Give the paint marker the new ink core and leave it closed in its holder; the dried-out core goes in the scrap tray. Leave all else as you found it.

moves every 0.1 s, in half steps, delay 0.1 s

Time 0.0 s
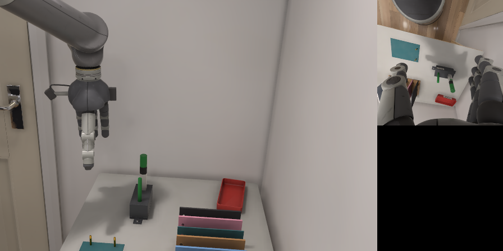C522 R444606482500600500485500599152t500408676i530590678m500590678r470590678e379495420

hold
Ri500503499r500503499
Ri500513494r500513494
Ri500520490r500520490
Ri500528483r500528483
Ri500522485r500522485
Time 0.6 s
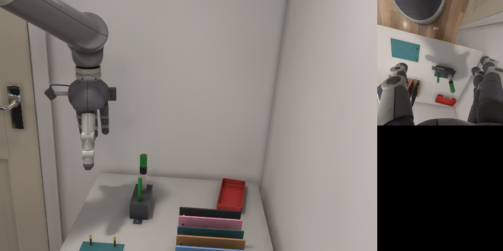C522 R444606482500600500485500599152t500408676i530605671m500590678r470605671e379495420

Ri500512491r500512491
Ri500506494r500506494
hold
Rt500501500m500499500
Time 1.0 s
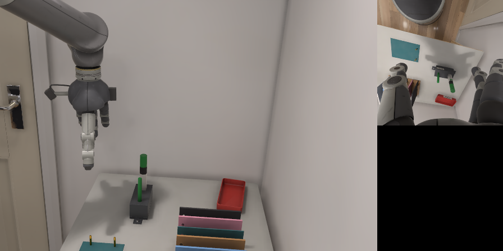C522 R444606482500600500485500599152t500407676i530621660m500590678r470621660e379495420

R506500502500526500500t500509500m500491500
R515502509500564500500t500512500m500488500
R523504513500588500500t500511500m500489500
R523504515500594500500t500509499m500490499
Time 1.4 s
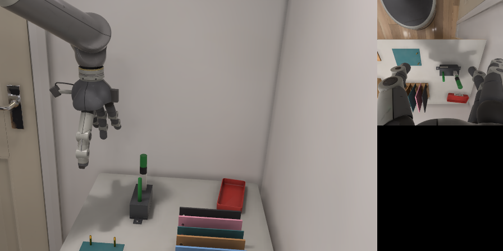C522 R446607484500600500518500598140t500417677i530619662m500580679r470619662e380496422

R521504513500594500500t500508499m500489499
R523502513500594500500t500507500m500489500
R525502514500594498500t500506500m500488500
R523504513500594498500t500507500m500488500
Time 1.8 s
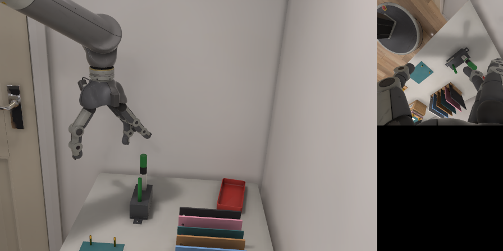C522 R452608487500600499585501553116t500426676i530619662m500565678r470619662e384499428

R521504513502596500500t500508500m500488500
R523504513502598500500t500508500m500488500
R523504513500598498500t500509500m500488500
R523504513500596498500t500509500m500488500
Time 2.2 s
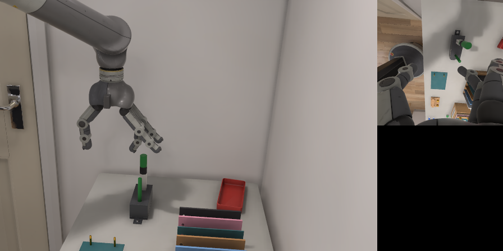C522 R457608490500600500599500489096t500434676i530619662m500552678r470619662e386501432

R523502515500596500500t500509500m500488500
R523504513500598500500t500510500m500488500
R525504514500598498500t500510500m500488500
R523504513500598498500t500510500m500488500
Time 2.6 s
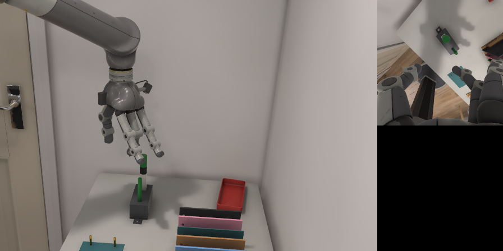C522 R462609493500600500564500424071t500444676i530619662m500538678r470619662e387504438

R523504513500600500500t500511500m500494500
R523504515500600500500t500512500m500495500
R525502516500600498500t500512500m500496500
R525502514500602498500t500512499
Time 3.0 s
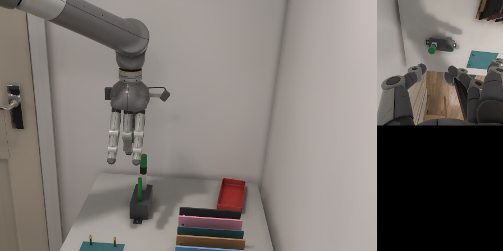C522 R467610496500600500492500400050t500456676i530619662m500529678r470619662e389508445

R525504514500602500500t500513499
R525506516500602500500t500505499i500505496m500492498r500505496
R525504516500604498500t500517495i500502498m500473490r500502498
R523504515500604498500t500502500i500505495m500499500r500505495
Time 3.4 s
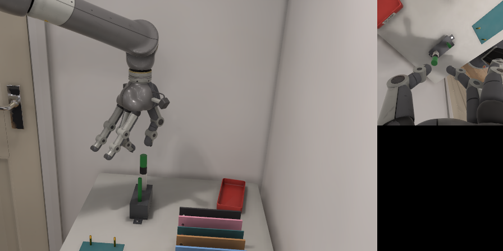C522 R473611500499600500423499437033t500467676i530620661m500523677r470620661e390514453

R517502511500574498500t500515496i500502498m500486494r500502498
R508502504500532500500t500498502i500505496m500516505r500505496
hold
hold
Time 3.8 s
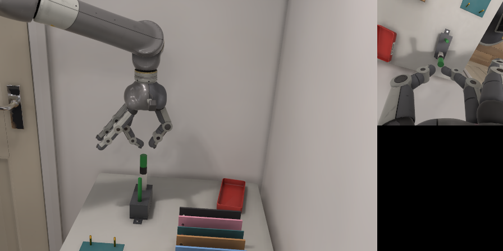C522 R476611502500600500403500477018t500476674i530620661m500517675r470620661e390518459

R500504500i500504496r500504496
R496532502e495508512
R494560502i500503497r500503497e490520529
R496568504i500504496r500504496e488530539
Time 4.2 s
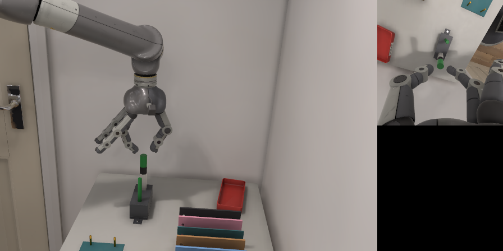C522 R475616502500600500403500476031t500472676i530621660m500526678r470621660e390519460

R500562502i500503497r500503497e494530534
R500550498i500505496
R500534498
R500518498i500504497
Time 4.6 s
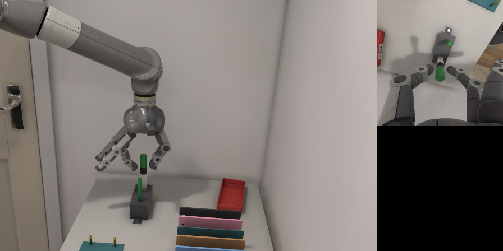C522 R475629502500600499403500476031t500472676i530623659m500526678r470620661e389525467

Ri500501499r500503497
hold
hold
R498498502502498498500t500508500m500492500r500505495
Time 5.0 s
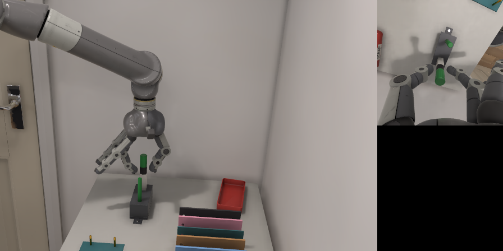C522 R475630502500600500403500476031t500472676i530623658m500526678r470619662e390526467

Rt500511500m500488500
R498498502500496500500t500511500m500488500
R500500502t500505499i500501499m500492498r500505496
R500500502500498500500t500510496i500498502m500483492r500501499
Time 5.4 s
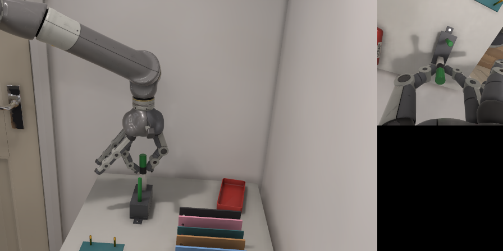C522 R475630502500600500403500474015t500480676i530623659m500518679r470619662e389525467

R500500500500496500500t500517492i500494505m500472486r500497502
Rt500519491i500491507m500471485r500493505
R500500500500494500500t500521491i500491507m500470485r500494505
R500500500500472500500i500494504r500497502
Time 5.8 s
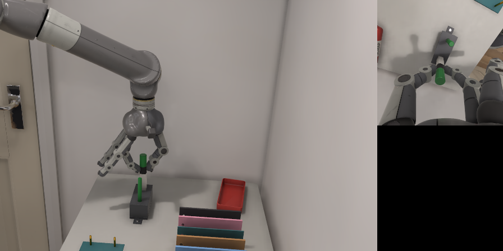C522 R475630503500600500404500470012t500481675i530612668m500517677r470610669e390525467

R502498498500452500500i500497502r500499501
R500500498500444500500
R500500500500442500500r500497502
R498500500500440500500
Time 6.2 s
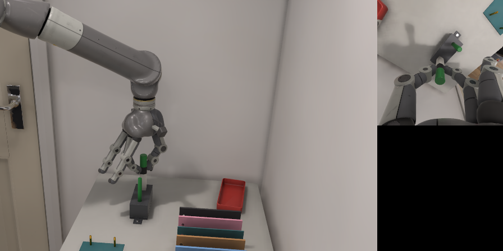C522 R475630502500600500424500435012t500481675i530606672m500517677r470609670e392524464

R498500500500440498500
R498500500502442498500
R500500500500446500500
R502500500500466500500
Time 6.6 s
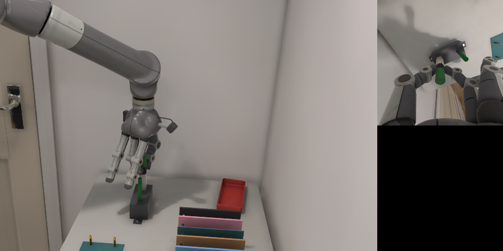C522 R475630502500600500455500411012t500481675i530606672m500517677r470607671e394522461

hold
hold
hold
R500500500500456500500
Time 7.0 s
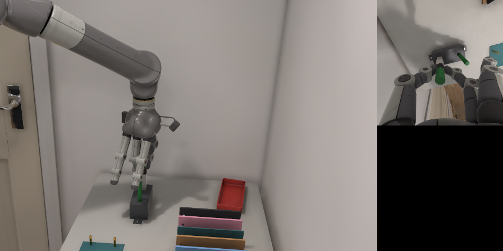C522 R475630502500600500464500407012t500481675i530606672m500517677r470607671e395522460

R500498500500410500500t500519492i500502499m500471486r500499501
R500500500500396500500
R500500500500394500500t500518492r500500499
R500498500500394500500
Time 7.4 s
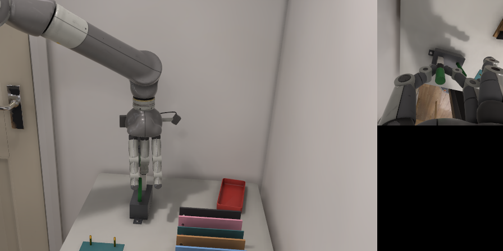C522 R475630502501600500528500404012t500481675i530607671m500517677r470606671e397520456

R500500500502396500500m500472487
R500500500502398500500
R500498500500398500500
R500500500500396500500
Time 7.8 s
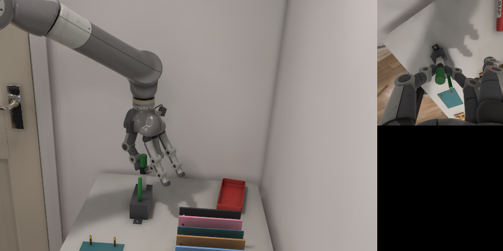C522 R475630502501600500589499454012t500481675i530608671m500517677r470601674e402519450

R500500500500396500500
R500500500500398500500
R500500500498398500500
R498500500498398500500
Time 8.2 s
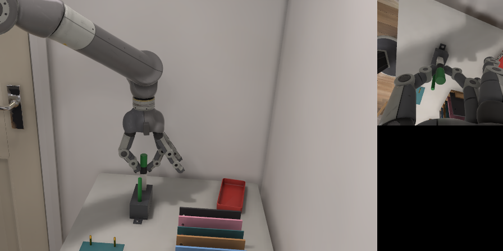C522 R475630503501600501595499533012t500481675i530608671m500517677r470601674e406519445

R500500500500400502500
R500500498500400502500
R500500498500400500500
R498500500500400500500
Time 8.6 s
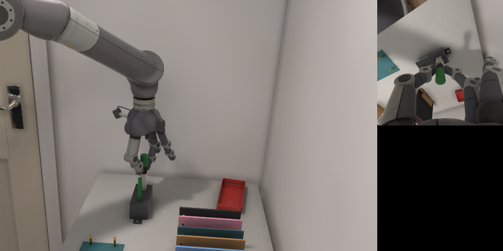C522 R475630503500600501544499590012t500481675i530608671m500517677r470601674e410520440

R500498500498400500500
R500500500498400500500
R500500500500400500500
R500500498500400500500
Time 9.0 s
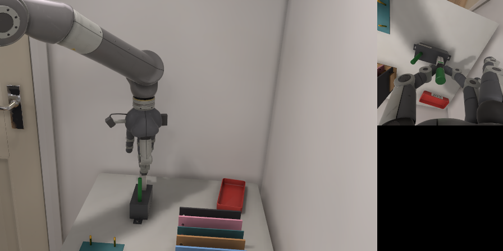C522 R475630503500600500467500595012t500481675i530608671m500517677r470601674e413521436

R500500498500400500500
R500500500500402500500
R500500500500402498500
R500500500500402498500
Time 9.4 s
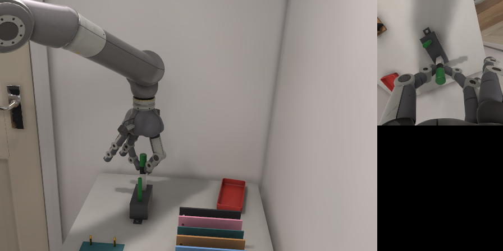C522 R475630502500600501407500536012t500481675i530608671m500517677r470601674e418523431

R500498500498402500500
R500500500498402500500
R500500500500410498500
R500500498500446498500
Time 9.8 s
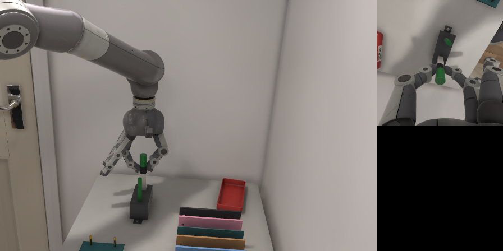C522 R475630502500600500404500471012t500481675i530608671m500517677r470601674e420524429

R500500500500482500500
hold
hold
R500498500500502500500t500514494m500479491r500505497
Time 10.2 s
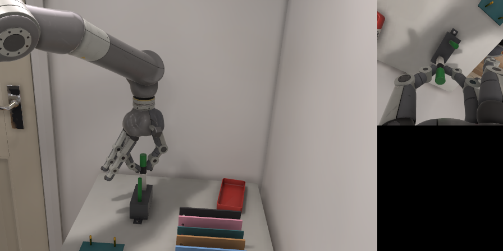C522 R475630502500600500410500456012t500481675i530608671m500517677r470601674e421525428

R500498498500504500500t500505499m500493498r500502499
Rt500499500m500501500r500501500
R500500498500510500500t500498500m500502500
R500500500500544500500t500497500m500502500r500499500
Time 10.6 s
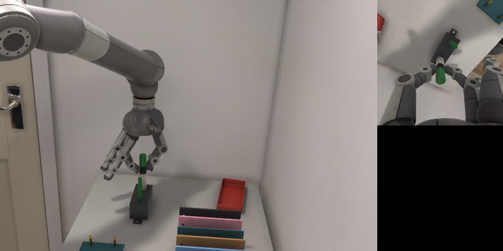C522 R475630502500600500409500459016t500480676i530608671m500519678r470602674e421525428

R500500500500580500500t500496500m500503500r500499501
R500500500500596500500t500495500i500508494m500504500r500511493
R500500500500598500500t500495500r500515490
R500498500500600500500t500498500i500509494r500511492
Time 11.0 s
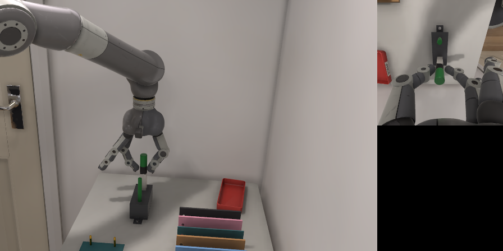C522 R475630502500600500404500528025t500475676i530613667m500523678r470609669e418523431

R500498500500600500500t500499500i500510492r500512490
R500500500500598500500i500509492r500510492
R500500500500600500500i500505495r500509492
R500500500500600500500i500505496
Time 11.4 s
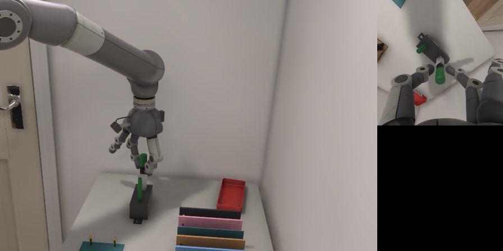C522 R475630502500600500443500582027t500474676i530620661m500524678r470621660e415522434

R500500500500600500500r500501499
R500500498500600500500r500505496
R500500498500600500500i500505496r500505496
R498500500500600500500
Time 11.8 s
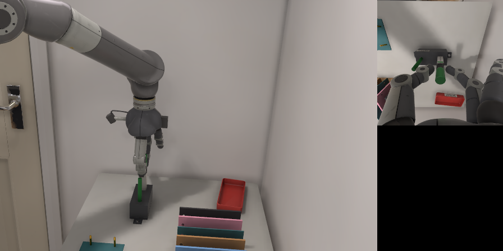C522 R475630502500600500517500598027t500474676i530622659m500524678r470623659e411520438

R500498500500602500500i500502498
R500498500500602500500
R500500500500602500500
R500500500500600500500
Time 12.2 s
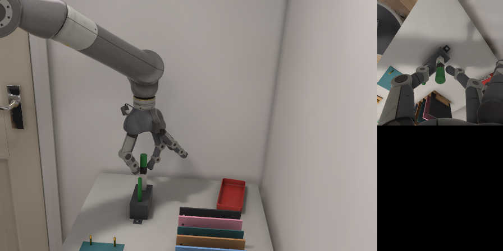C522 R475630502500600500583500556027t500474676i530625657m500524678r470623658e408519443

R500500500500602500500
R500500498502602500500r500502498
R498500500500602500500
R498500500500604500500
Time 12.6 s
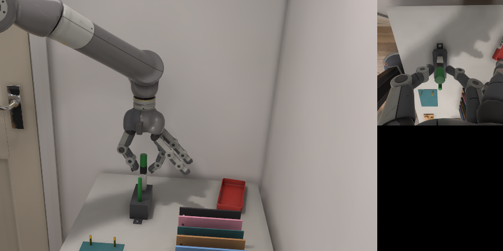C522 R475630502500600501598500480027t500474676i530625657m500524678r470623658e404519447

R500500500500604500500
R500500498500602500500
R500500500500596500500
R500500500500558500500
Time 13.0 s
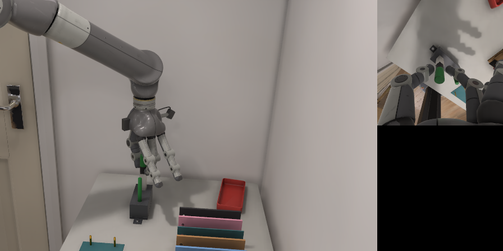C522 R475630502500600500554500416027t500474676i530625657m500524678r470623659e400520453

R500500500500518498500
hold
R500498500
hold
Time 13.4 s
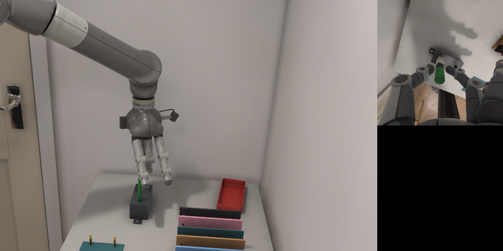C522 R475630502501600500539500408027t500474676i530625657m500524678r470623659e398520454

hold
Rt500505500m500495500r500502498
R500500500500498502500
R502500500500496502500t500505500m500495500
R502500500500488500500t500505500m500495500
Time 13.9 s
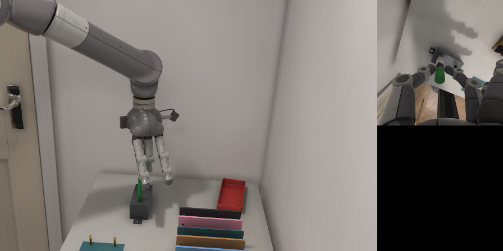C522 R475630502500600500540500408019t500477676i530625657m500520678r470622659e398520454

R500500502500454500500t500503499m500495498
R500500500500416500500t500509497i500495504m500485494r500499500
R500500498500400500500t500515493i500493506m500475488r500496503
R500500500500396500500t500518492i500493506m500473487r500493506
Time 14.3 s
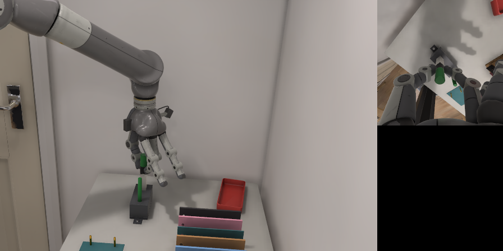C522 R475630502500600500576500435014t500480676i530622659m500517677r470620661e401520452

R500500500500398500500t500518492i500492506m500473487r500494505
R500500500500398500500i500492506r500495503
R500498500500398500500i500492506r500495503
R500498500500398500500i500492505
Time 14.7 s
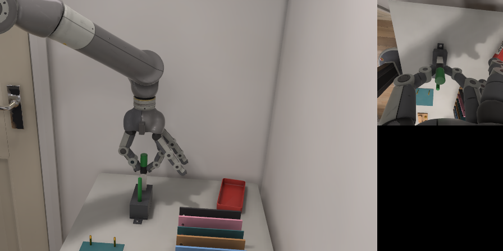C522 R475630502500600500600500510013t500481675i530613666m500516677r470609670e404519447

R500500500500400500500i500492505r500501499
R500500498500400502500i500492505
R500500498500400502500i500492505
R500500500500400500500
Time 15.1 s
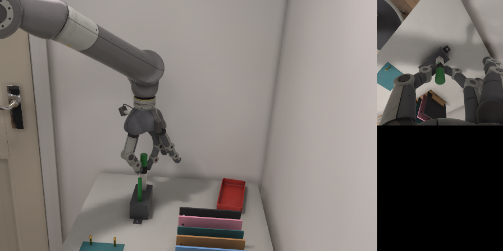C522 R475630503500600500563500577013t500481675i530604672m500516677r470603674e408520442

R498500500500400500500
R498500500500400500500
R500500498500400500500
R500498498500400500500
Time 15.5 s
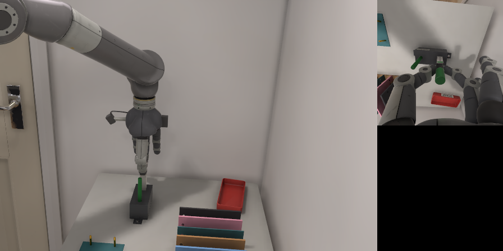C522 R475630503500600500491500600013t500481675i530599675m500516677r470603674e412520438

R500498500500402500500
R500500500500402500500
R500500500500402500500
R502500500500402498500
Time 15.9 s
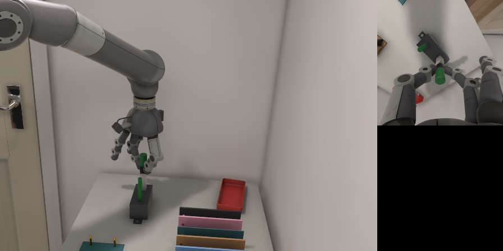C522 R475630502499600501424499565013t500481675i530599675m500516677r470602674e416522433

R500500500500402498500
R500500500498402500500
R502500498498402500500
R500500500500410500500
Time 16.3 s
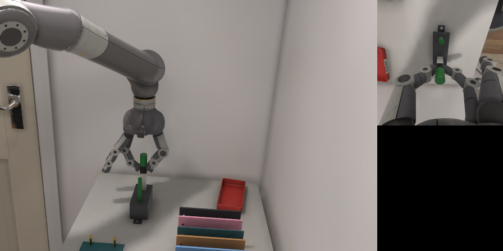C522 R475630502500600500401500484013t500481675i530599675m500516677r470602674e420524429

R500498500500446500500
hold
R500500500
R500500500502500498500
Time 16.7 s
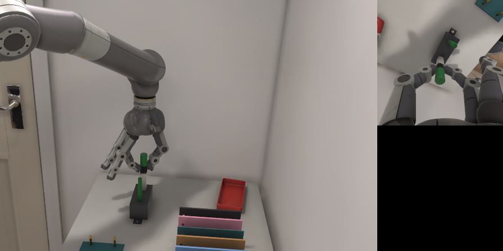C522 R475630502499600500408499461013t500481675i530599675m500516677r470602674e421525428

hold
R500500500500500500500
hold
hold
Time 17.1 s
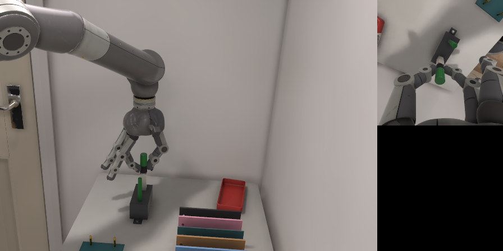C522 R475630503500600500408500461013t500481675i530599675m500516677r470602674e421525428

hold
hold
R500498498500502500500t500515494m500477490
Rt500506498m500490497r500502499
R500500498500504500500t500499500m500501500r500501500
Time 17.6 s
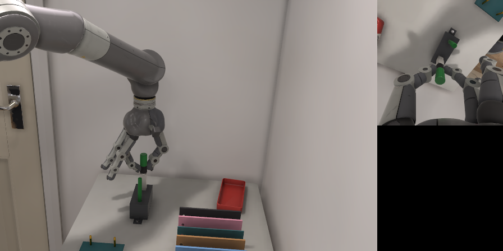C522 R475629502500600500408499462013t500481675i530599675m500517677r470602674e421525428

R500500500500510500500t500498500m500502500
R500500500500544498500t500497500m500503500
R498500500500580498500t500497500m500503500r500499500
R498498500500596500500t500497500i500505497m500503500r500504498e489492509
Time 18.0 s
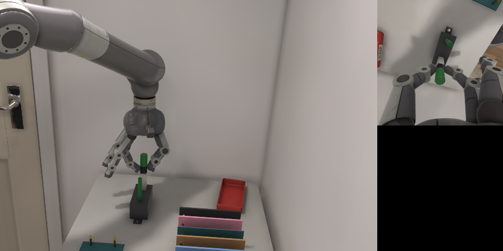C522 R475630502500600500400500495020t500477675i530599675m500520678r470602674e419524430

R500498500500598500500r500503498
R500500500500598500500i500511493m500502500r500509494
R500500500500600500500t500499500i500514490r500513491
R500500500500600500500t500499500i500515490m500502500r500513490
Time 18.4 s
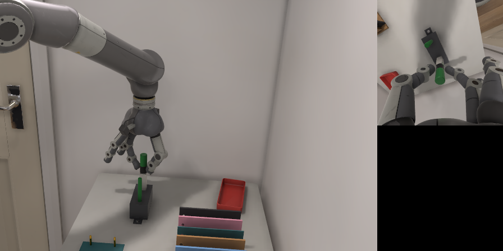C522 R475630502500600500419500558024t500475675i530607670m500522678r470608670e417522432

R500500498500600500500t500499500i500513490r500512491
R500498500500600500500i500509493
R500498500500600500500t500499500i500504496r500509492
R500500500500600500500i500505496r500505496
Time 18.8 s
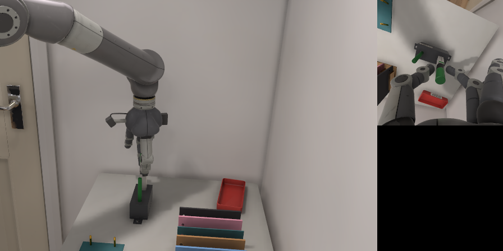C522 R475629502500600500484500599026t500475675i530620661m500524678r470620662e413521436

R500500500500600500500i500505496r500505496
R500500500500600500500
R500500498500600500500
R500500498500602500500
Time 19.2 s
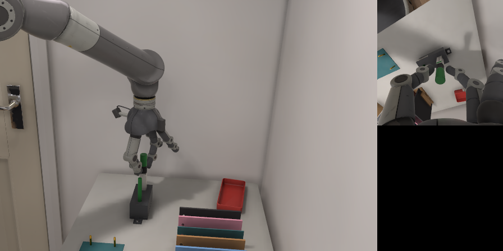C522 R475630502500600500558500581027t500474675i530624658m500524678r470623658e410520440

R500500500500602500500
R500500500500602500500
R500500500500602500500
R500500500500602500500
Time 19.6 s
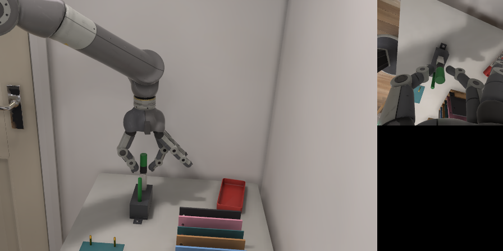C522 R475630502500600500599500515027t500474675i530623658m500524678r470623658e406519445

R500500500500602500500
R498500500500602500500
R498500498500604500500
R500500498500604500500
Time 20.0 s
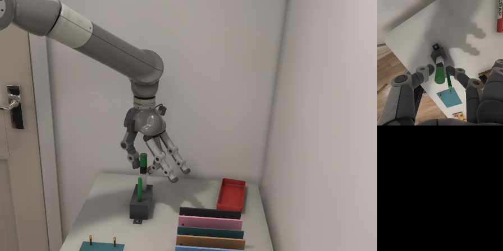C522 R475630502500600500573500431027t500474675i530623658m500524678r470623658e401519451

R500500500500596500500
R500498500500558500500
R500498500500518500500
hold
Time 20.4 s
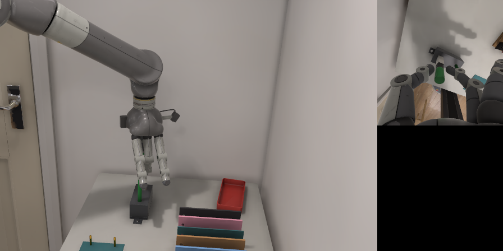C522 R475629502500600500534501406027t500474675i530623658m500524678r470623658e399520454

hold
R500500502t500503500m500496500
R500500502498498500500t500504500
R500502502498496500500m500496500
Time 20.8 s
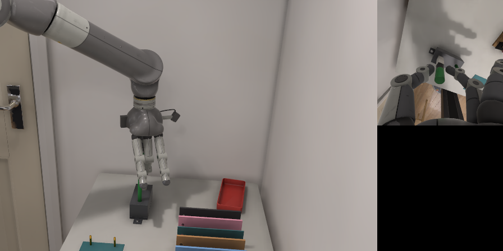C522 R475629502500600500534500406024t500475675i530623658m500523678r470623658e399520454

R500502500500488500500t500504500m500496500
R500500498500454500500t500504500m500496500
R502498498500416500500t500504500m500496500
R502500500500400500500t500502499i500501499m500496498r500501499
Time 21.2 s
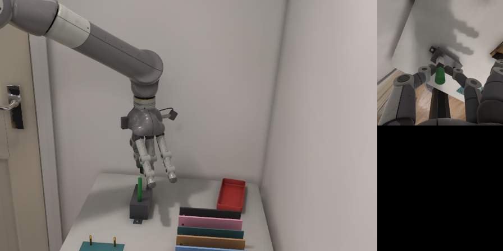C522 R475630502500600500558500418017t500479676i530623658m500519678r470623658e400520453

R500500500500398500500t500509497i500498501m500485494r500498501
R500500500500396500500t500516493i500495505m500475488r500495504
R500498500500398500500t500518492i500492506m500473487r500492506
R500498500500398500500t500518492i500492506m500473487r500493505
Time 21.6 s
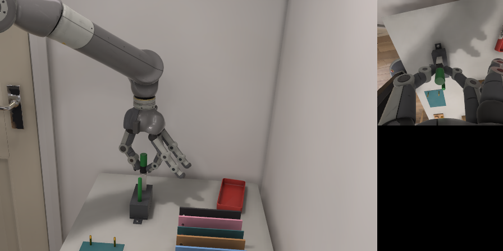C522 R475630503500600499599500485013t500480675i530618663m500517677r470616664e404519448

R500500500500398502500i500492506m500474488r500496503
R500500500500400502500i500492505r500499501
R500500500500400500500i500493504
R500500498500400500500
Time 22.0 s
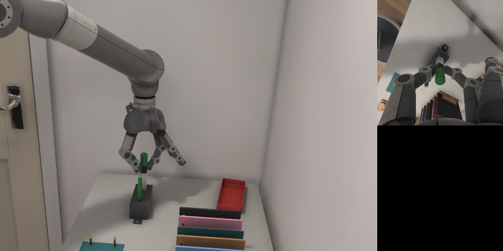C522 R475630503500600500581500559013t500480675i530608670m500517677r470608670e407520444

R500498498500400502500i500493504r500499500
R500498500500400502500i500493504
R500500500500400500500
R500500498500400500500i500496502r500495503
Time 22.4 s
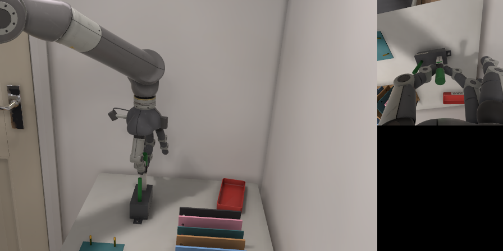C522 R475629503500600500515500599013t500481675i530601674m500517677r470607671e411520439

R500500498500400500500r500493504
R500500500500402500500
R500500500498402500500i500498501
R500500500498402500500
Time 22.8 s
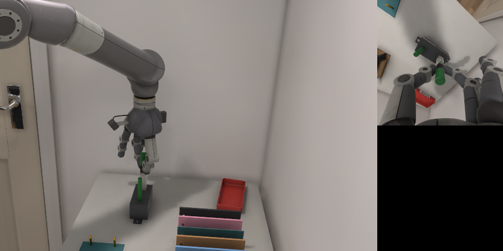C522 R475629503500600500434500575013t500481675i530598675m500517677r470601674e416522434

R500500500500402500500r500498501
R500500500500402500500
R500500498500402500500
R500498500500402500500
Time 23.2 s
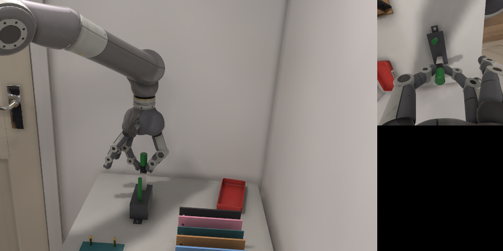C522 R475630503500600500402500518013t500481675i530597676m500517677r470599675e418523431

R500498500500410500500
R500500500500446500500
hold
R500500502500498500500
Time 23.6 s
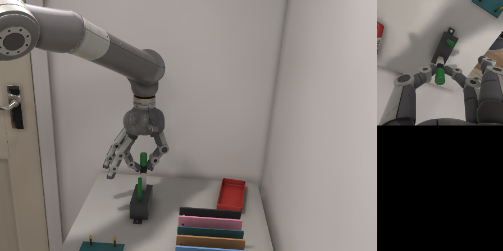C522 R475629502500600500406500466013t500481675i530597676m500517677r470599675e421525428

hold
hold
R500498498500502498500t500513495m500480492r500499500
Rt500505499m500493498
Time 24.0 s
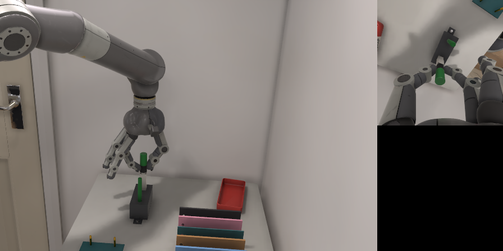C522 R475629502500600499406500466013t500480675i530597676m500517677r470599675e420525428

R500500498500504500500t500499500m500501500r500501500
R500500498500512500500t500498500m500502500r500501500
R500500500502544500500t500497499m500503499
R498498500502580500500t500497499
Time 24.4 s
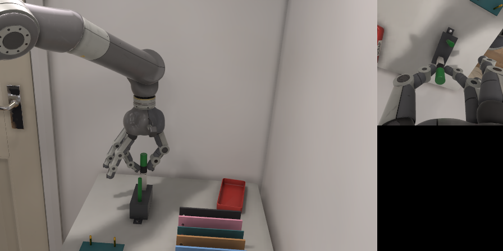C522 R475629502500600500403500475018t500478675i530597676m500519678r470599675e420525428

R498500500500596500500m500502500
R500500500498600500500t500498501i500512494m500503501r500510494
R500498500500600500500t500498501i500517490r500518489
R500500500500600500500i500519487m500502501r500519487
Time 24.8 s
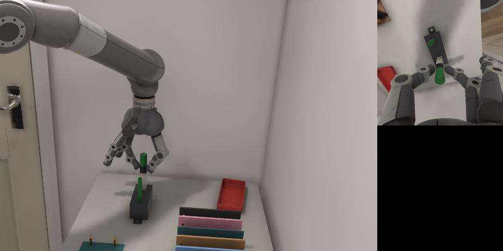C522 R475629502500600500412500547023t500476675i530604673m500522677r470604672e417523432

R500500500500600500500i500512491
R500500500500600498500t500499500m500501500r500509492
R500498498500600500500m500501500r500506494
R500498498500600500500i500505496r500505496
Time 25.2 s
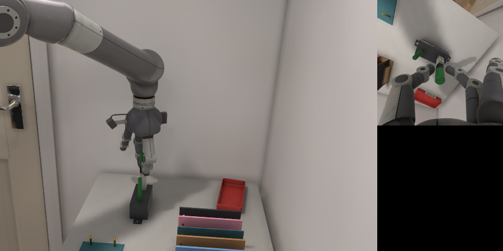C522 R475629502500600500471500596025t500475676i530617664m500523678r470620660e413521436

R500500500500600500500i500505496
R500500502500602500500i500505496
R500500500500602500500i500505496e489498515
R500500498500602500500
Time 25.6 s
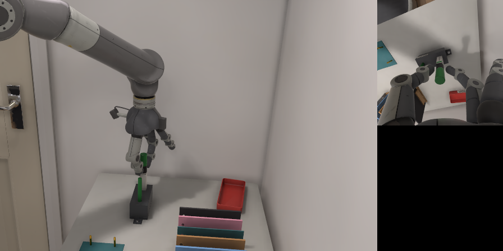C522 R475629502500600500548500588026t500474676i530622659m500524678r470625657e410520440

R500500498500602500500
R500498500500602500500
R500500500500602500500i500502498
R500500500500602500500
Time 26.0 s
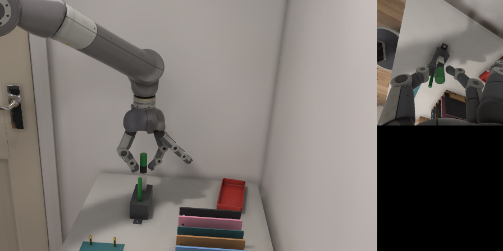C522 R475629502500600500596500527026t500474676i530623659m500524678r470624657e407519444

R500500500500602498500
R500500500500596498500i500503497
R498500500500558500500
R500500500500518500500
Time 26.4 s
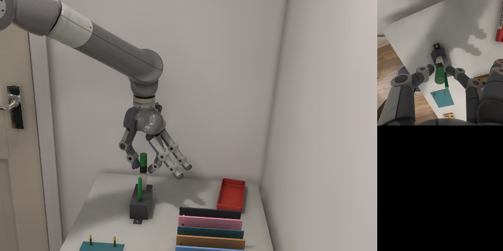C522 R475629502500600500589500454026t500474676i530623659m500524678r470624657e402519449

R500500498500502500500
hold
R500500500
hold
Rt500504500i500502498m500495500
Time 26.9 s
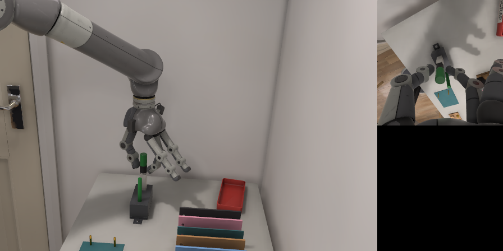C522 R475629502500600500588500453026t500474676i530622659m500524678r470624657e402519449

R500500500500498500500
R500500500500496500500t500504500m500495500
R502500500t500504500m500495500
R502500500500474500500t500504500
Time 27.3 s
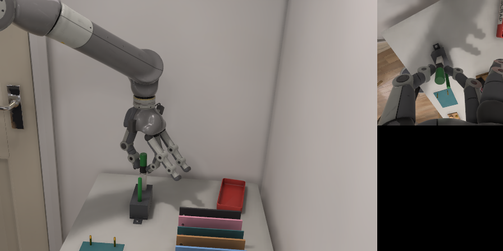C522 R475629502500600500589500454018t500478676i530621660m500519678r470624657e403519449

R500500500500430500500t500502499m500496498
R500500500500402500500t500509497i500500499m500485494r500497502
R500500500500396500500t500515493i500496503m500475488r500493506
R500498500500394500500t500518492i500493505m500473487r500492506
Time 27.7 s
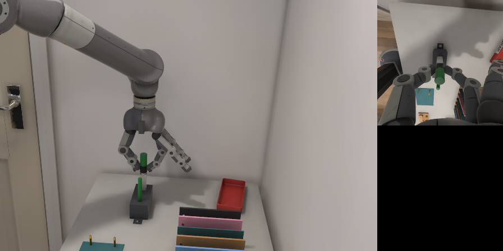C522 R475629503500600500598500519014t500479675i530618663m500516677r470621660e406519445

R500498500500394500500t500518492i500494505m500473487r500492506
R500498500500396502500t500518493i500496503r500492506
R500498500500396502500i500498501r500492505
R500498500500396500500r500492505
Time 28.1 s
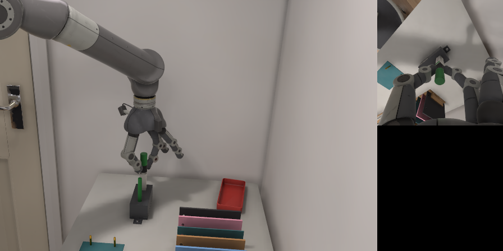C522 R475629503500600500562500579013t500480675i530610669m500516677r470613666e409520442

R500498498500398500500i500498501r500492505
R500498498500398500500i500496503r500492505
R500500500500398500500i500494503r500492505
R498500500500398500500i500496502r500492504
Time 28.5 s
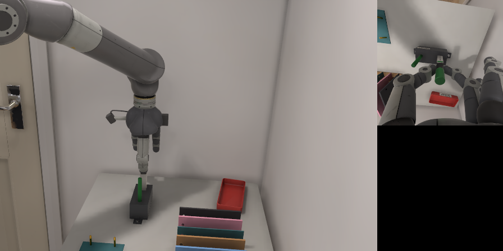C522 R475629503500600500486500599013t500480675i530607671m500516677r470603672e413520437

R500500500500398500500i500499500
R500500498498398500500i500497501
R500498500498398500500i500496502r500497501
R500498500500398500500i500495502
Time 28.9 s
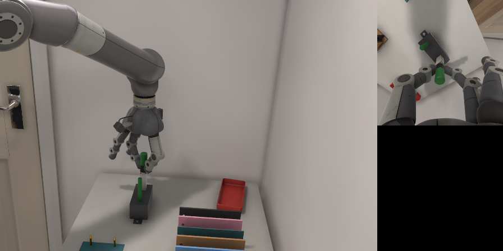C522 R475629503500600500419500559013t500480675i530602673m500516677r470597676e416522433

R502498500500400500500i500495502
R500496500500408500500
R500490500500418500500i500496502
R500478500500442500500
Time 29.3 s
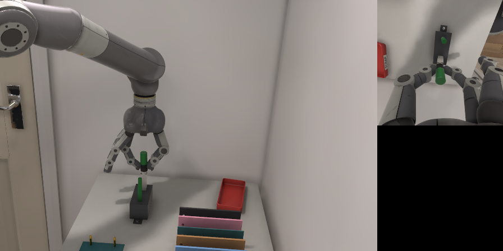C522 R475628503500600500401500489013t500480675i530597675m500516677r470594676e419524429

R500464500500476500500
R498464500500496500500
hold
hold
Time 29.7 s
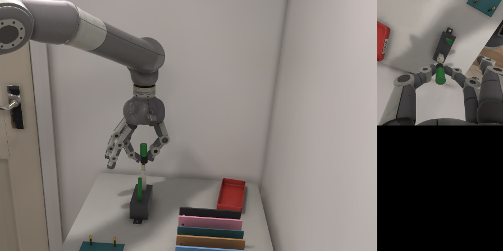C522 R475621503500600500404500471013t500480675i530594677m500516677r470594676e418522428

hold
hold
R524484495502536500500t500515494m500477490
R551474491502572502500t500513495m500479491
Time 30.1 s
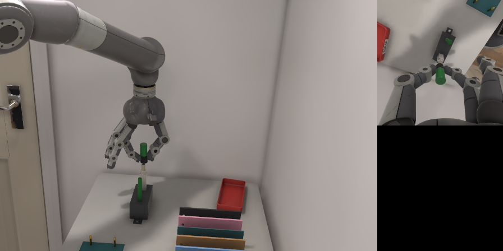C522 R476621502500600500403500475013t500480675i530594677m500516677r470594676e418522428

R563484488502592502500t500512495m500481492
R567504490502600502500t500511496m500482493
R565526490502602502500m500483493
R557546489502600502500t500510496
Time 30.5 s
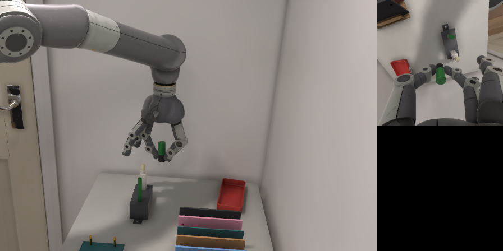C522 R490619500499600502411498545013t500480675i530594677m500517678r470594676e421527431

R539568492502582500500m500484494
R518586497502562500500
R506594498500548500500t500509497
R502594498500538500500
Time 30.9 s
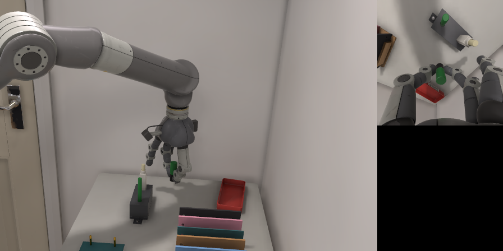C522 R497639499499600503455497589013t500480675i530594677m500517678r470594676e427538436

R500584500500532500500e518534503
R498570500500524500500
R498548500500512500500
R498526500
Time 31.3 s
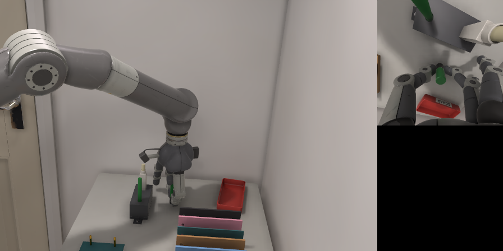C522 R497653499499600503472497596013t500480675i530594677m500517678r470594676e430543437

R500510500502500498500
Rm500485494
hold
hold
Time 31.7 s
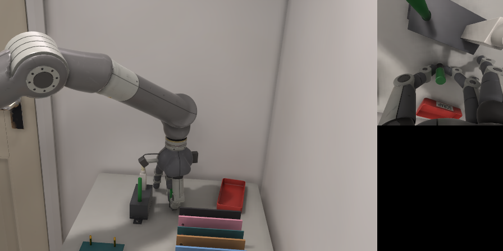C522 R497655499499600504473496596013t500480675i530594677m500517678r470594676e430545437

Rt500505498m500492497
Rt500499500m500499500
Rt500498500m500501500
Rt500497500m500503500
Rt500497500m500504500
R500494500t500495500i500509496m500506500r500509496
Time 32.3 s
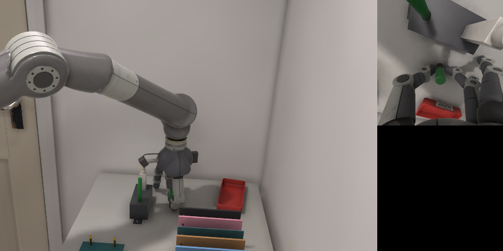C522 R497655499499600504473496596018t500478675i530594677m500519678r470594676e430545437

R500464500t500497500i500517491r500517491
R500432500500502500500i500523486r500517491
R500414498502510504500i500520486r500516489
R500412498507522508500t500499500i500513490r500514490
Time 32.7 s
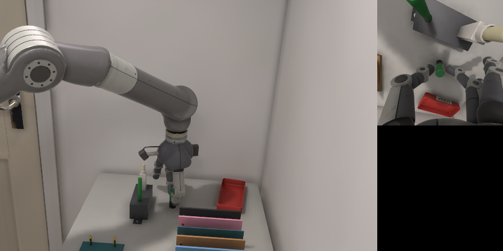C522 R497648499500600504473496596027t500474675i530609669m500524678r470609669e429541436

R498416498513544515500i500508493r500511491
R490422497519562521500r500507494
R476438499518568527500r500504497
R464458500518568533500i500502499
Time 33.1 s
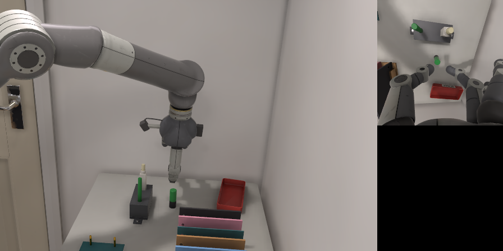C522 R496629499492599515506485599028t500473675i530623658m500524678r470622659e426533431

R454474503516566535500
R448482505514566537500
R444486505512564541500
R446494503509560543500
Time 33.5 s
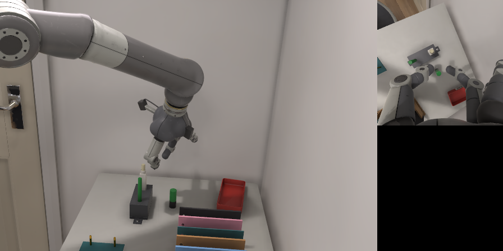C522 R486622500480592534558483579028t500473675i530625657m500525678r470625657e423526423

R458520503508544535500
R472542502505528524500
R488546501501514514500
R498534500
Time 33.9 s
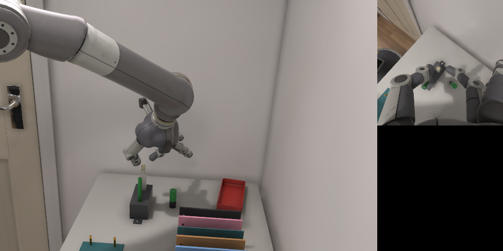C522 R476625501472584547585499553028t500473675i530625657m500525678r470625657e423524418

R498518500
hold
hold
hold
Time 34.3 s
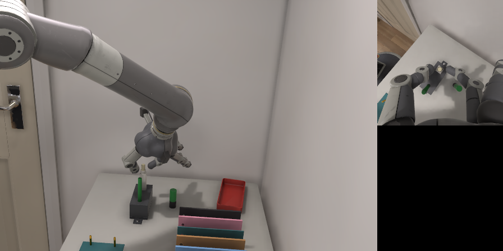C522 R476630501471583548586500552028t500473675i530625657m500525678r470625657e424526418

Rt500504500m500495500
hold
Rm500495500
Rt500504500m500495500
Rt500504500m500495500
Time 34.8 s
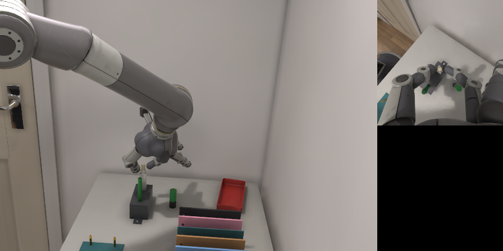C522 R476630501471583548586500552020t500476675i530625657m500520678r470625657e424526418

Rt500504500m500495500
Rt500504500m500495500
R500496500t500504500m500495500
R500480498t500504501m500495500
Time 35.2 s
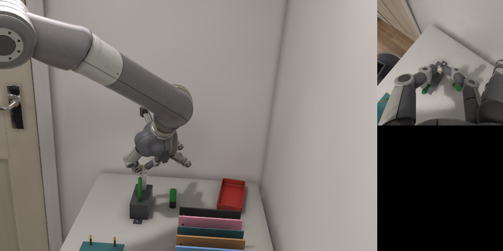C522 R476630501471583548586500552011t500481675i530625657m500515678r470625657e424526418

R500460498t500499500m500498499
R500436498t500502499i500498502m500494497r500498502
R500418500t500505497i500494505m500490495r500494505
R500410500t500508497i500493506m500489495r500493506
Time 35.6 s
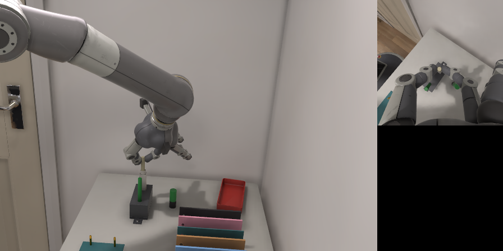C522 R476621501471583548586500552008t500481676i530624657m500513678r470624657e421522417

R502410500502498500500t500507497i500492506r500492506
R512416501504490492500i500492506r500492506
R524430499509480483500i500492506m500489496r500492506
R550468499516458463500i500492505r500492505
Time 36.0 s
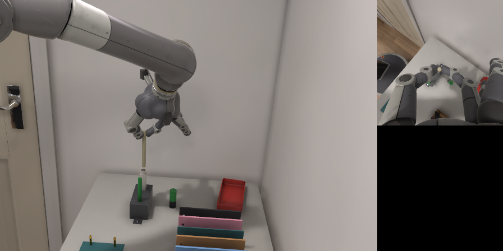C522 R477601501472583548584497554006t500483675i530615665m500512678r470615665e416517417

R574506499523440445500i500492505r500492505
R584526499524432437500i500492505r500492505
R584528499520430433500i500492505r500492505
R582530501516432431500i500492504r500492504
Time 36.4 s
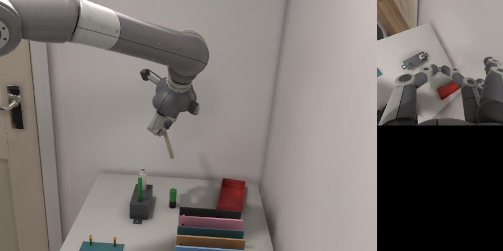C522 R492600501483584552547461579006t500483675i530606671m500512678r470606671e421522413

R584534499514432431500
R584542499510432431500
R582552499508436432500i500496502r500496501
R576562501504440434500
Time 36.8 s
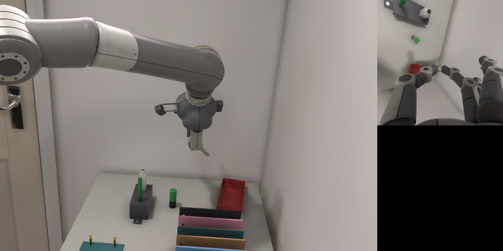C522 R513608501500583556468447578006t500483675i530598675m500512678r470598675e432535409

R572572500502444436500
R566578500500448442500
R562582500497454446500
R560584500497456448500
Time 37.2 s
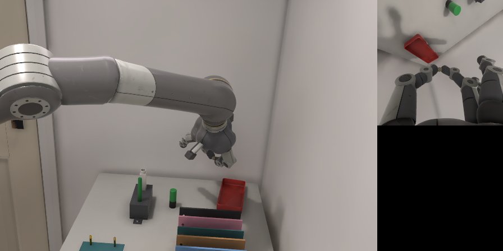C522 R527622501511580559423469556006t500483675i530595677m500512678r470594676e438547408

R554578499497460452500
R534550500498476470500
R510516501499494488500
hold
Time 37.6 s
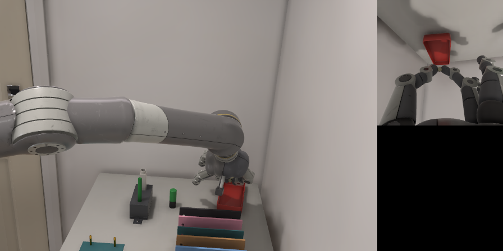C522 R538637501519577561405498531006t500483675i530595677m500512678r470594676e443561407

R498500500
R500502500500500500500
hold
R500512502
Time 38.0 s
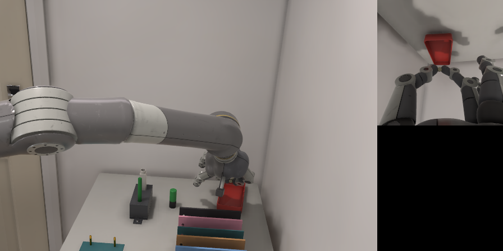C522 R538637501520577561405500532006t500483675i530595677m500512678r470594676e443561407

R500534504
R498548504500502500500
R498544502
R500534500
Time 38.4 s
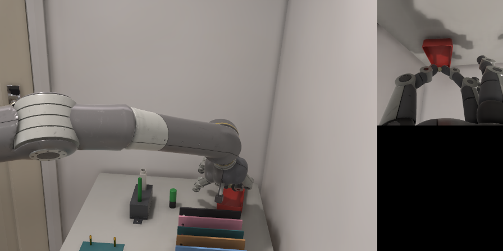C522 R538644502521577561405500532006t500483675i530595677m500512678r470594676e444564407

R500526500
R500516500
hold
hold
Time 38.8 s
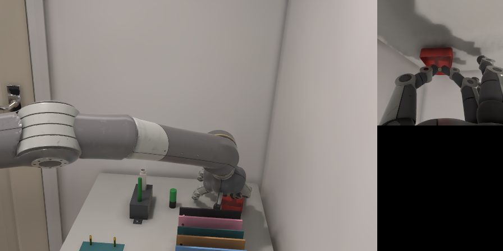C522 R538650502521577561405500532006t500483675i530595677m500512678r470594676e445567407

hold
Rt500503499m500494498
Rt500499500m500499500
Rt500498500m500501500
Rt500497500m500503500
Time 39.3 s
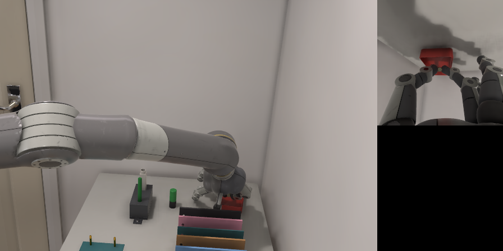C522 R538650502521577561405500532008t500482675i530595677m500513678r470594676e445567407

Rt500496500m500504500
R500494500t500493500i500509496m500509500r500509496
R498466500t500495501i500517491r500516492
R494434498498500502500t500498501i500521487r500521488
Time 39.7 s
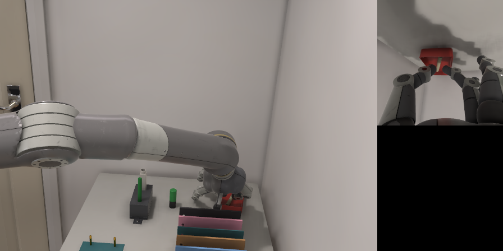C522 R538649502521577561405500532016t500478675i530596676m500517678r470596675e445567407

R482408495488502505500i500518488r500519488
R464402494479502509500r500514490
R446406493475502511500i500509493r500509493
R431420486471502512500i500506495r500504496
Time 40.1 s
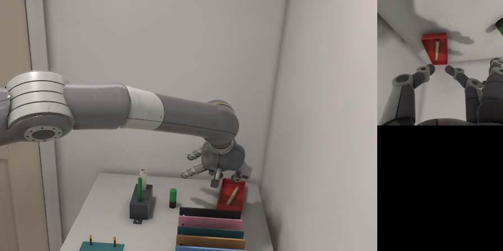C522 R532629500518583553406500534023t500476676i530619662m500522678r470621660e438547411

R415444481469502514500
R401468480469504514500t500499500r500503498
R395488476469504512500i500501499r500503497
R393498475471502512500r500504496
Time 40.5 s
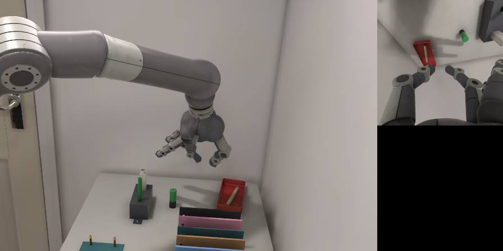C522 R515619496512593535407499536023t500476676i530624658m500522678r470621660e430533414

R393504475473502512500r500502498
R393506475473502512500
R393506475471502512500i500502498
R399510476471504510500
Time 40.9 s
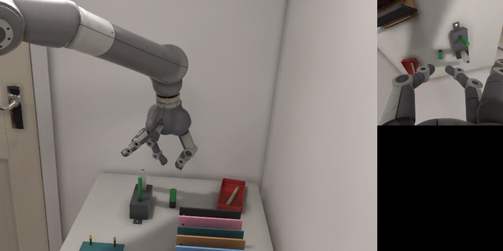C522 R492619490506599516408499538024t500475676i530623659m500522678r470625657e419519416

R425532483479502509500
R455552489488500507500
R480554495
R492542500498500502500
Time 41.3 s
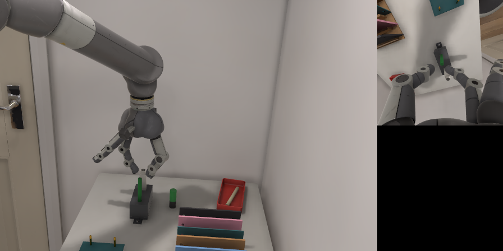C522 R475626486500600501408500540024t500475676i530623659m500523678r470625657e413515420

R498522500
hold
hold
hold
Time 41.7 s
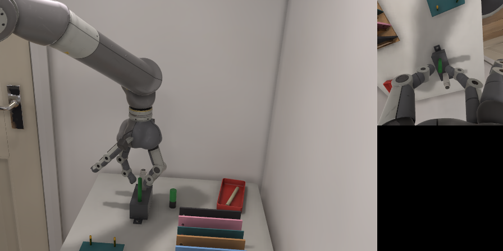C522 R474631486500600500408500540024t500475676i530623659m500523678r470625657e415517421

Rt500506500i500502498m500494500
hold
Rt500506500m500494500
Rt500506500m500494500
Rt500506500m500494500
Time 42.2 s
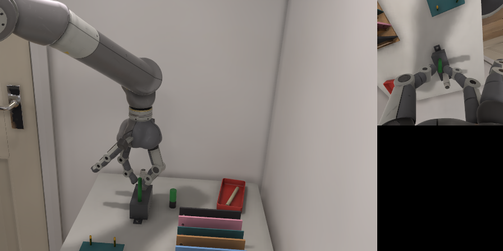C522 R474631486500600500408500540014t500480676i530622659m500517678r470625657e415517421

Rt500506500m500494500
Rt500502499m500497498
R500496500t500505498i500501499m500491496r500496503
R500474500t500508496i500497503m500486493r500493506
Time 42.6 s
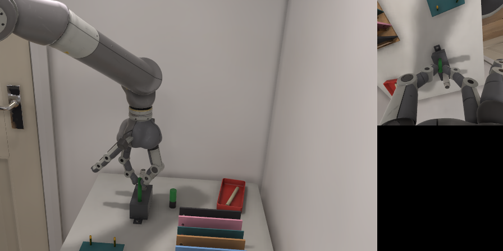C522 R474631486500600500408500540008t500484677i530622660m500514679r470625657e415517421

R500448500t500510495i500493506m500484493r500493506
R498434500t500510496i500491507r500492506
R500430500i500491506r500492506
R500422500500500504500i500493505r500492506
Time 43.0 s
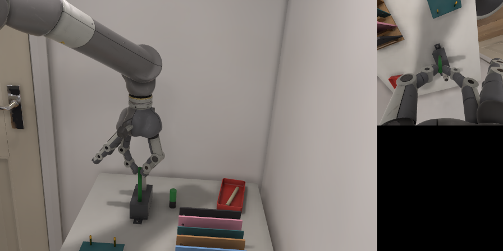C522 R474621486500600501408500540005t500485676i530616665m500513678r470617663e412513420

R502418506i500494504r500492505
R503436524502500504500i500492505r500492505
R505462544i500495503r500492505
R509486557i500496502r500492505
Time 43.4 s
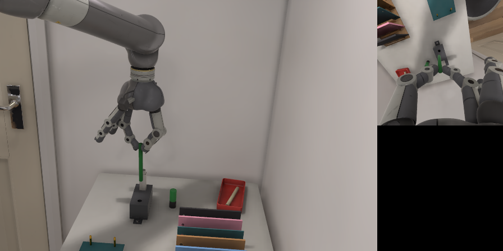C522 R475605488498600501408497540005t500485676i530607671m500513678r470607670e408511420

R506498561i500497501r500492504
R506502562
R507502557i500496502r500496502
R504502534i500495502r500497501
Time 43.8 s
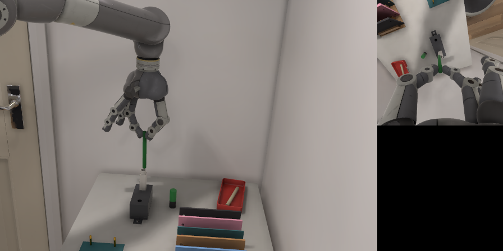C522 R476603503497600501408497540005t500485676i530601673m500513678r470597675e413519431

hold
Ri500496502
hold
R498500498
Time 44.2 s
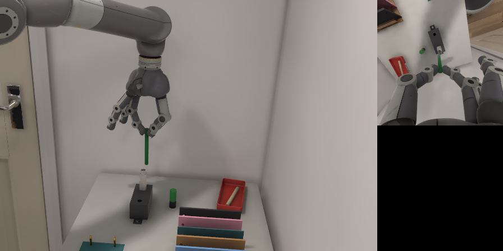C522 R477603506497600501408497540005t500485676i530597675m500513678r470595676e414519432

R493504486
R489506475
R491506481
R494506494
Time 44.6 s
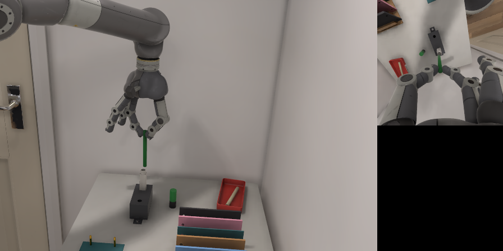C522 R475604503497600501408497540005t500485676i530595676m500513678r470595676e413517430

R498506498
R500506498
R500508498
R500510500
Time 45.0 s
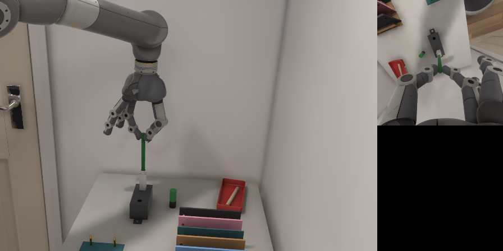C522 R475605502497600501408497540005t500485676i530595676m500513678r470595676e412517429

R500508500
R500502500
hold
hold
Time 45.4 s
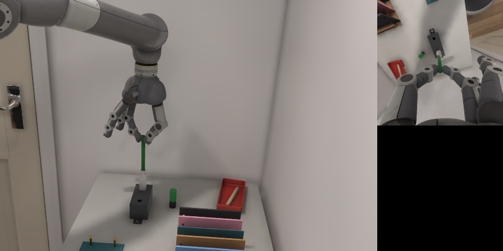C522 R475607502497600501408497540005t500485676i530595676m500513678r470595676e413517429

R502512500
R502528498500500502500
R500550498
R500566498
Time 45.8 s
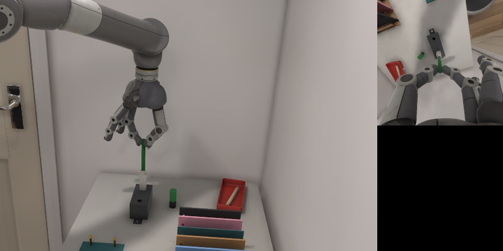C522 R475611502496600501408496540005t500485676i530595676m500513678r470595676e414518429

R500574500502500500500
R500570500
R500550498
R500528500
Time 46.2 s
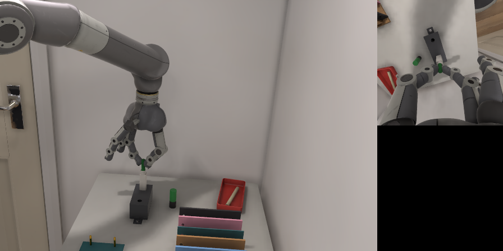C522 R475627502496600502408496540005t500485676i530595676m500513678r470595676e418523430

R500512500
hold
hold
hold
Rt500507497i500499500m500488495
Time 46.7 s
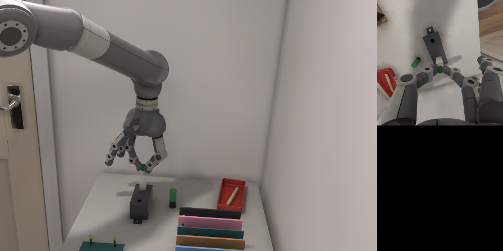C522 R475629502496600502408496540006t500485676i530595676m500513678r470595676e419524430

Rt500502499i500499500m500496499
Rt500499500i500501500m500501500
Rt500498500i500501500m500502500
Rt500497500m500503500
R500494500t500496500m500504500
R500472500498500498500t500488500i500514492m500511500r500514493
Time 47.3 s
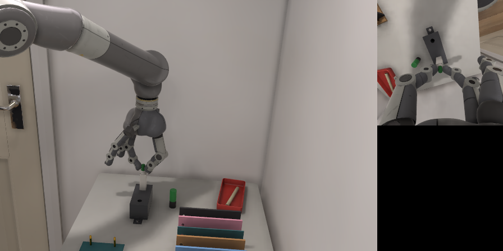C522 R475629502496600502408496540011t500482676i530596676m500516678r470595676e419524430

R502450502496504496500i500517490r500517491
R516446499496518496500t500492500i500516490r500517490
R538456494498536496500i500516489r500516489
R567478490498556498500i500513490r500513490
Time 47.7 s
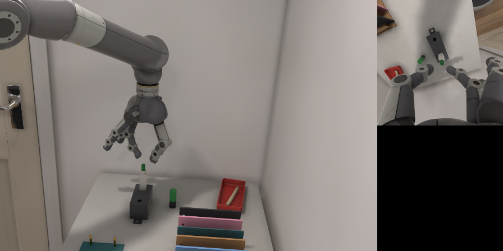C522 R480618502500600500415499553032t500472676i530614665m500527678r470614665e416521431

R581502487498572500500i500510492r500510492
R577534489500576500500
R559558492500570498500i500504496
R532576494500556498500
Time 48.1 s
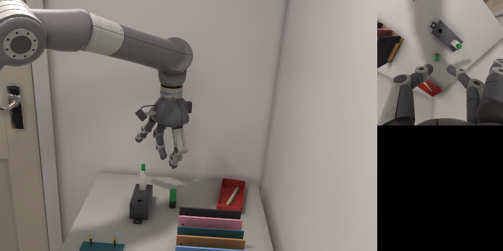C522 R495624499499600500456500590032t500471676i530622659m500527678r470624658e423532437

R510580499500538498500r500501499
R500552500500518498500i500503497e512516497
R498518500e506506492
R500500498502500500500e500498496
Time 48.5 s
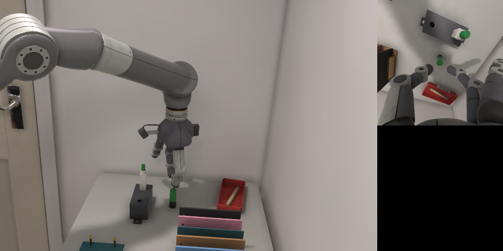C522 R497635499500600499473501596032t500471676i530621660m500527678r470625657e426537438

Ri500503497e498498498
hold
R500506500
R502534500i500503497
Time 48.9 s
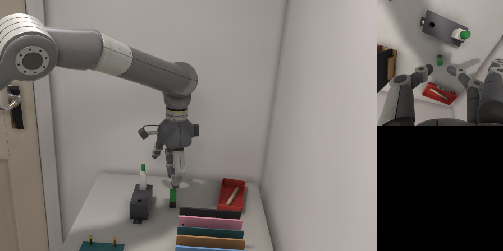C522 R497636499500600500473500596032t500471676i530620661m500527678r470625657e426537437

R504564500
R502576500
R500570500500500498500i500503497
R498552500
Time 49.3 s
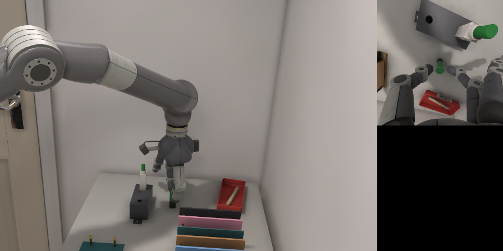C522 R497649499499600500473500596032t500471676i530619662m500527678r470625657e428542439

R500534500i500503497
R500516500i500503497
hold
hold
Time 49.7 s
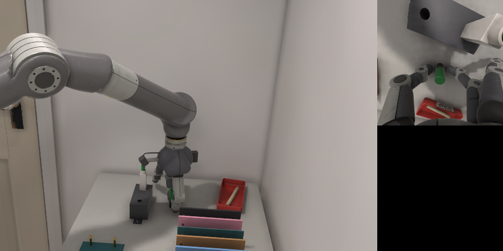C522 R497656499500600500473500596032t500471676i530616664m500527678r470625657e430546440

Ri500506495
Rt500504500i500509492m500495500
R498500498500498500500t500508500m500492500
Rt500504499i500506495m500494498r500498501
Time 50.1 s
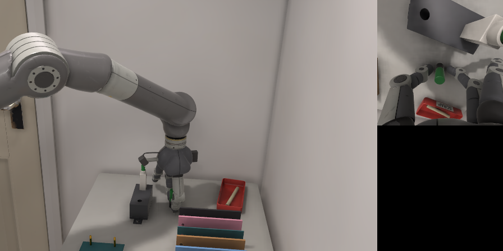C522 R497655499500600500473500596029t500473676i530618662m500525678r470625657e430545439

R500498500500498500500t500503500i500506495m500497500r500500501
R500498500500496500500t500505500m500495500r500501500
Rt500504500m500497500
R500500500500498500500t500505500m500496500
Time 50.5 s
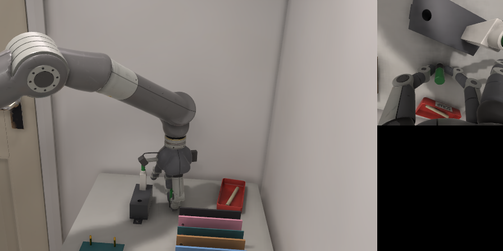C522 R497655499500600500471500596018t500478676i530624658m500519678r470625656e430545439

R500500500500496500500t500502499m500496498
R500494500500494500500t500505498i500497502m500489496r500497502
R500460498500482500500t500509496i500493506m500483493r500494505
R500422498500468500500i500490508r500491507
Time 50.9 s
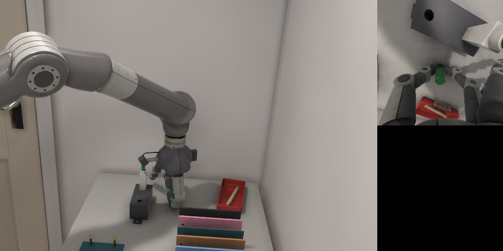C522 R497654499500600500466500594015t500479676i530621660m500517678r470620661e430545439

R500404500500464500500t500510496i500492506r500493505
R500404502500462502500i500494504r500495504
R498408502498460502500r500498501
R492410502500456502500i500500499m500484494
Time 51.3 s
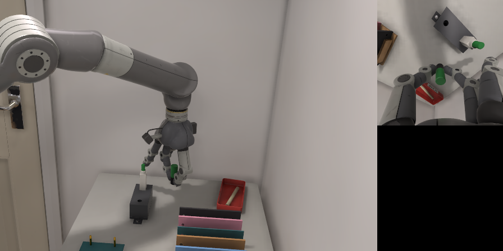C522 R497631499500600500437500578014t500480675i530606672m500517678r470608670e425535436

R476420505500442502500
R457436507500426502500i500503498r500496502
R441462512500416502500r500494503
R431484516500414504500r500494504
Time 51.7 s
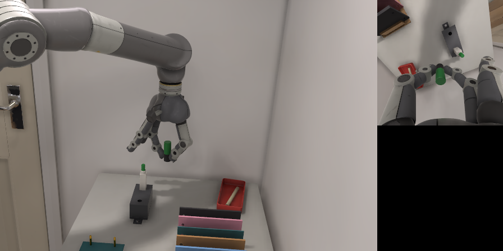C522 R490617500499600500409499542013t500480675i530603673m500517678r470606671e422529433

R429498516500414504500r500494503
R433502514500420504500
R457502507500452504500
R488500503500484502500r500497501
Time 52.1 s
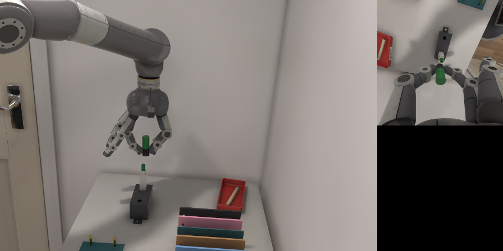C522 R475616504497600499402497482013t500480675i530604673m500517678r470599675e418522430

Rr500496501
hold
R498502500
R500518496500502502500
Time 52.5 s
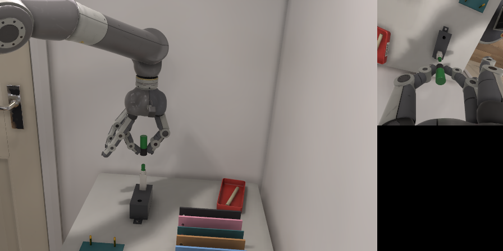C522 R475616504497600499402497479013t500480675i530604673m500517678r470595676e418522430

R503534490
R505538490
R502530496
R500526498
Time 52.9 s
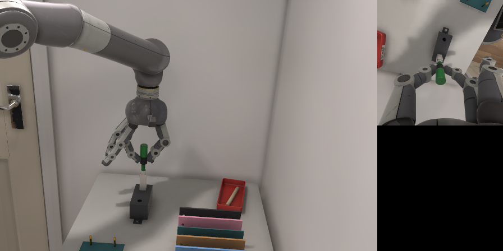C522 R475623502496600499402496480013t500480675i530604673m500517678r470595676e419524429

R500526498
R500516500
hold
hold
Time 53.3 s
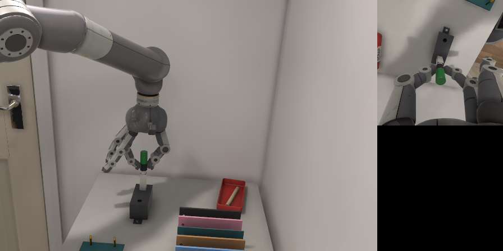C522 R475628502496600499402496480013t500480675i530604673m500517678r470595676e421526430

hold
R500504498502528500500e502500494
R500508498500558500500
R500508498500566500500
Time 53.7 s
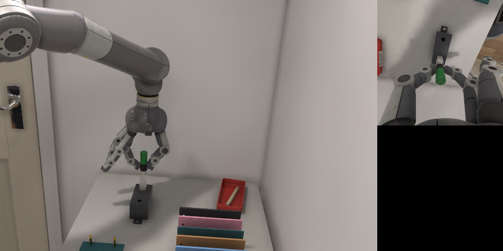C522 R475628502496600500400496502013t500480675i530604673m500517678r470595676e420526429

R500508500500566500500
R500508500500568500500
R500510500500564500500
R500510500500538500500
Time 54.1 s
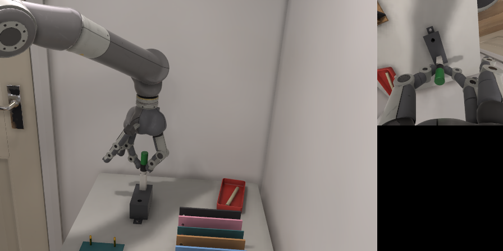C522 R475629502496600502411496545013t500480675i530604673m500517678r470595676e419524430

hold
hold
hold
R498502500498540500500t500511496i500504497m500481492
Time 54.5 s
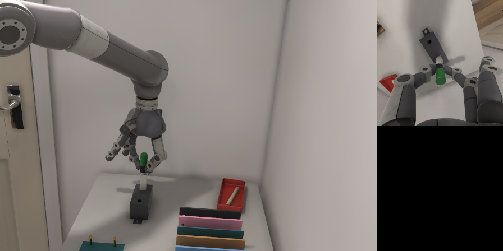C522 R475629502496600503416496555013t500480675i530604673m500517678r470595676e418524431

R498502500494580498500t500516493m500473487r500501500
R498502502494594498500t500517493m500472487
R498502500496596498500r500500501
R500500498498596498500
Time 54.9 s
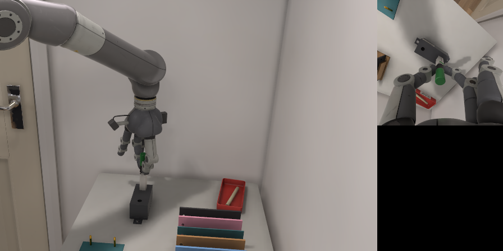C522 R475630502499600501460499592012t500481675i530602674m500516677r470596676e415522434

R500502500498598498500
R500502500498600500500
R500500498500600500500
R500502498500600500500
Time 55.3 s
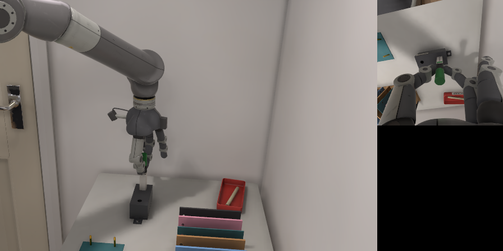C522 R475630502500600500535500594013t500480675i530602674m500516677r470595676e411520439

R500502498500602500500
R500502500500602502500
R498502500500602502500
R498502498498602500500
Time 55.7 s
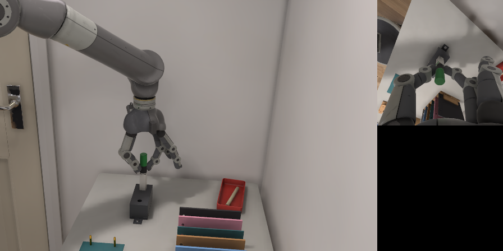C522 R475630502500600501591500540013t500480675i530602674m500516677r470595676e407519443

R498502498498600500500
R500502500500602500500
R500502500500602500500
R498502500500602502500
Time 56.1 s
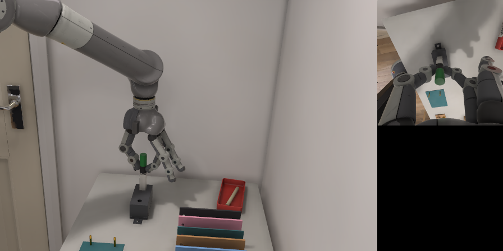C522 R475630502500600500593500463012t500480675i530602674m500516677r470595677e403519448

R500502500500604502500
R500502500500604500500
R498502500500604500500
R498502500500604500500
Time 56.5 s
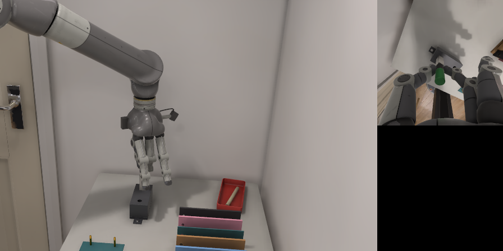C522 R475630502500600500537500407012t500480675i530602674m500516677r470595677e399520453

R500502502500604500500
R500502502500604500500
R500502500500604500500
R500502500500606500500
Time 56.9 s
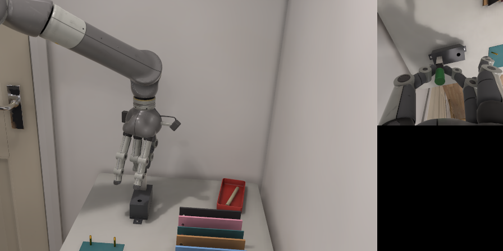C522 R475630502500600500458500409012t500480675i530602674m500516677r470595677e395522459

R500502500500606500500
R500502500498606500500e484514527
R500502500498600500500
R500502502500562500500
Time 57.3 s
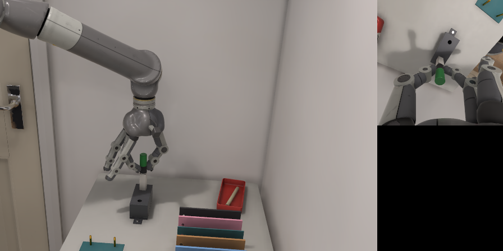C522 R475630502500600500402500478012t500480675i530602674m500516677r470595677e390525467

hold
hold
hold
R500500498t500509497i500503498m500486495
R500500498500498500500t500501500i500501500m500499500e494504506
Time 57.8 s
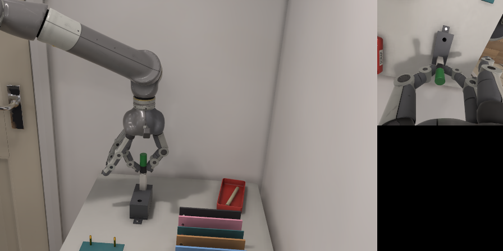C522 R475630502500600500401500486012t500480675i530602674m500516677r470595677e390526468

R500500500500496500500t500498500m500501500e491506511
R500500500500488500500t500497500m500502500e496504508
R500500500500452500500t500496499m500503499
R500500498500412500500t500497500m500504500r500502499
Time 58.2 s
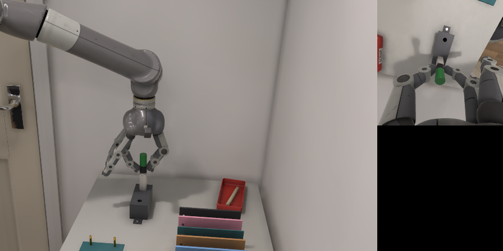C522 R475630502500600500402500482017t500478676i530602674m500518678r470595677e389526469

R500498500500396500500t500497500i500503498m500504500r500505497
R500498500502396500500t500499500i500507496r500510495
R500500500502396500500t500499500i500513491r500517490
R502500498500394500500i500512491m500501500r500518489
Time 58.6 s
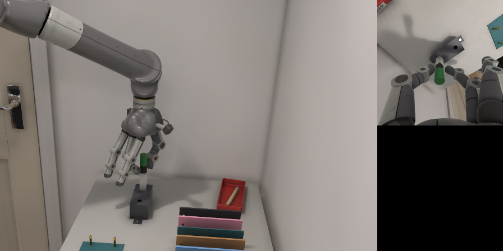C522 R475630502499600500440500420024t500475675i530605672m500522678r470600674e392523463

R500500500500396500500i500510492r500515490
R500498500502398500500i500510492m500501500r500511491
R500498498502398500500t500499500i500508493r500506494
R500500498500396500500r500505496
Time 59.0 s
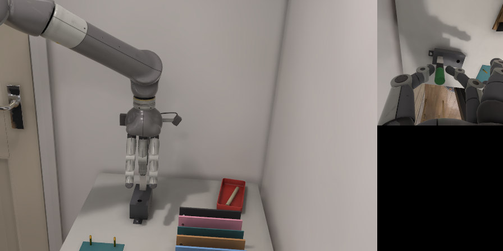C522 R475630502500600500526500404026t500475675i530621660m500524678r470619662e398520455

R500500500500396500500i500502498r500503497
R500500502500398500500i500505496
R500498500500400500500i500505496r500505496
R500500500500400500500r500505496
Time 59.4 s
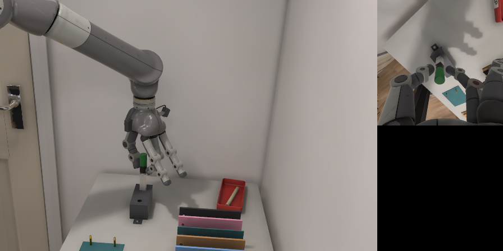C522 R475630502500600500583500444027t500474675i530622660m500524678r470618663e401519452

R500500500502400500500
R500500498500398502500r500505496
R500500498500400500500
R500500500500400500500
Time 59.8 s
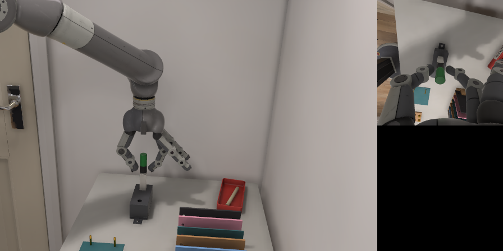C522 R475630502500600500598500519027t500474675i530623658m500524678r470623659e405519446

R500500500500400500500
R500500500500400500500
R500500500500400500500
R500500500500402500500
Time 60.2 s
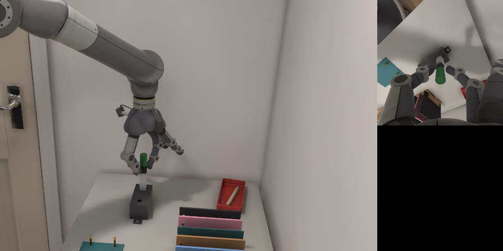C522 R475630502500600500556500583027t500474675i530623658m500524678r470623658e409519442

R500500500500402500500
R500500500500402500500
R500500498500402500500
R500500498500402500500
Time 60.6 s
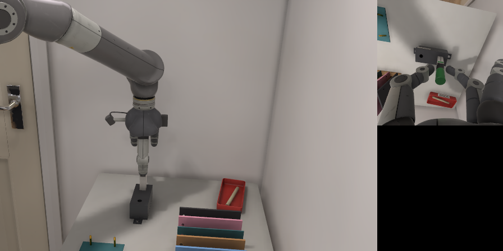C522 R475630502500600500482500598027t500474675i530623658m500524678r470623658e412520437

R500500500500402500500
R500500500500402500500
R500500500500402500500
R500500500500404500500
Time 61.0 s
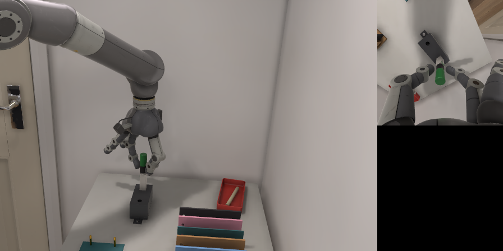C522 R475630502500600500419500558027t500474675i530623658m500524678r470623658e416522433

R500500500500404500500e519512479
R500500500500410500500
R500500498500446500500
R500500500500484500500
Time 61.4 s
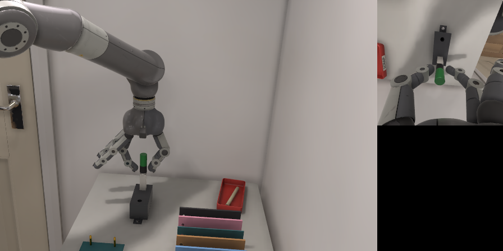C522 R475630502500600500401500489027t500474675i530623658m500524678r470623658e420524429

hold
hold
Rt500503500m500496500
R498498500500502500500
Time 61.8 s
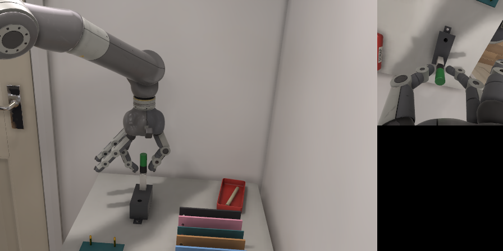C522 R475630502500600500402500481026t500474675i530623658m500523678r470623658e420524429

R500498500500504500500t500504500m500496500
R500500500500510500500t500504500m500496500
R500500498500544500500m500496500
R500500498500580500500t500503500m500496500
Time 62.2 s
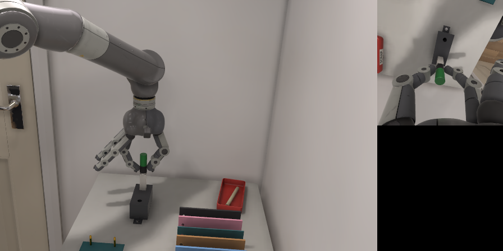C522 R475630502500600500400500490018t500478675i530623658m500519678r470623658e420524429

R500500500500594500500i500501499m500496498r500501499
R500500500500598500500t500509497i500498502m500485494r500498502
R500500500500598500500t500516493i500494505m500475488r500494505
R500500500500598500500t500517492i500491507m500473487r500491507
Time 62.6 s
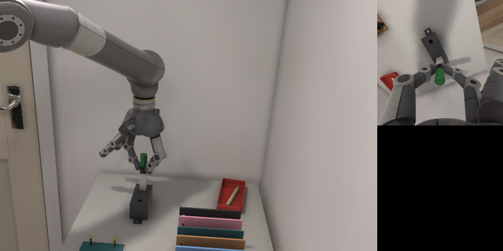C522 R475630502500600500419500559015t500479675i530622660m500517677r470622660e417522432

R500500500498598500500t500518493i500491507m500473488r500491507
R500498500498598500500i500494505r500494505
R500500500500598500500t500517493i500497502r500497502
R500500498500598500500
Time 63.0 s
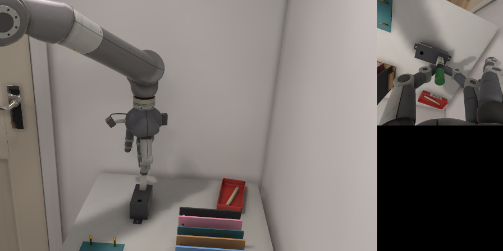C522 R475630503500600500483500599013t500480675i530610669m500516677r470610669e413521436

R500500498500598500500i500498501r500498501
R500500498500600500500i500497502r500497502
R500500498500600500500
R500500498498600500500i500496502r500496502
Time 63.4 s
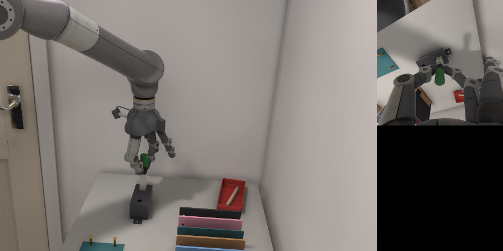C522 R475630502500600501557500582013t500480675i530607671m500516677r470607671e410520440

R500500500498600500500i500499501r500499501
R500500500500600500500
R498500498500600500500i500499501r500499501
R498502498500600500500i500502499r500502499
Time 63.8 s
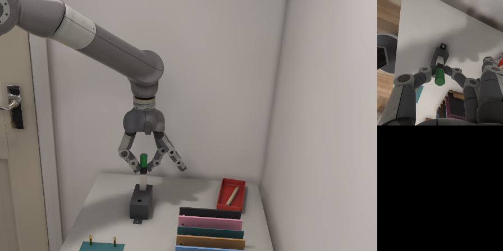C522 R475630502500600500598500518013t500480675i530606671m500516677r470606671e406519445

R498502500500602500500
R500502500500602502500
R500502500500602502500
R498502500500602500500
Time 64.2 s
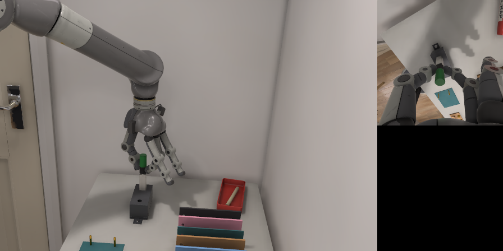C522 R475630502500600500582500443013t500480675i530606672m500516677r470606672e402519450

R498500500500602500500
R498502500500602500500
R500502500500604500500
R500502500500604500500
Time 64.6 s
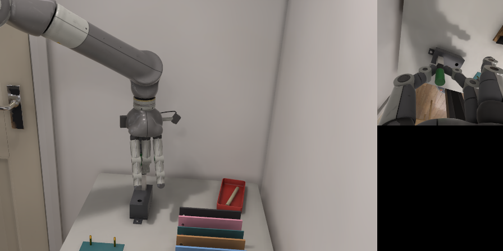C522 R475630502500600500516500401013t500480675i530606672m500516677r470606672e398520455

R500502500500604500500e485508521
R500502500500604500500
R500502500500604500500
R500502502498604500500
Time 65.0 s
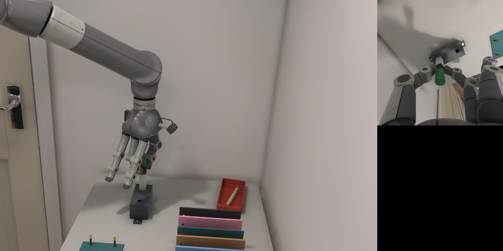C522 R475630502500600500439500421013t500480675i530606672m500516677r470606672e394522461

R500502500498606500500
R500502500500598500500
R498502500500560500500
hold
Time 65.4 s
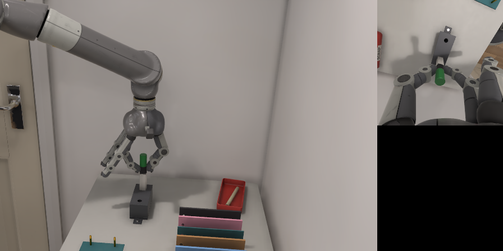C522 R475630502499600500401499484013t500480675i530606672m500516677r470606672e390526467

R500502500500502498500
hold
hold
R502500500500498500500t500513495i500501499m500480492r500501499
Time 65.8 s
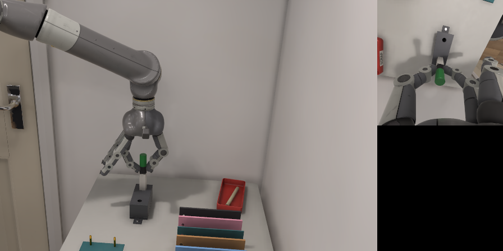C522 R475630502500600500401500487013t500480675i530606672m500516677r470606672e389526468

R500500500500496500500t500504499i500501500m500493498r500501500e500504506
R500500500500496500500t500499500m500501500e495506510
R500500500500490500500t500498500i500501499m500502500r500501499e496504506
R500500500500452500500t500497500m500503500e506496492
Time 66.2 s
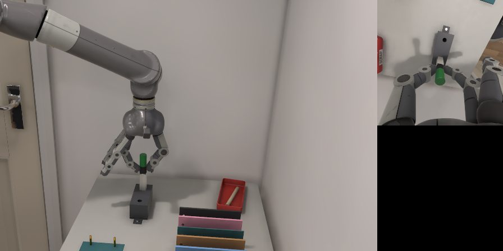C522 R475630502500600500401500484016t500479675i530606672m500518678r470605672e388527469

R500500498500412500500t500497500m500503500
R502500498500396500500t500497500
R502500500500394500500i500502499m500502500r500502499
R500500500500396500500i500511492m500502500r500511492
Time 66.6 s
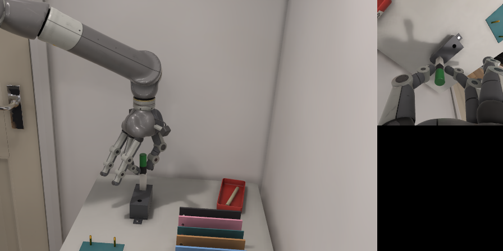C522 R475630502500600500440499420023t500475675i530606671m500521678r470606671e392524464

R500498500502396500500t500499500i500513491m500502500r500513491
R500498498502396500500i500511492m500502500r500511492
R500500498500396500500t500499500i500510492r500510492
R500500500500396500500
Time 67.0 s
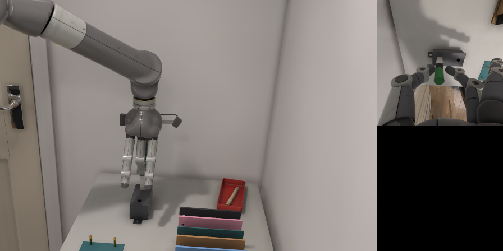C522 R475630502500600500506500400025t500475675i530619662m500523678r470619662e395521459

R500498500500398500500i500504496r500504496
R500498500500398500500i500502498r500502498
R500500500500398500500i500502498r500502498
R500500500500400502500i500504496r500504496
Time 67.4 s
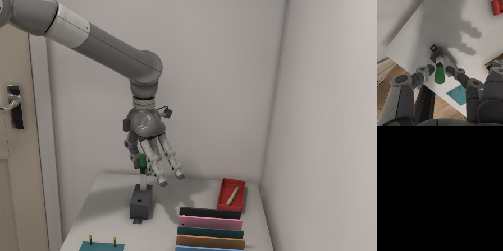C522 R475630502500600500576499436026t500474676i530621660m500524678r470621660e399520453

R500500500500400502500
R500500500502398500500
R500500500502398500500i500504496r500504496
R500500498500400500500i500505496r500505496
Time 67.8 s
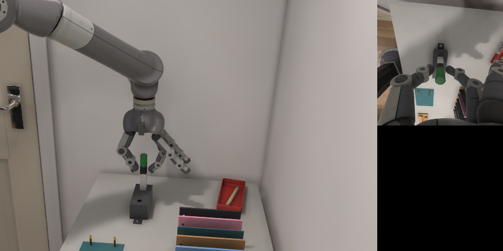C522 R475630502500600500600500509026t500474676i530622660m500524678r470622660e404519448

R500500500500400500500
R498500500500400500500i500503497r500503497
R500500498500400500500
R500500498500402500500
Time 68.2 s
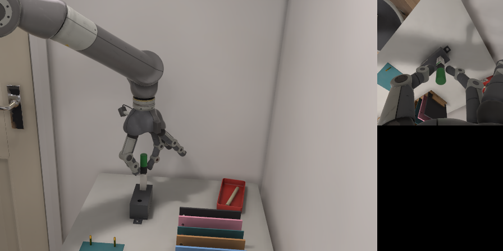C522 R475630502500600500564500577026t500474676i530625656m500524678r470625656e407519443

R500500500500402500500
R500500500500402500500
R500498500500402500500
R500498500500402500500
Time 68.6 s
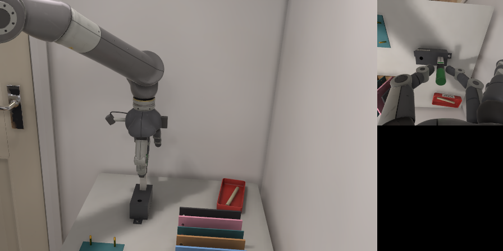C522 R475630502500600500483500599026t500474676i530625656m500524678r470625656e412520437

R500500500500402500500
R500502500500402500500
R500502500500402500500
R500500500500402500500
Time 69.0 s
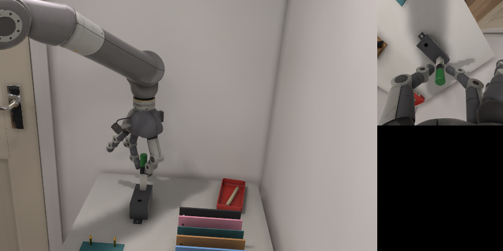C522 R475630502500600500419500559026t500474676i530625656m500524678r470625656e416522433

R500498498500404500500
R500500500500404500500e519512479
R500500500500410500500
R500500498500446500500
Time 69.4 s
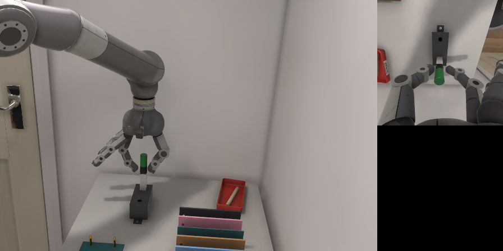C522 R475630502500600500400500497026t500474676i530625656m500524678r470625656e419524430

R500500500500484500500
hold
hold
Rt500503500m500496500
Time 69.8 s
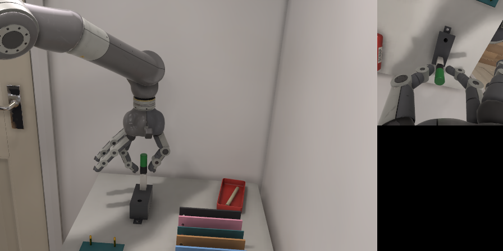C522 R475630502500600500402500482026t500474676i530625656m500524678r470625656e420524429

R498498500500502500500t500504500
R500498500500504500500m500496500
R500500500500510500500t500504500m500496500
R500500500500544500500t500504500m500496500
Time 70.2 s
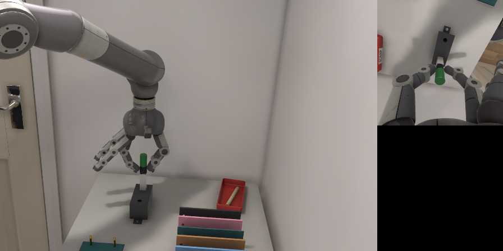C522 R475630502500600500401500486018t500478675i530625656m500519678r470625656e420524429

R500500500500580500500t500504500m500496500
R500500500500594500500t500505498i500497503m500491496r500497503
R500500500500596500500t500512495i500493506m500480491r500493506
R500500500500598500500t500518492i500493506m500472486r500493506
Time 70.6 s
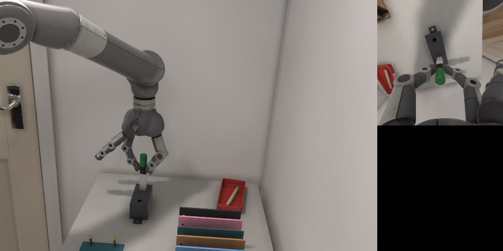C522 R475630502500600500410500543015t500479676i530624657m500518678r470624657e418523431

R500500500500598500500i500492506r500492506
R500500498500596500500i500492506m500473488r500492506
R500500498498598500500i500492506r500492506
R500500500498598500500t500517493i500492505r500492505
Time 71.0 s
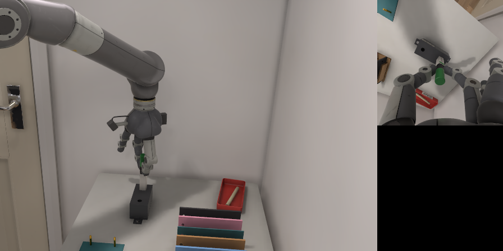C522 R475630502499600500464500593013t500480675i530614665m500517677r470614665e414521435

R500500500500598498500i500492505r500492505
R500500498500598498500i500492505r500492505
R500500498500598500500i500492505r500492505
R500500498500600502500i500492505r500492505
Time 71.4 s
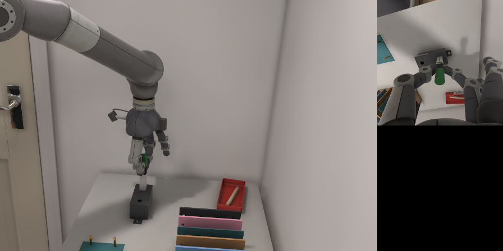C522 R475630502500600500539500592013t500480675i530605671m500517677r470605671e410520440

R500500498500600500500
R498500500500600500500
R498500500500600500500
R500502500500600500500
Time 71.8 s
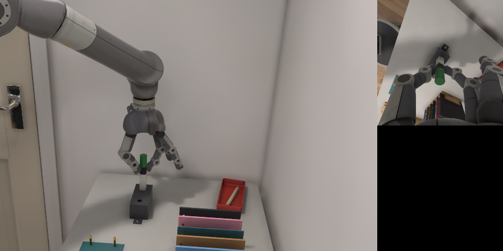C522 R475630502500600500593500538013t500480675i530598675m500516677r470598675e407519444

R500502500500600500500
R500500500500600502500
R498500500500600502500
R498502498500602500500
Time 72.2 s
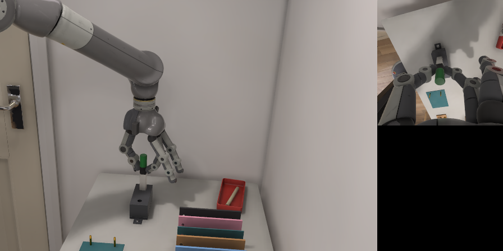C522 R475630502500600500592500461013t500480675i530598675m500516677r470598676e403519449

R498502498500602500500
R500502500500602500500
R500502500500602500500
R500502500500602500500
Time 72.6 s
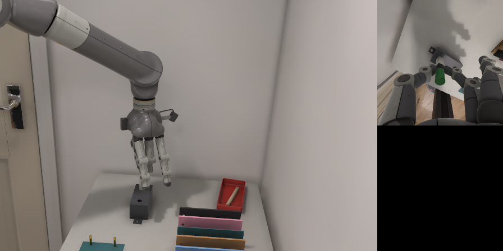C522 R475630502500600500537500407013t500480675i530598676m500516677r470598676e399520454

R500502500500604500500
R500502500500604500500
R498502500500604500500
R500502500500604500500
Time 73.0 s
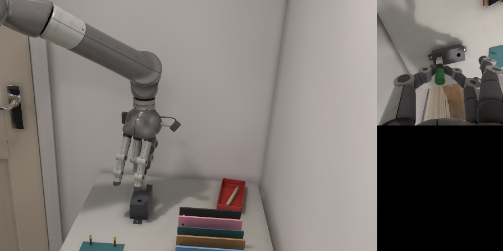C522 R475630502500600500458500409013t500480675i530598676m500516677r470598676e395522460

R500502500500604500500e485512523
R500502500500606500500
R500502500500598500500
R500502500500560500500
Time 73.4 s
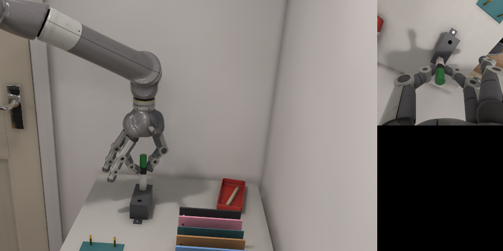C522 R475631502500600500405500468013t500480675i530598676m500516677r470598676e391525466

hold
hold
hold
Rt500513495m500480492
R500500500498498500500t500505499m500493498e494504508
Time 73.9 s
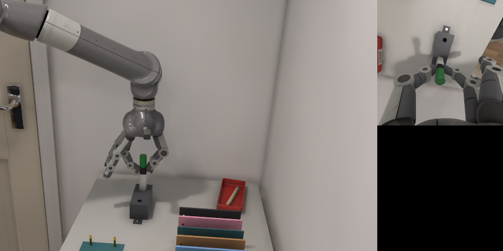C522 R475631502500600500401500485013t500480675i530598676m500516677r470598676e389526468

R500500500498496500500t500499500m500501500e491508511
R500500500500488500500t500498500m500502500e494504508
R500500498500452500500t500497500m500503500
R500502500500414500500t500497500
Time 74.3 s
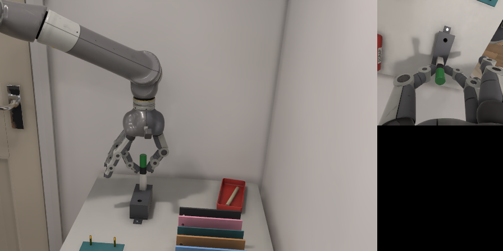C522 R475630502500600500402500480017t500479676i530598676m500519678r470598676e388527470

R502500500502400500500
R500498500502398500500t500498500i500509495m500502500r500509495
R500498498500398500500t500498500i500515491m500503500r500515491
R500500500500398500500i500515491r500515491
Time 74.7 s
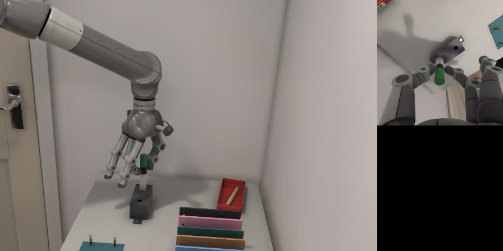C522 R475631502500600500448500415022t500476676i530602673m500521678r470602673e393523462

R502500500500398500500i500513491r500513491
R500500500500406500500t500499500i500510492m500501500r500510492
R500498500502442500500r500510492
Ri500507494
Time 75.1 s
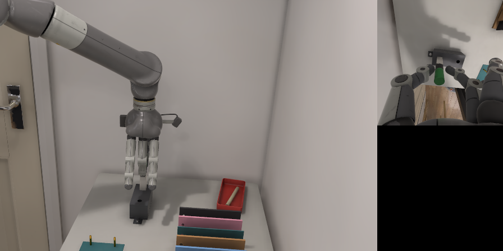C522 R475631502500600499513499401026t500474676i530617664m500523678r470617664e396521458

Ri500506495r500505496
hold
Rt500504500m500497500r500501499
Rt500507500m500493500
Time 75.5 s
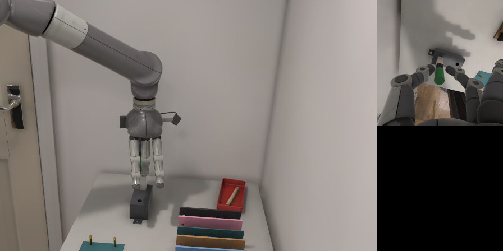C522 R475631502500600500521500402026t500474676i530625657m500523678r470624658e397521457

R500500500500502500500t500506498i500499501m500491497r500499500
R500500502500504500500t500502500i500499500m500498500r500502498
R500498502500504500500t500504499m500494498r500502498
R500498500500504500500t500513496i500497502m500481493r500501499
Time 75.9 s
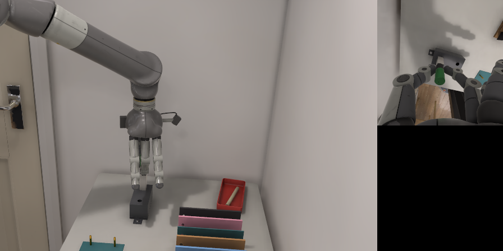C522 R475631502500600500519500402017t500478675i530624658m500518677r470620661e397521457

Rt500522491i500496503m500468485r500496503
R498500498500502500500t500523490i500495504m500467483r500493506
R498500500500506500500t500523489i500495504m500466482r500493505
R500500500500524500500i500496503r500495504
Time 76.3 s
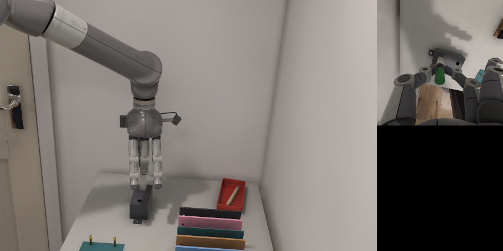C522 R475630502500600500516500401012t500481675i530612667m500516677r470614666e396521458

R500500500500542500500i500497502r500496503
R500500500500550500500r500494504
R500500500500550500500i500498501m500466483r500497502
R500498500500550500500
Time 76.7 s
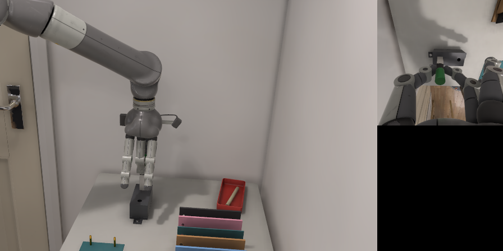C522 R475631502500600500489500401012t500481675i530609670m500516677r470609669e395522460

R500500500500550500500i500497502r500499500
R500500500500550500500i500496502r500499501
R500500500500550500500r500498501
R500500500500550500500r500496502
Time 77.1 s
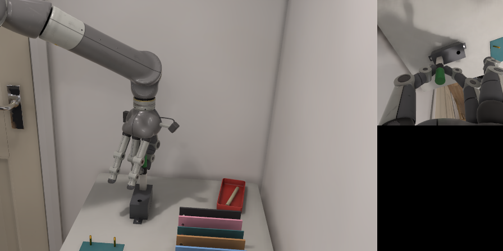C522 R475630502500600500452499412012t500481675i530606671m500516677r470606671e393523463

R498500500500546498500i500496502r500499501
R498500500500528498500i500495502r500498501
R500498498500510500500
Ri500496502r500502499
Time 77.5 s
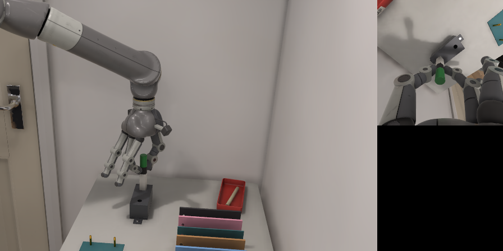C522 R475631502500600499427500431013t500481675i530601674m500517677r470606672e391524466

Ri500496502
hold
hold
Rt500512496i500499500m500482493r500501500
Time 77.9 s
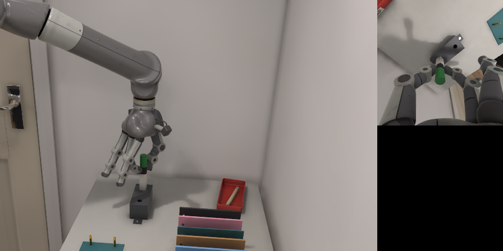C522 R475630502500600499427499432013t500481675i530596676m500517677r470605672e391525466

Rt500499500i500502499m500499500r500498501
Rt500498500i500502499m500501500
R500500500t500498500m500502500r500498501
Rt500497499m500503499r500498501
Rt500492500i500508496m500508500r500506497
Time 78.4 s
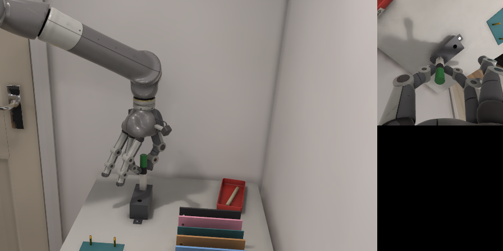C522 R475630502500600499427500432018t500478676i530597675m500519678r470603673e391525466

Rt500487500i500516491m500514500r500514490
R498496500t500490501i500519488m500511501r500517488
R498474500i500516489r500513490
R500448498i500513490r500510492
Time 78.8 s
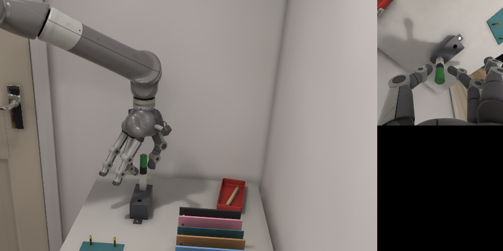C522 R475630502500600500427500432039t500468676i530610668m500530678r470614666e391524465

R500436498i500509493m500501500
R498436498t500499500r500504496
R487432489i500503498r500502498
R473426478
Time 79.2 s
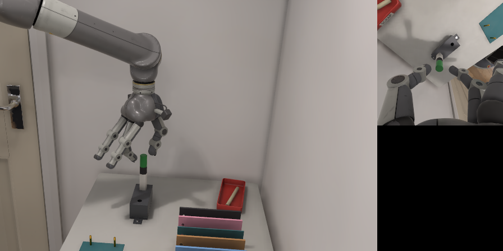C522 R475617502500600500427500432043t500466676i530624658m500532678r470623658e389520462

R458426465
R450432461
R467460476i500502498
R489488491i500502498
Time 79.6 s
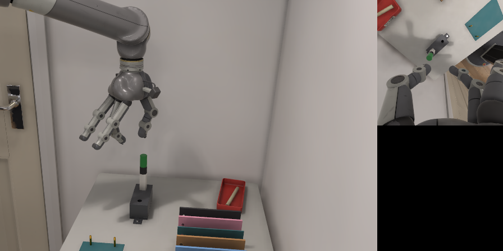C522 R465600495501600500427501432044t500466676i530623659m500532678r470624657e378508453

hold
hold
hold
Ri500503497
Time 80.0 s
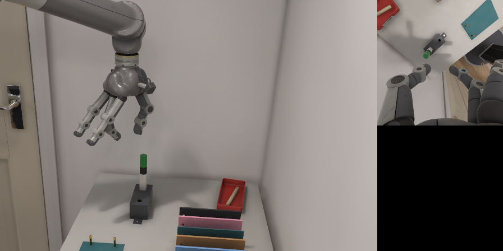C522 R465600494500600500427500432044t500465676i530623659m500532678r470624657e378508453

hold
hold
hold
hold
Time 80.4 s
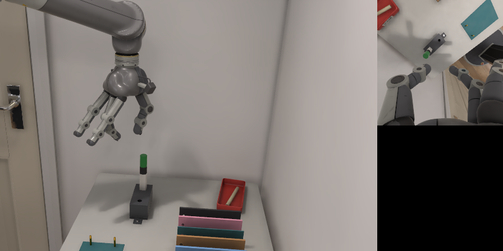C522 R465600494500600500427500432044t500465676i530622659m500532678r470624657e378508453

hold
hold
hold
hold
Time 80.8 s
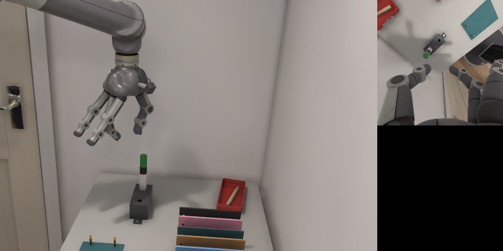C522 R465600494500600500427500432044t500465676i530622659m500532678r470624657e378508453

hold
hold
hold
hold
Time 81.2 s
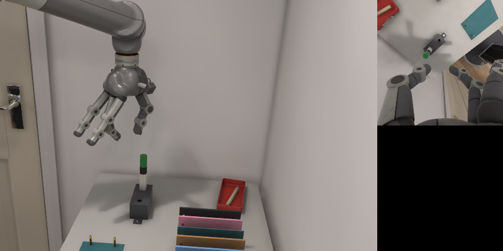C522 R465600494500600500427500432044t500465676i530622659m500532678r470624657e378508453

done
